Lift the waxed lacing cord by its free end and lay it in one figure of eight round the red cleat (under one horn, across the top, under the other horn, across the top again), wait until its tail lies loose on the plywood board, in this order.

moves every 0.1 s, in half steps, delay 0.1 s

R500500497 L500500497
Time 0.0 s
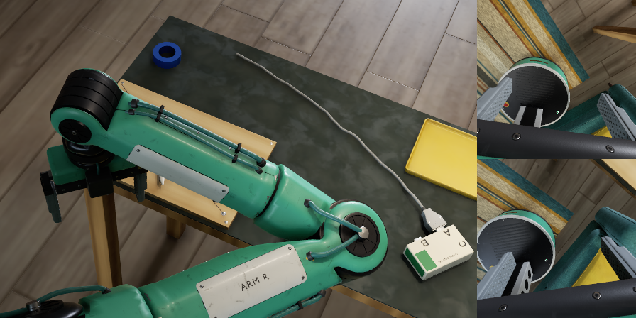C553 R466731401501600500594499534110e547713377 L389718414500600500594499534110e306685377

R498502513
R497504534e489508517
R494506559e486502525
R494506582e481498532 L497502497
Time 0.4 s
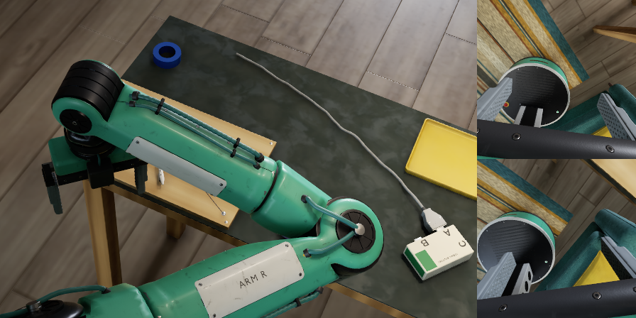C553 R465732409500600500594500534110e545713380 L390718413500600500594500534110e307685377

R493506593e477496537
R493506596e476492538
R493506596e470488541
R493506596e466494542
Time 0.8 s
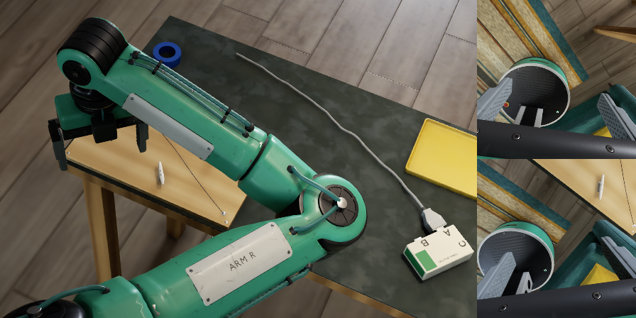C553 R465733431500600499594500534110e539712388 L389718413500600500594500534110e306685377

R494506582e474488534
R495506561
R498502535
hold
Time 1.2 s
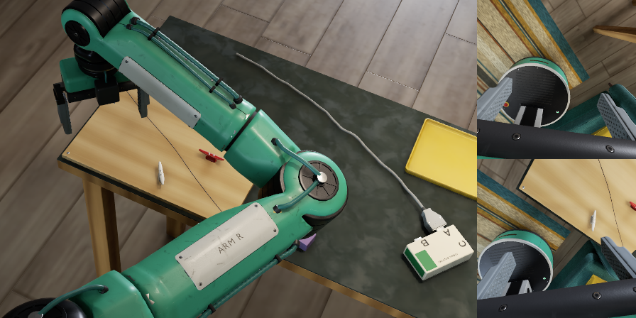C553 R464735445500600499594500534110e534711394 L389718414500600500594500534110e306685377

hold
R497500497
hold
hold
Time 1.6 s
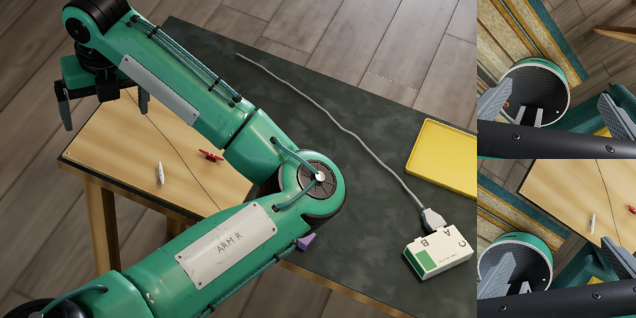C553 R464735445500600500594500534110e534711394 L389718413500600500594500534110e306685377

R497500497
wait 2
R497502500500498500488
R498510518
R501522541500496500477
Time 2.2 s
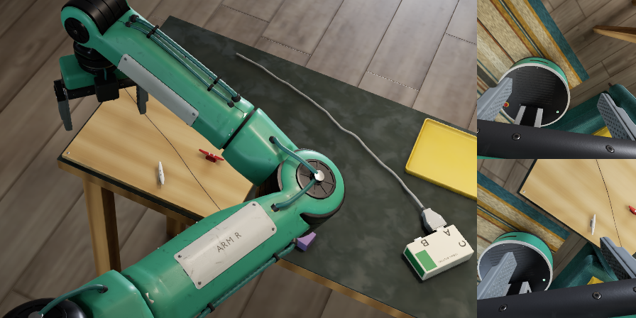C553 R464735446500600500594500535098e533711395 L389718413500600500594500534110e306685377

R502534568500494500500
R501542583503494500476
R502548588503494500500
R502550588501494499476
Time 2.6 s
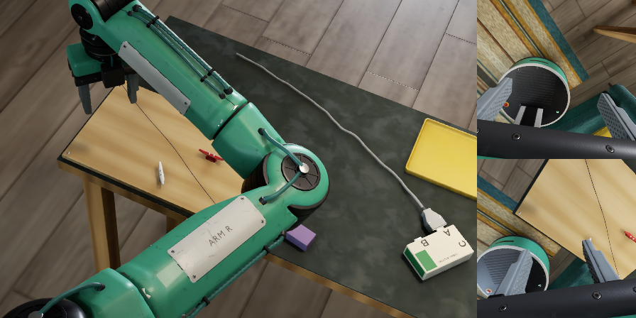C553 R465743462500600500592500539053e527715401 L389718414500600500594500534110e306685377

R501552589501492499500
R501554586503492500495
R502558585503494500500e449508533
R502560576503494500500
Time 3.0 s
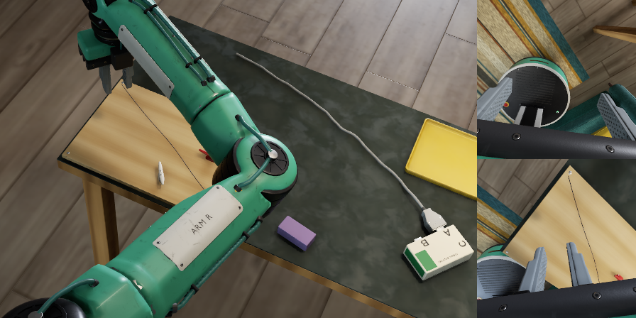C553 R466755482500600499590500544027e516718408 L389718413500600500594500534110e306685377

R502554559503494500500
R501550538501496499500
R501538521
R500526508
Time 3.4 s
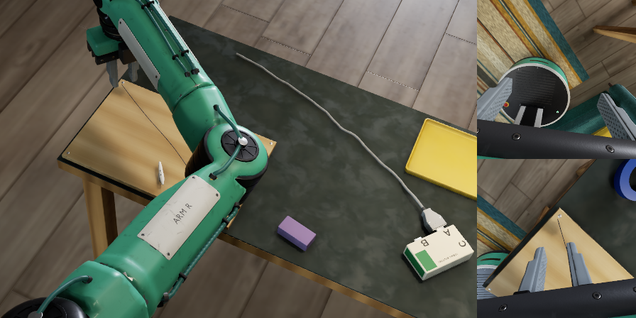C553 R467766494500600499588500547027e508721412 L389718414500600500594500534110e306685377

R499512501
hold
R499500499
hold
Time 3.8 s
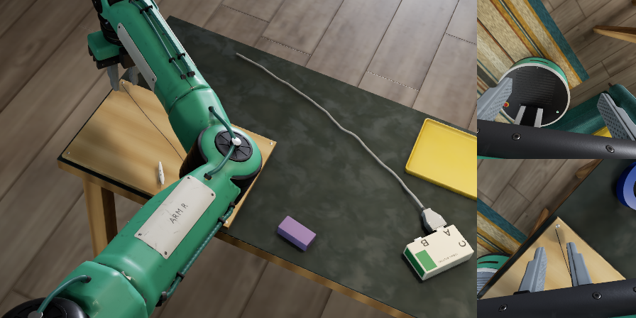C553 R467769495500600500588500547027e508722412 L389718413500600500594500534110e306685377

hold
hold
R500498497
R501498496
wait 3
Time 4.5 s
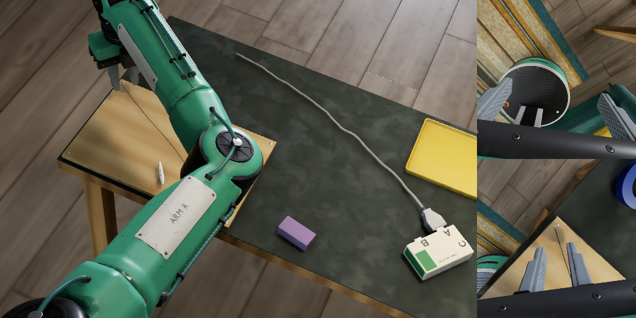C553 R467769495500600500588500547027e508722412 L389718413500600500594500534110e306685377

R500502500
R503506500
R503508500
R503510500
R501510499
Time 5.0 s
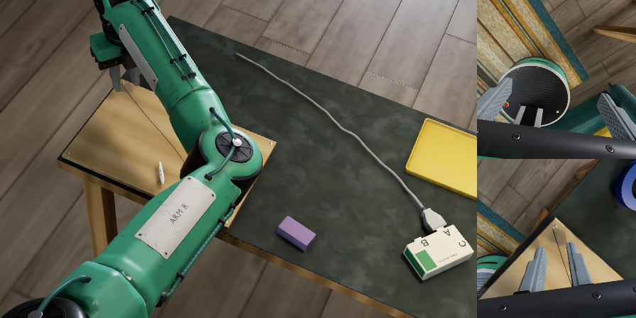C553 R468770495500600500588500547027e508722412 L389718413500600500594500534110e306685377

R500510497
R500512497
R499512499
R499510499
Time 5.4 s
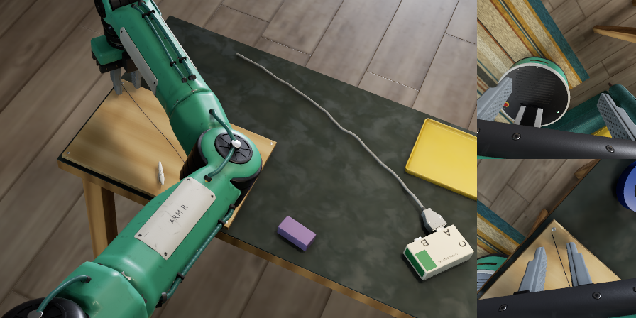C553 R468773495500600500588500547027e508723412 L389718413500600500594500534110e306685377

R499510499
R499510496
R499510496
R500500497
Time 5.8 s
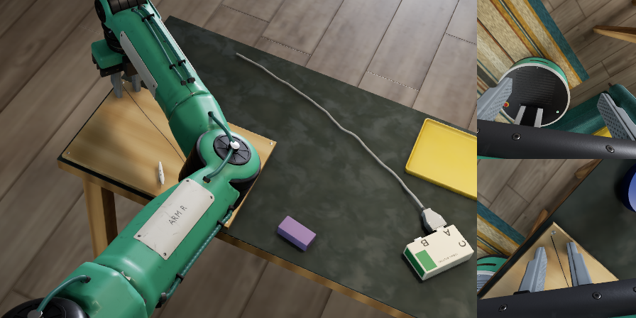C553 R468774495500600500588500547027e508724412 L389718413500600500594500534110e306685377

hold
R499500499
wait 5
R499502499501500501474
hold
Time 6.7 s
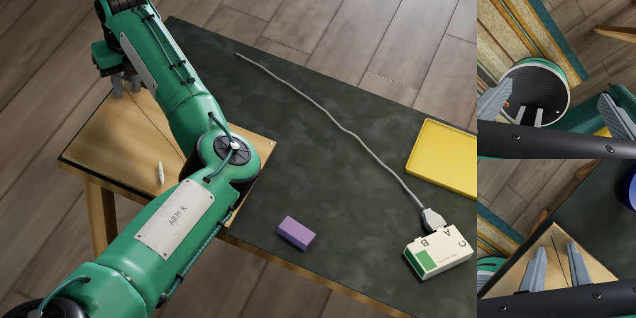C553 R468774495500600500588500547027e508724412 L389718413500600500594500534110e306685377

hold
hold
R500500497
R503494497
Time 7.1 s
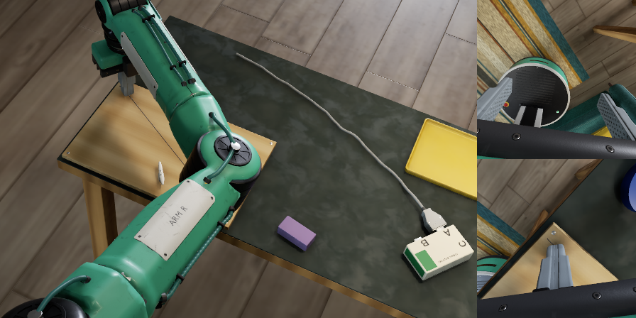C553 R468774495500600501588500547000e508724412 L389718413500600500594500534110e306685377

R506486500
R511482503
R514486506
R510494504
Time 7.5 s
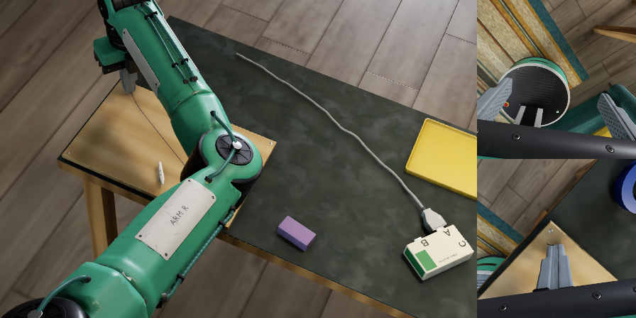C553 R470772496500600501588500547000e508723412 L389718413500600500594500534110e306685377

hold
hold
hold
hold
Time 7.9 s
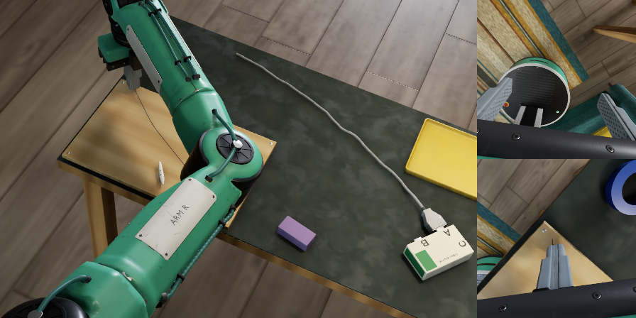C553 R471771497500600501588500547000e508723412 L389718413500600500594500534110e306685377

hold
hold
hold
hold
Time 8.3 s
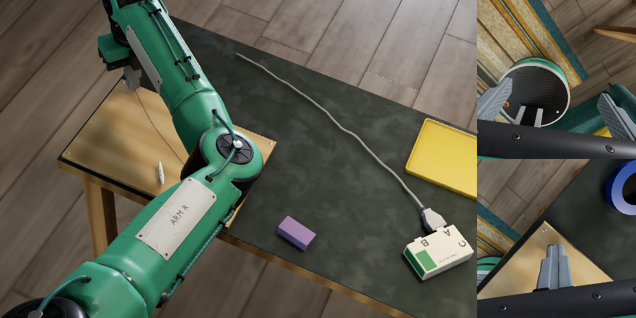C553 R471771497500600501588500547000e508723412 L389718413500600500594500534110e306685377

hold
hold
hold
hold
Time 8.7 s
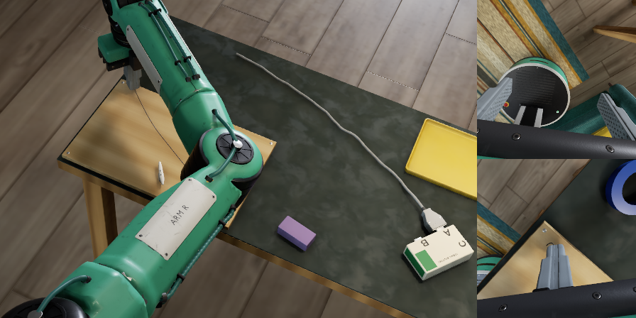C553 R471771497500600501588500547000e508723412 L389718413500600500594500534110e306685377

hold
hold
hold
hold
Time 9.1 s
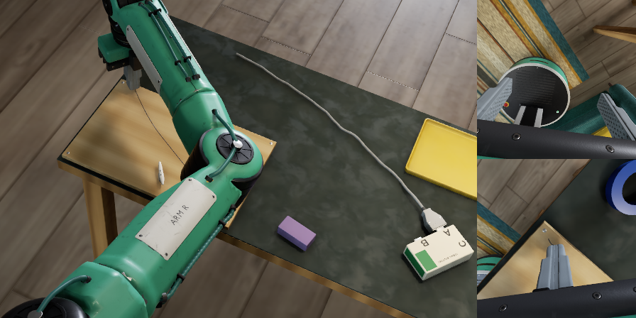C553 R471771497500600501588500547000e508723412 L389718413500600500594500534110e306685377

hold
hold
hold
hold
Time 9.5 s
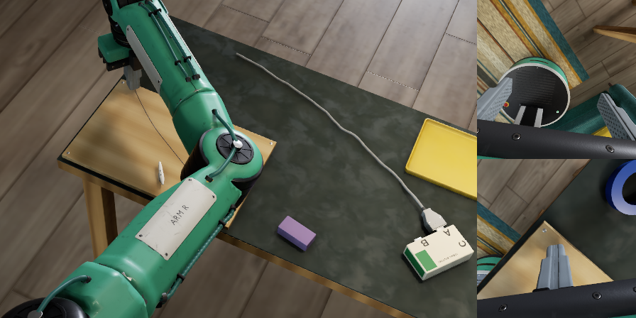C553 R471771497500600501588500547000e508723412 L389718413500600500594500534110e306685377

hold
hold
hold
hold
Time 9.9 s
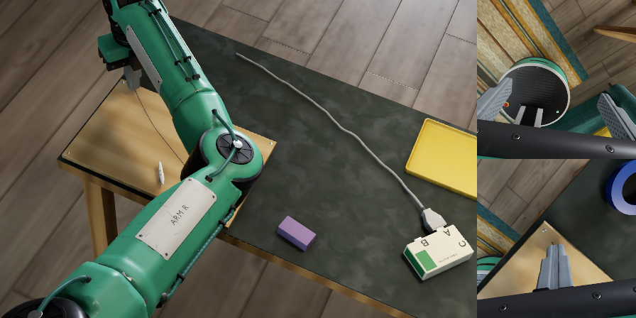C553 R471771497500600501588500547000e508723412 L389718413500600500594500534110e306685377

hold
hold
hold
hold
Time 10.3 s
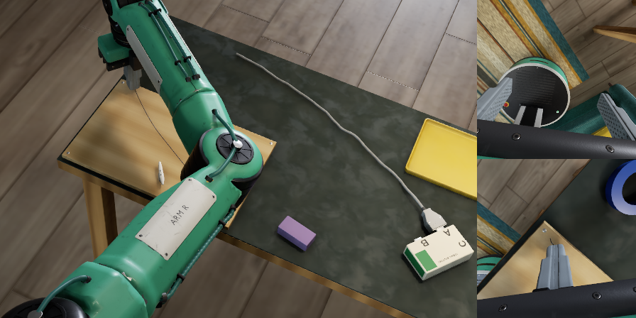C553 R471771497500600501588500547000e508723412 L389718413500600500594500534110e306685377

hold
hold
hold
hold
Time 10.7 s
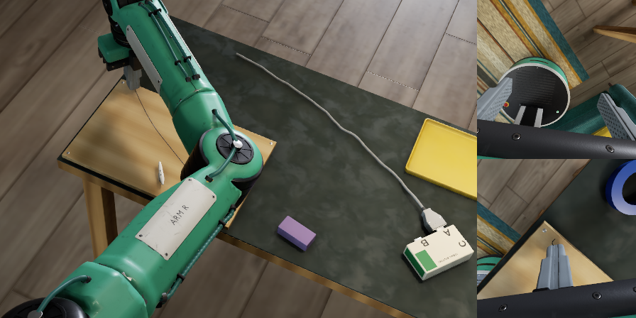C553 R471771497500600501588500547000e508723412 L389718413500600500594500534110e306685377

hold
hold
hold
hold
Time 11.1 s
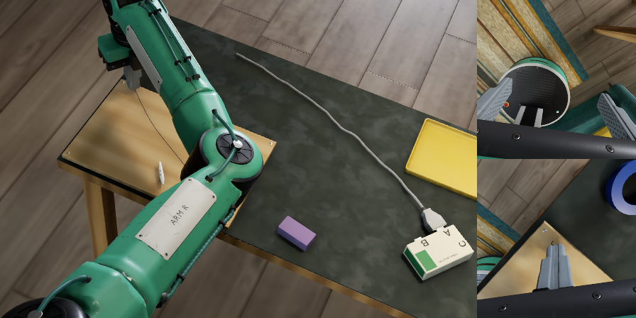C553 R471771497500600501588500547000e508723412 L389718413500600500594500534110e306685377

hold
hold
hold
hold
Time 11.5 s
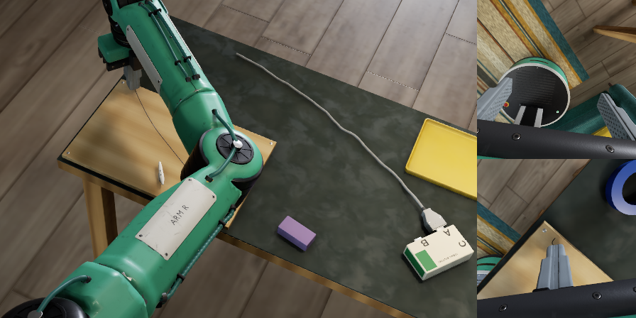C553 R471771497500600501588500547000e508723412 L389718413500600500594500534110e306685377

hold
hold
hold
hold
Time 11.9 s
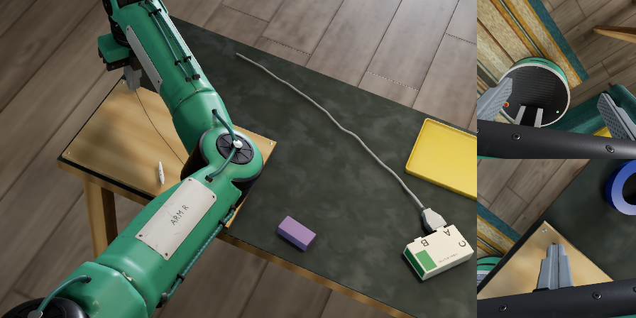C553 R471771497500600501588500547000e508723412 L389718413500600500594500534110e306685377

hold
hold
hold
R524500513499498499500
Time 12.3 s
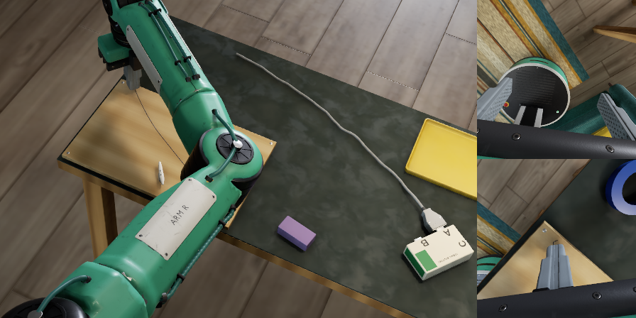C553 R471771497500600501588500547000e508723412 L389718413500600500594500534110e306685377

R551500529
R572500539
R584500540
R596500535
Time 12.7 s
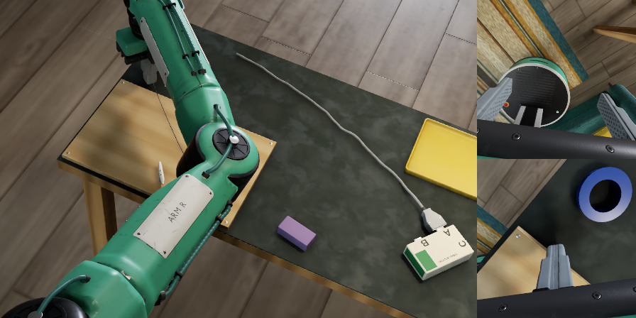C553 R483772504500600500588500548000e506720414 L389718414500600500594500534110e306685377

R600498525
R603486511
R600472497
R594454481
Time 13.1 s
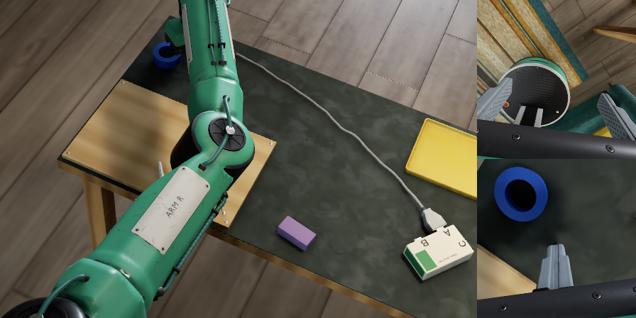C553 R506770508500600500588501548000e507716414 L389718414500600500594500534110e306685377

R582440470e550470479
R573430457e564466468
R558428445e567478460
R547426434e571482450
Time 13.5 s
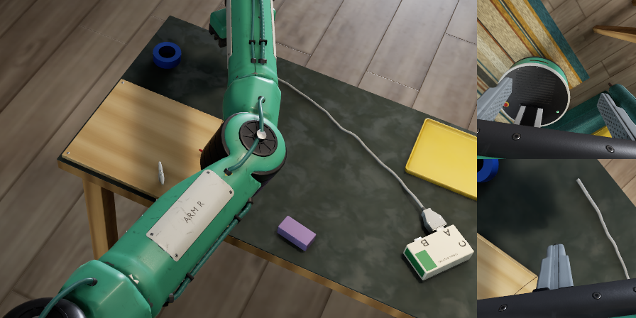C553 R523756500500600500588500548000e522710406 L389718413500600500594500534110e306685376

R536430423e573480446
R525436414
R515442407
R505450400
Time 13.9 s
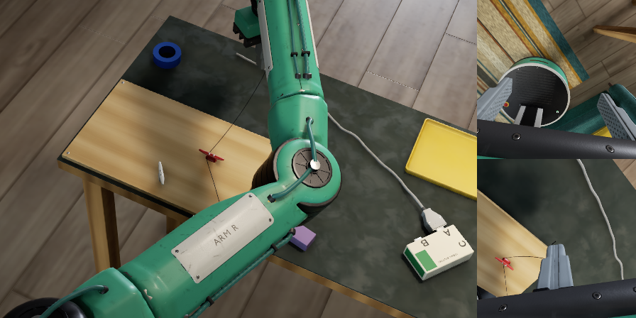C553 R530741483501600501588499548000e539706390 L389718413500600500594500534110e306685376

R494460397
R480468394
R468476396
R464490395
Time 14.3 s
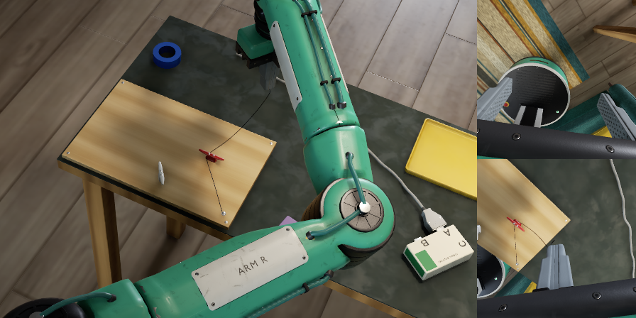C553 R528733461501600501588499548000e551700371 L389718413500600500594500534110e306685376

R466508396
R466526399
R464540401e523470427
R464556406e518474432
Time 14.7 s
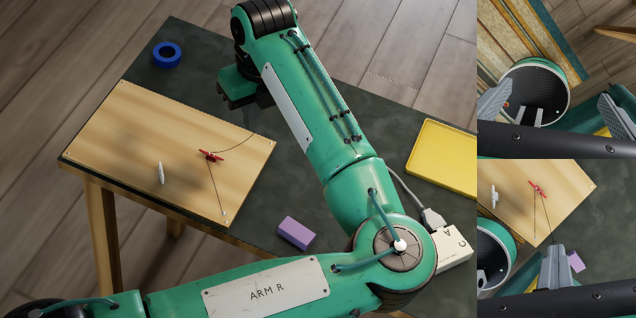C553 R520736439501600501588499548000e558691353 L389718413500600500594500534110e306685376

R467568420
R478582435
R489592452
R510594479
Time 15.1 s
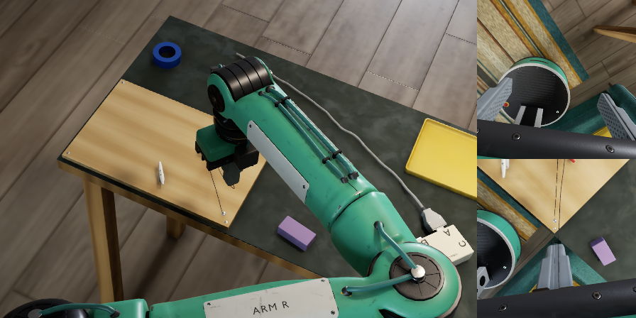C553 R514752423501600500588499547000e559686343 L389718413500600500594500534110e306685377

R530586505
R551560529
R565536546
R569518556
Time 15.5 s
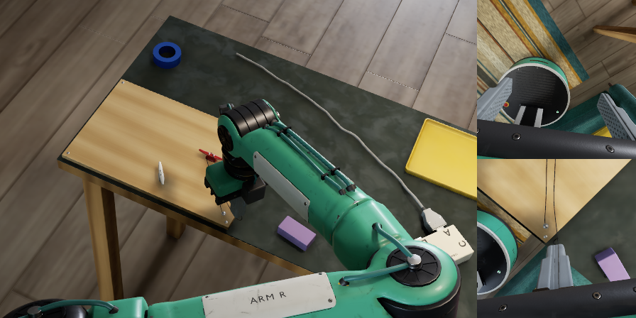C553 R523768426500600500588500547000e559687346 L389718414500600500594500534110e306685377

R565510560
R556504568
R549502578
R537500584
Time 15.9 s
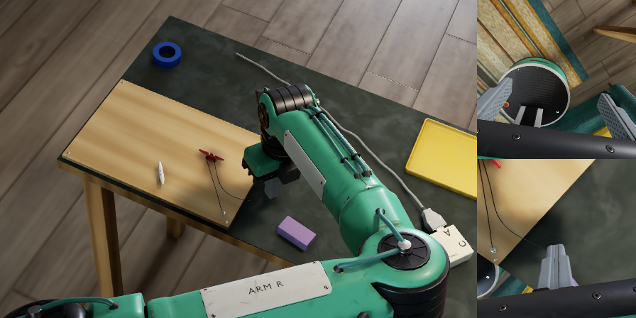C553 R537770441500600500588500547000e557693356 L389718413500600500594500534110e306685376

R526498587
R512498592
R501496595
R485492596
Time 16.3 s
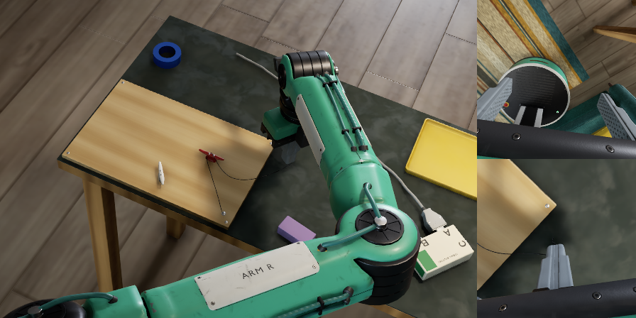C553 R543770460500600499588501548000e551703372 L389718413500600500594500534110e306685376

R468486599e438540597
R448476590e436524589
R436464580e434510584
R426452564e439502572
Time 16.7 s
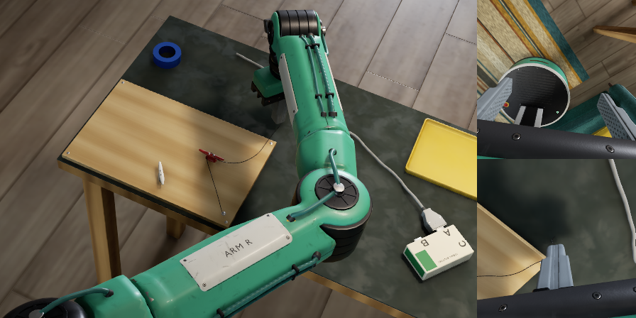C553 R536766481500600499588501547000e537709391 L389718414500600500594500534110e306685376

R419442543
R414434520
R414432498
R414438478
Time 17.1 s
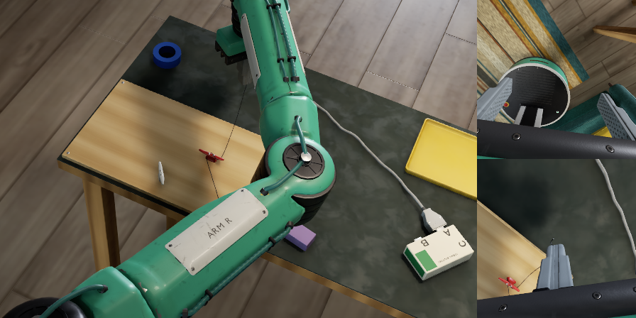C553 R518754490500600500588500547000e531707399 L389718414500600500594500534110e306685376

R414446461
R418454443
R424464429
R426482422
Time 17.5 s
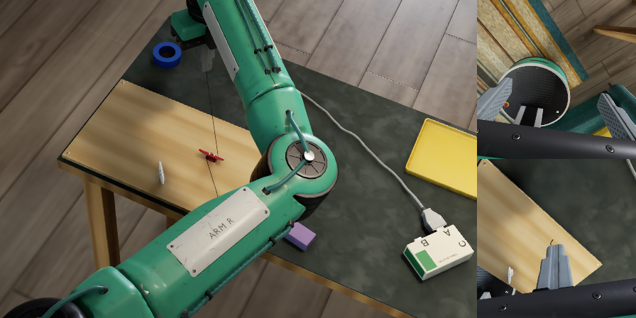C553 R499742481501600500588499547000e534706396 L389718413500600500594500534110e306685376

R426500419e517494483
R434518413
R441530409
R450544415
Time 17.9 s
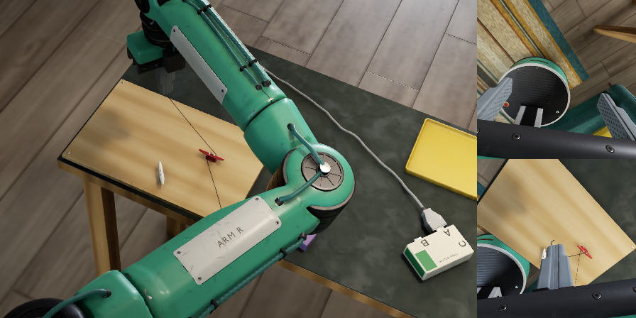C553 R484743463501600501588499547000e539705390 L389718413500600500594500534110e306685377

R454554425
R462556445
R473546464
R486526480
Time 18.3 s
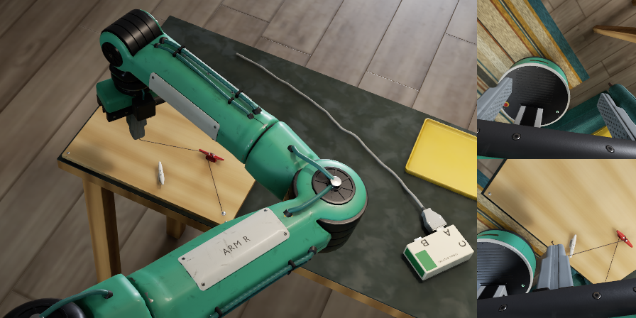C553 R475754450501600500588499547000e541707387 L389718413500600500594500534110e306685377

hold
hold
hold
R496502501
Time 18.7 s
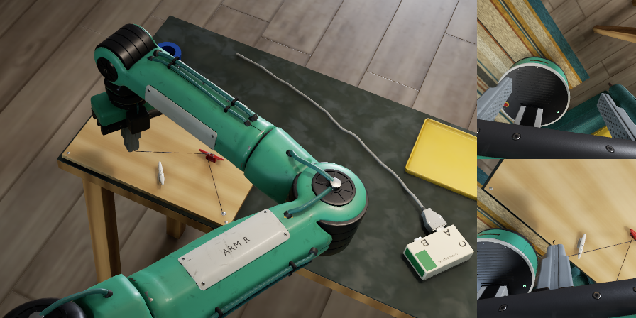C553 R474756448500600500588500547000e541707386 L389718413500600500594500534110e306685377

R490514515
R483526531500502500500
R480540537
R483548534
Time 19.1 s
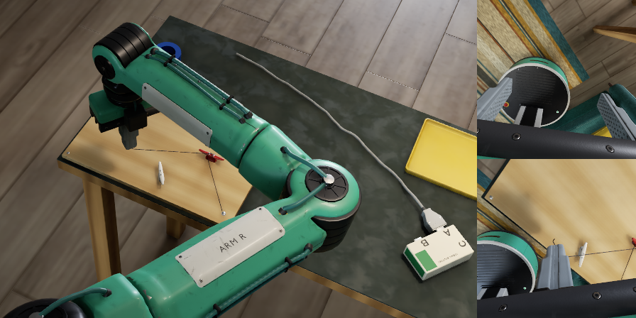C553 R471761453500600500588500547000e537711391 L389718413500600500594500534110e306685376

R488552525
R493548515
R496536507
R499524501
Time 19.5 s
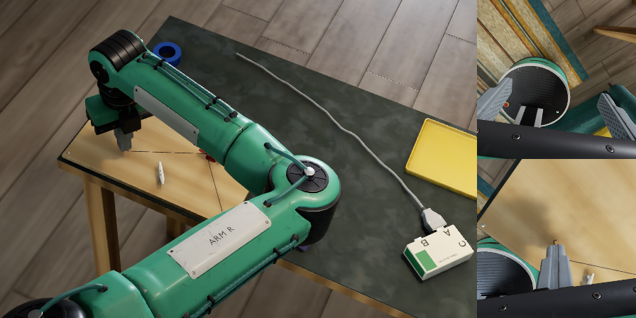C553 R469771459500600500588500547000e534715394 L389718413500600500594500534110e306685377

R499510499
R499502499
hold
hold
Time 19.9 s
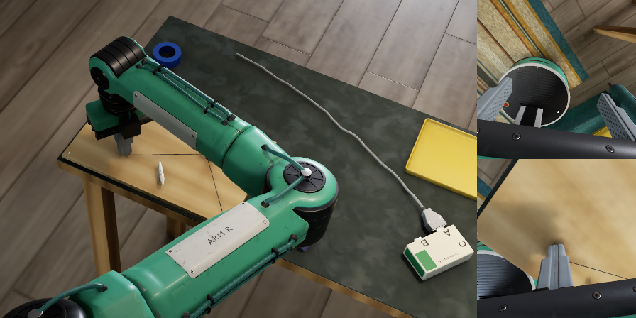C553 R469774459500600500588500547000e534715394 L389718413500600500594500534110e306685377

R499500499500500500513
hold
R497498497501502501500e500490503
R486498497e494492508
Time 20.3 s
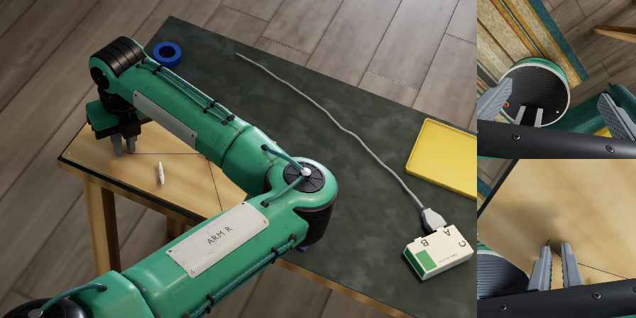C553 R469774459500600500588500547013e534714394 L389718413500600500594500534110e306685376

R472496497500500500503e484504515
R456490495
R448482495500500500524
R448460495500498503500
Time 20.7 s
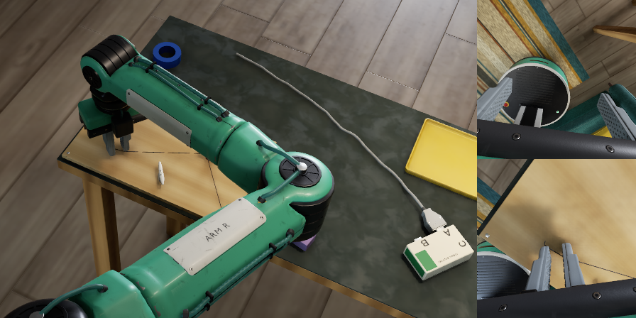C553 R464772459501600500589499546029e530715398 L390718413500600500594500534110e307685377

R458436497500498503529
R465414498
R477404497500498503510
R489408497 L500500497
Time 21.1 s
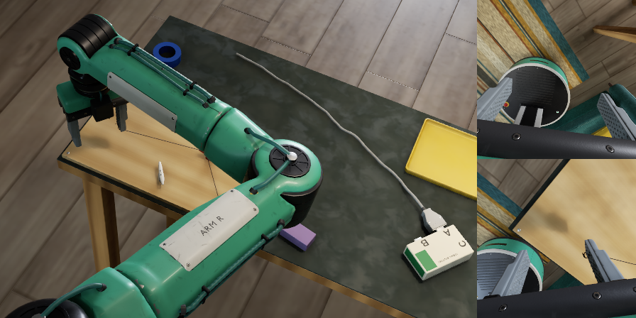C553 R458758459501600499589499546081e527711401 L389718414500600500594500534110e306685376

R493426496
R501458499501500501500 L500502497
hold
hold
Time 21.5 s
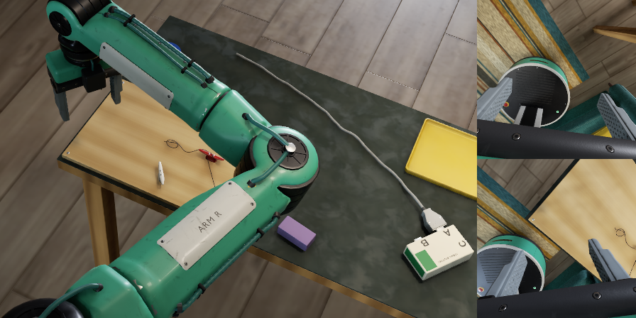C553 R457744459500600500589500546080e527709402 L389718413500600500594500534110e306685376

hold
R497500497 L497500497
hold
R500500497
hold
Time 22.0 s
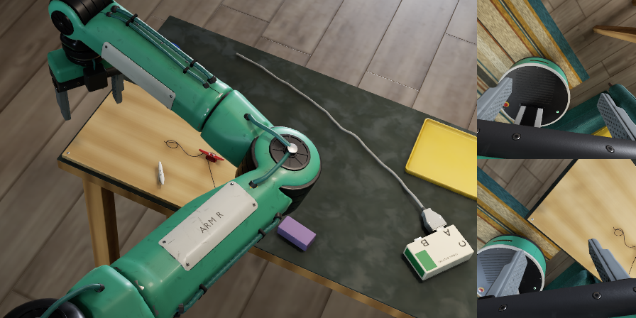C553 R457745459500600500589500546080e527709402 L389718413500600500594500534110e306685376

hold
hold
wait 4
R514510503500492500490
R532522510500484500470
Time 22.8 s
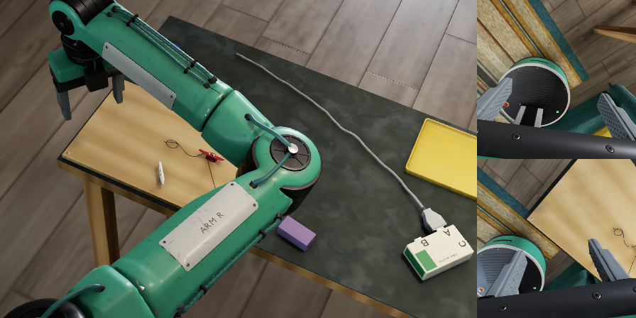C553 R458745459500600500587500549074e528709401 L389718413500600500594500534110e306685376

R549532516500476500500
R559540518500468500478
R562546518500466500500e523498478
R562548518501468499488
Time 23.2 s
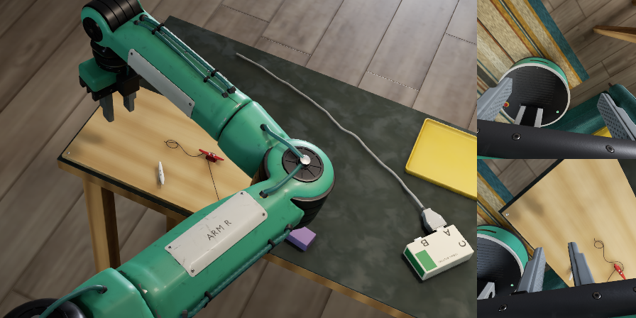C553 R471754463499600500574501567030e533709396 L389718413500600500594500534110e306685376

R559552518501468499500
R552556516500466500500 L500502497
R542556512500470500500
R528550506501476499500
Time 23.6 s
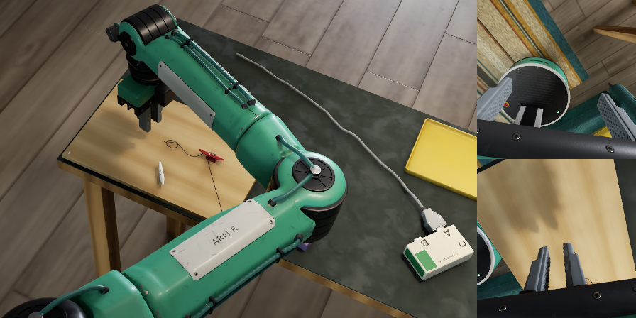C553 R483766467500600499556501583018e536711392 L389718413500600500594500534110e306685377

R513538502501486499500
R506526500
R500512500500498500500
R499502499
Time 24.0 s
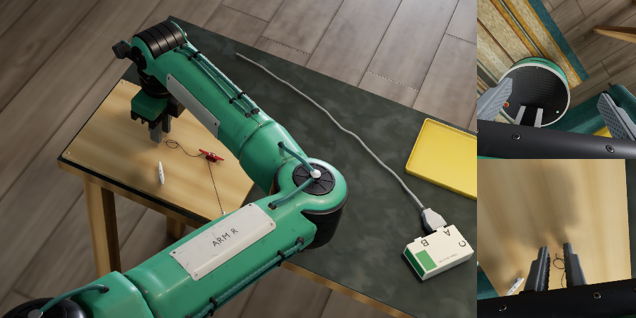C553 R485772468500600499550500586018e536712392 L389718413500600500594500534110e306685377

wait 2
R500502497
R500506494
R501508493
R501508493
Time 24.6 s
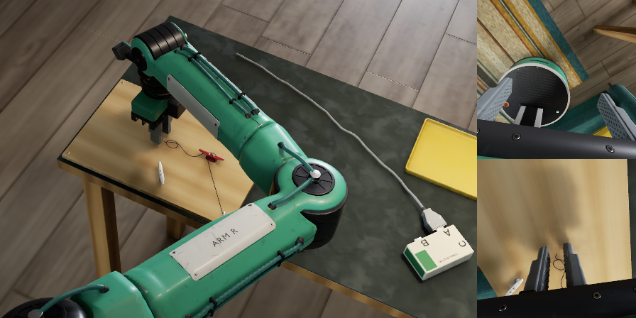C553 R485773467500600499550500587018e537712391 L389718413500600500594500534110e306685377

R500510494
R500510497
R500508497
R499500499
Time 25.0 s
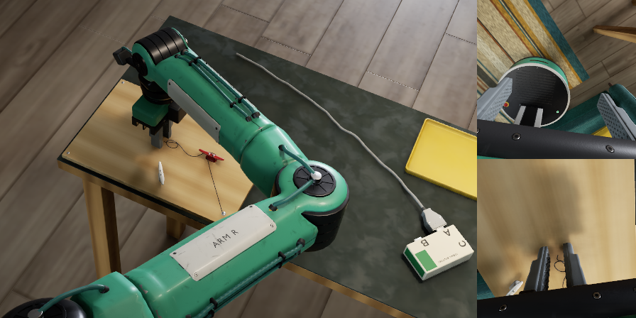C553 R485774467500600499550500587018e537713391 L389718413500600500594500534110e306685377

R500500497
hold
R500500497
hold
hold
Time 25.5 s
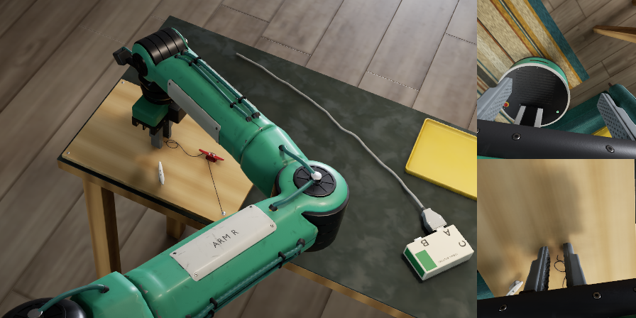C553 R485774467500600499550500587018e537713391 L389718413500600500594500534110e306685377

hold
R500502497500500500482
hold
hold
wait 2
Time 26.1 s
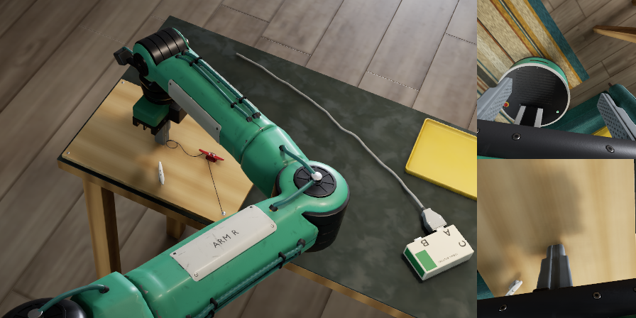C553 R486774467500600499550500587000e537713391 L389718413500600500594500534110e306685377

R497496500
R496490504
R491486511
R490488515
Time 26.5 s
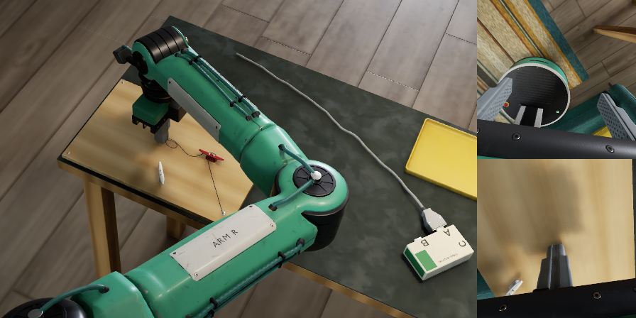C553 R485773468500600499550501587000e536713392 L389718413500600500594500534110e306685377

R493494510
hold
hold
hold
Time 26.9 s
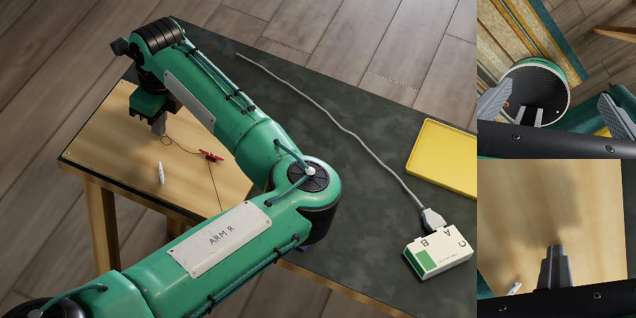C553 R484772470500600499550501587000e535713393 L389718413500600500594500534110e306685377

R499500499
hold
hold
hold
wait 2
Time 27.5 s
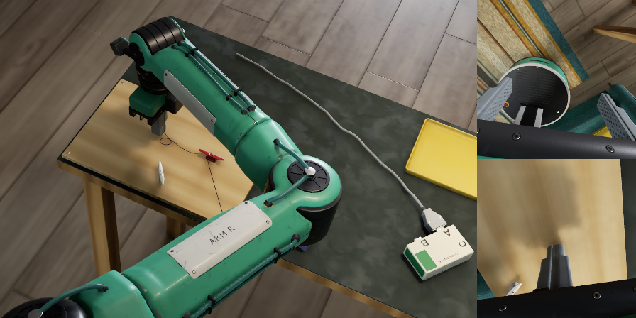C553 R484772470500600499550501587000e535713393 L389718413500600500594500534110e306685377

hold
hold
hold
hold
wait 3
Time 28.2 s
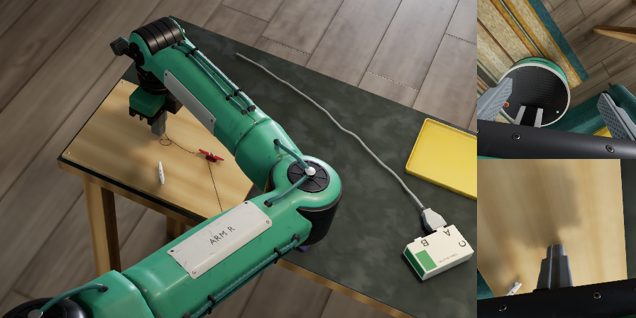C553 R484772470500600499550501587000e535713393 L389718413500600500594500534110e306685377

hold
hold
R493494521
R488488548503500500500
R491484565
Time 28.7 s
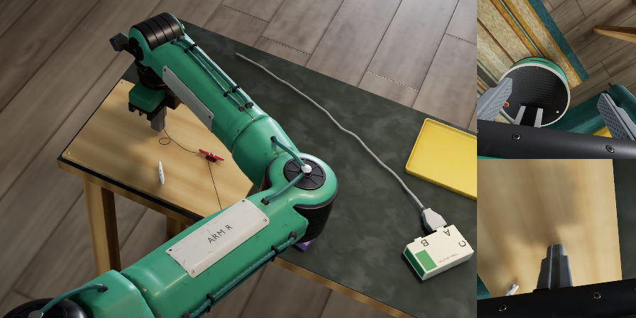C553 R483771475500600500550500587000e531714397 L389718413500600500594500534110e306685376

R501480572
R512478572
R521478567
R528476557
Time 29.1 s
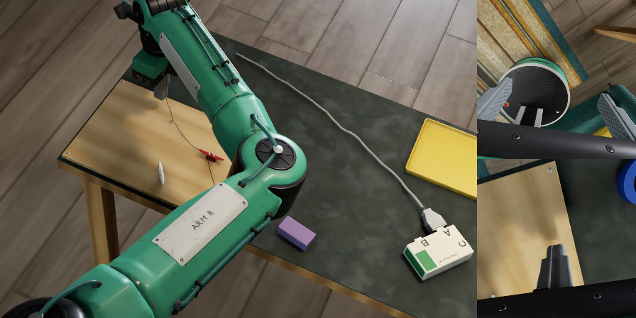C553 R486766491500600500550500587000e521714406 L389718413500600500594500534110e306685377

R529478547
R527484533
R520490520
R511496509
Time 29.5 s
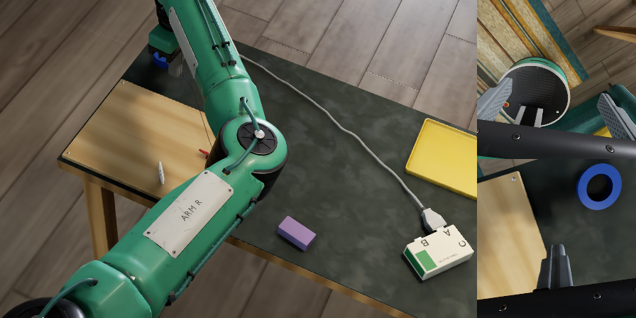C553 R492763499500600500550500587000e516712410 L389718413500600500594500534110e306685377

R503498500
hold
hold
hold
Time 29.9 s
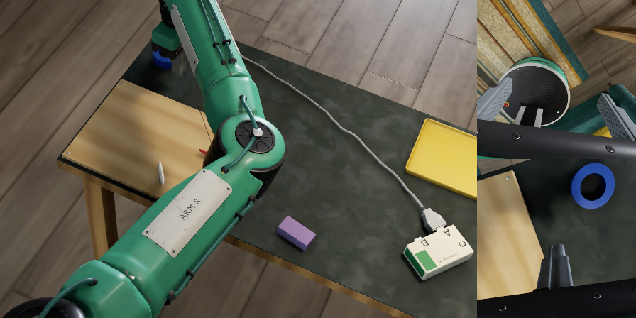C553 R492762500500600500550500587000e516712410 L389718413500600500594500534110e306685377

hold
hold
hold
hold
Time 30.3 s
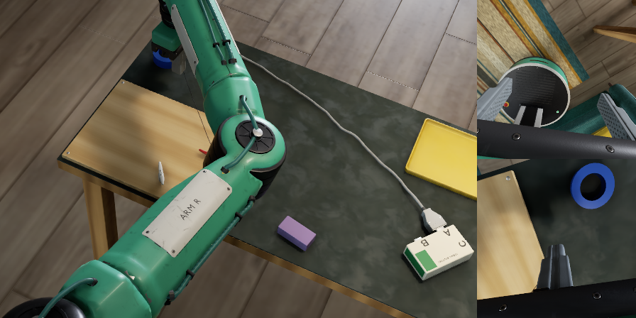C553 R492762500500600500550500587000e516712410 L389718413500600500594500534110e306685377

hold
hold
hold
hold
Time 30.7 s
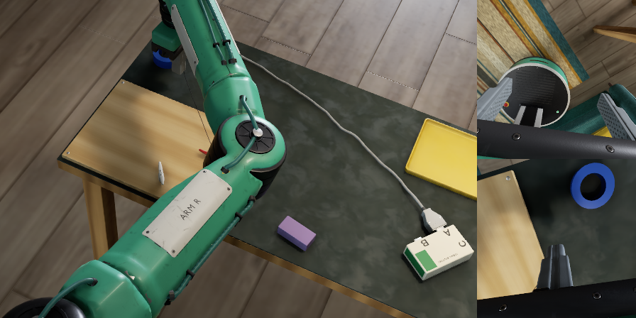C553 R492762499500600500550500587000e516712410 L389718413500600500594500534110e306685377

hold
hold
hold
hold
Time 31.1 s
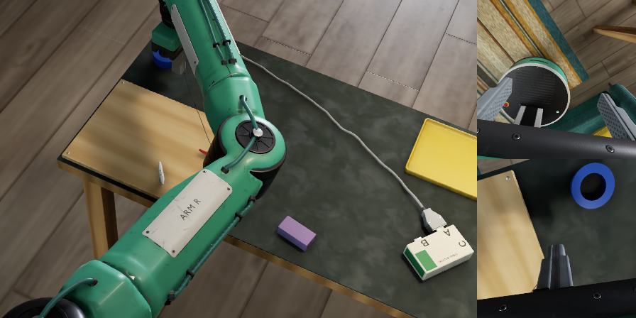C553 R492762499500600500550500587000e516712410 L389718413500600500594500534110e306685377

hold
hold
hold
hold
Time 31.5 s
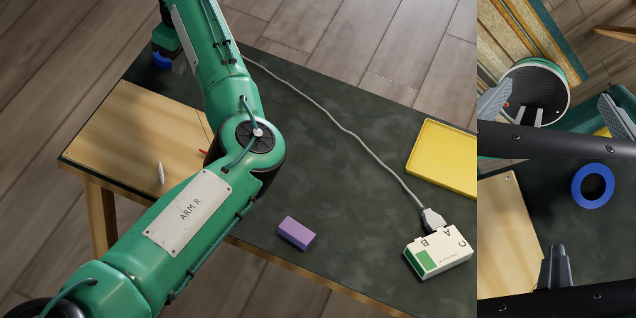C553 R492762499500600500550500587000e516712410 L389718413500600500594500534110e306685377

hold
hold
hold
hold
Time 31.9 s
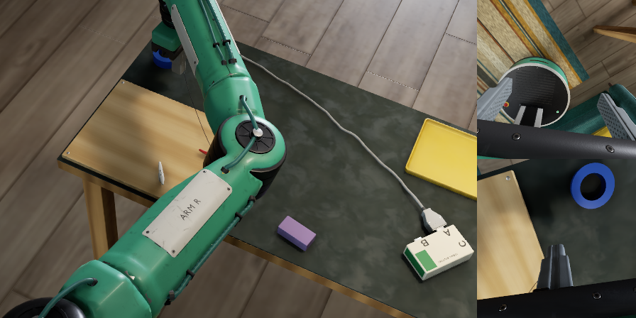C553 R492762499500600500550500587000e516712410 L389718413500600500594500534110e306685377

hold
hold
hold
hold
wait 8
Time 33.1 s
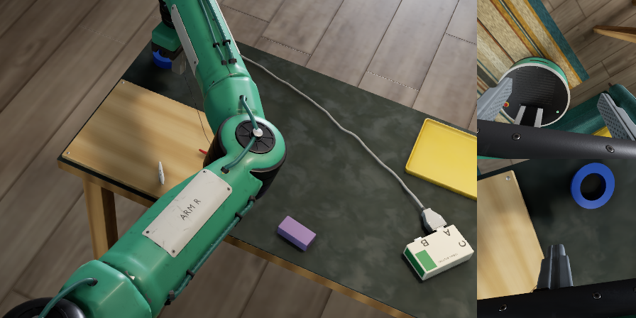C553 R492762499500600500550500587000e516712410 L389718413500600500594500534110e306685377

hold
hold
hold
hold
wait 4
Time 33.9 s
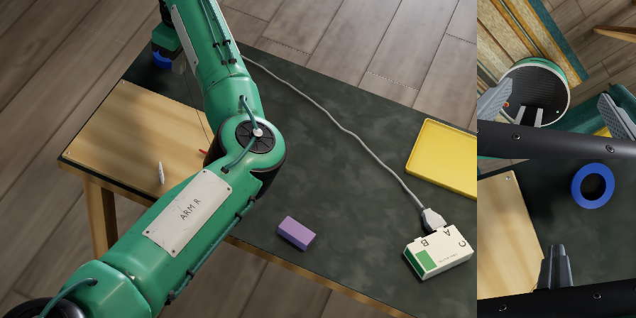C553 R492762500500600500550500587000e516712410 L389718413500600500594500534110e306685377

hold
hold
hold
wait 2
R499474490500496500500
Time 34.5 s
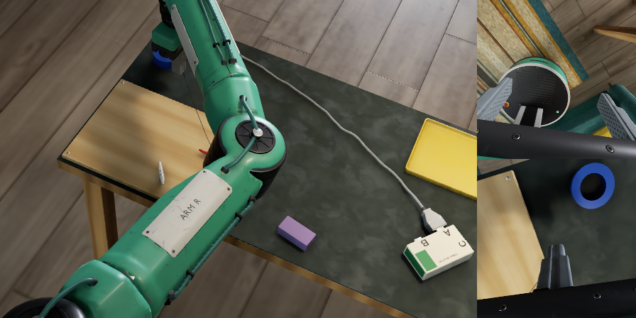C553 R492762499500600500550500587000e516712410 L389718413500600500594500534110e306685377

R499444479500490500500e514476494
R496424462501484499500e528468486
R489420446500482500500
R477432433500480500500
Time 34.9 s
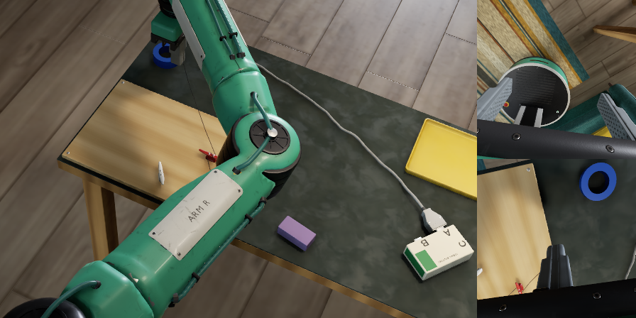C553 R491748492500600501541499591000e522707406 L389718413500600500594500534110e306685376

R464444423500480500500
R451466416497480500500
R444486412497480500500
R446502408500480500500
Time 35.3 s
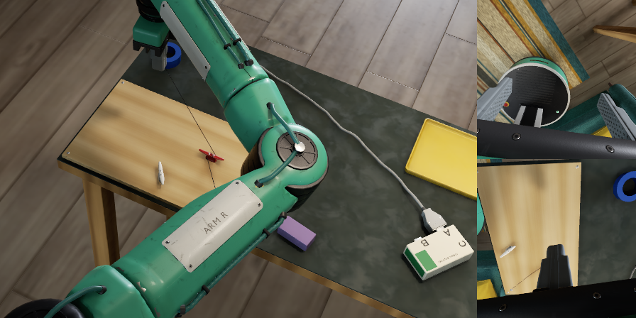C553 R481740475501600501526499597000e530705399 L389718413500600500594500534110e306685376

R451512408499480501500
R458524406499478501500e529496472
R464534409499480501500
R465546419499482501500
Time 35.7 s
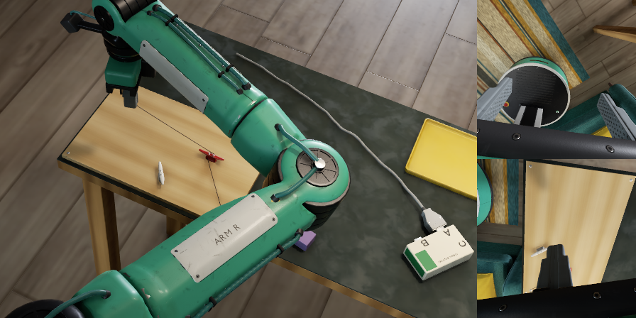C553 R471744455500600501511499599000e537705392 L389718413500600500594500534110e307686376

R467556435497482500500
R474552456497486500500
R482540470499490501500
R489520483
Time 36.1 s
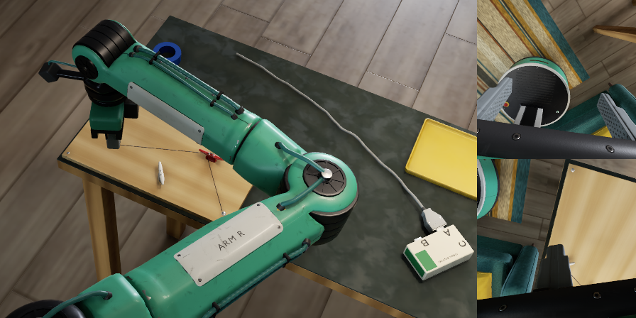C553 R466755445500600500500500600000e539708390 L389718413500600500594500534110e307686377

hold
R497500497
R497500497
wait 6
R491512517
R483528537
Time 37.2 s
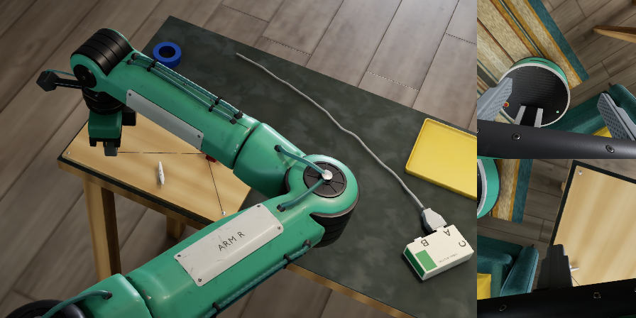C553 R465756445500600500499500600000e538708391 L389718413500600500594500534110e306686376

R481542544
R487552541
R493556530
R496554518501498501500
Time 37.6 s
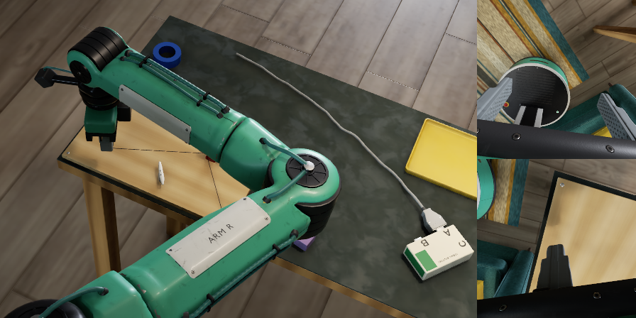C553 R462766454500600500499500600000e533713396 L389718413500600500594500534110e307686376

R498540510
R500524503
R500510500
R499504499
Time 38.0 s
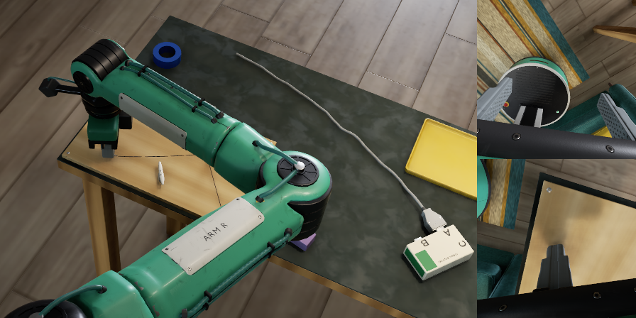C553 R462773457500600500498500600000e532715396 L389718413500600500594500534110e307686376

hold
hold
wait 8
R501500499
R503502497500500500514
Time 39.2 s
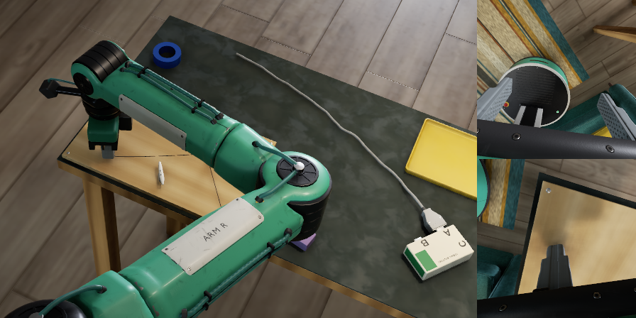C553 R462774457500600500498500600000e532715396 L389718413500600500594500534110e307686376

hold
hold
hold
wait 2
R499496499501500499506
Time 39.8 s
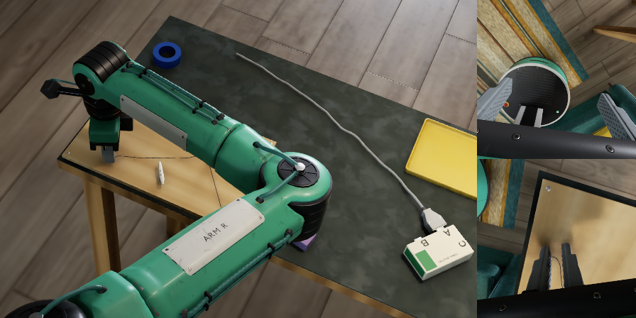C553 R463774457500600500498500600014e532715396 L389718413500600500594500534110e307686376

R499492499501500499514
R499486499500500500500
R500484497
R500490497
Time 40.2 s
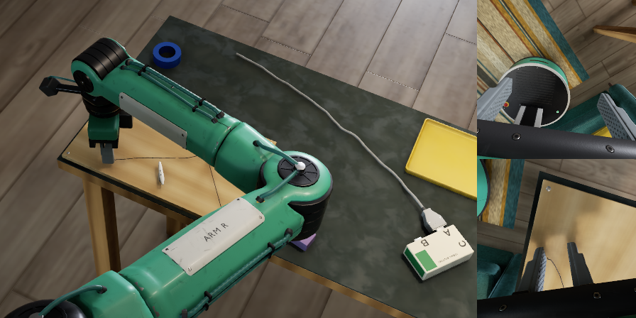C553 R463771457500600500498500600028e532714396 L389718413500600500594500534110e307686376

hold
hold
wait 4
R496504499
R493510499
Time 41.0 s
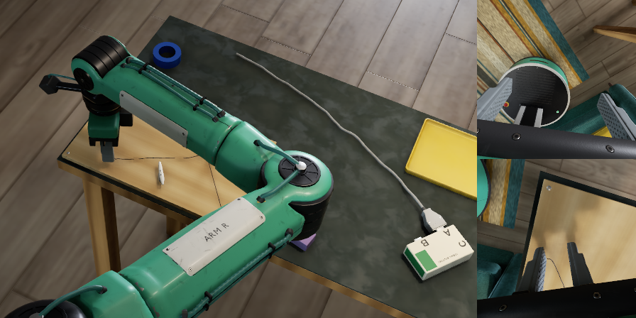C553 R462771457500600500498500600028e532714396 L389718413500600500594500534110e307686376

R492510497
R490508498
R489504497
R489500497500500500504
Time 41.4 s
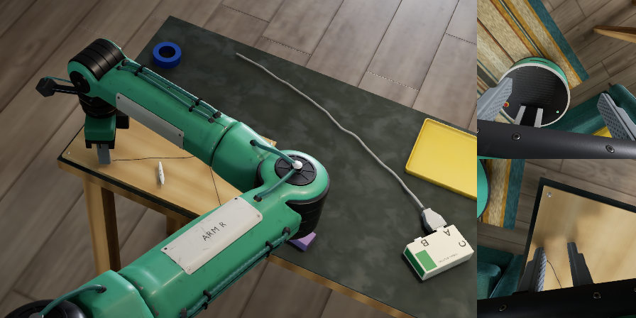C553 R461773457500600500498500600028e531715397 L389718413500600500594500534110e307686376

R486494497
R483484497500500500518
R482462498
R482438498501500499520e487480515
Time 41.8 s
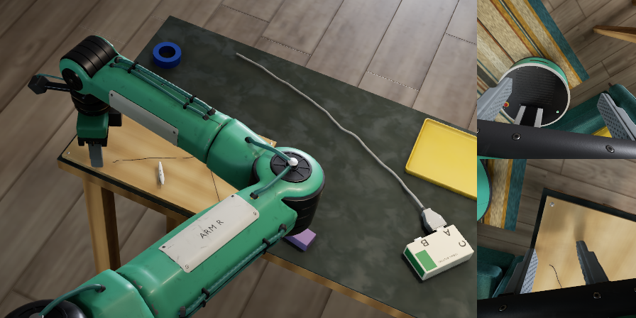C553 R457769457500600500498500600050e529715399 L389718413500600500594500534110e307686376

R486418497e493470513
R493410499500500500510
R500420497
R503436497
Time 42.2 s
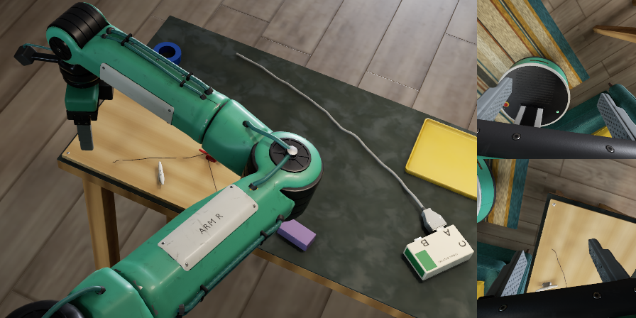C553 R455750457500600500498500600080e528709401 L389718413500600500594500534110e307686376

R503466497
hold
R499500499
hold
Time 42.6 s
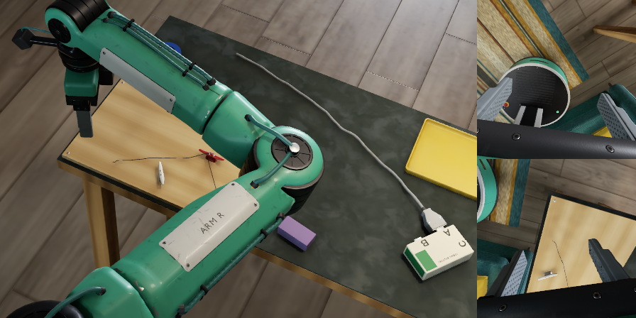C553 R456746457500600500498500600080e528708401 L389718413500600500594500534110e307686376

hold
hold
hold
hold
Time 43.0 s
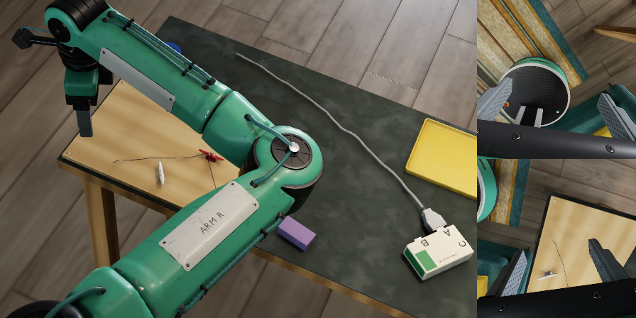C553 R456746457500600500498500600080e528708401 L389718413500600500594500534110e307686376

hold
hold
hold
hold
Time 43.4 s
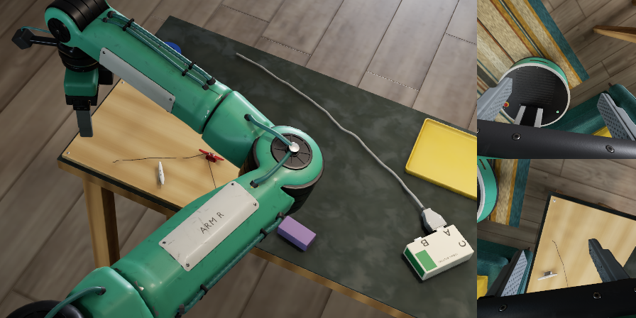C553 R456746457500600500498500600080e528708401 L389718413500600500594500534110e307686376

hold
hold
hold
hold
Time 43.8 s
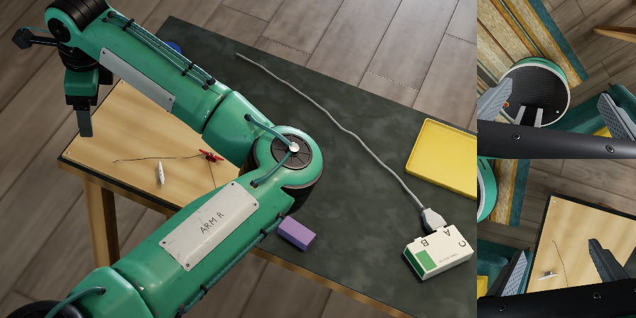C553 R456746457500600500498500600080e528708401 L389718413500600500594500534110e307686376

hold
hold
hold
hold
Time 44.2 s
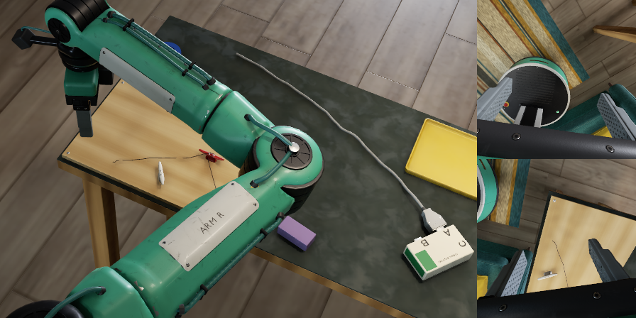C553 R456746457500600500498500600080e528708401 L389718413500600500594500534110e307686376

hold
hold
hold
hold
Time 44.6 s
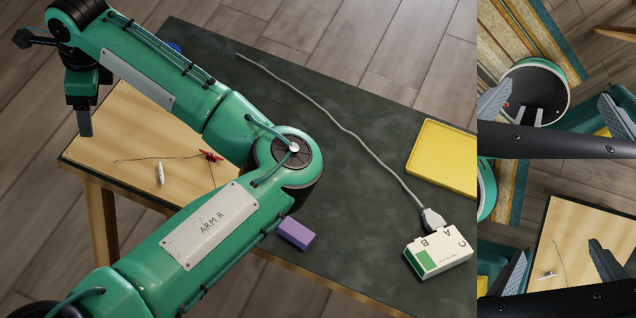C553 R456746457500600500498500600080e528708401 L389718413500600500594500534110e307686376

hold
hold
hold
hold
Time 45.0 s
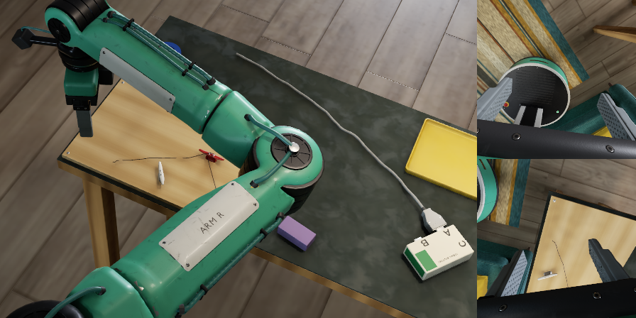C553 R456746457500600500498500600080e528708401 L389718413500600500594500534110e307686376

done
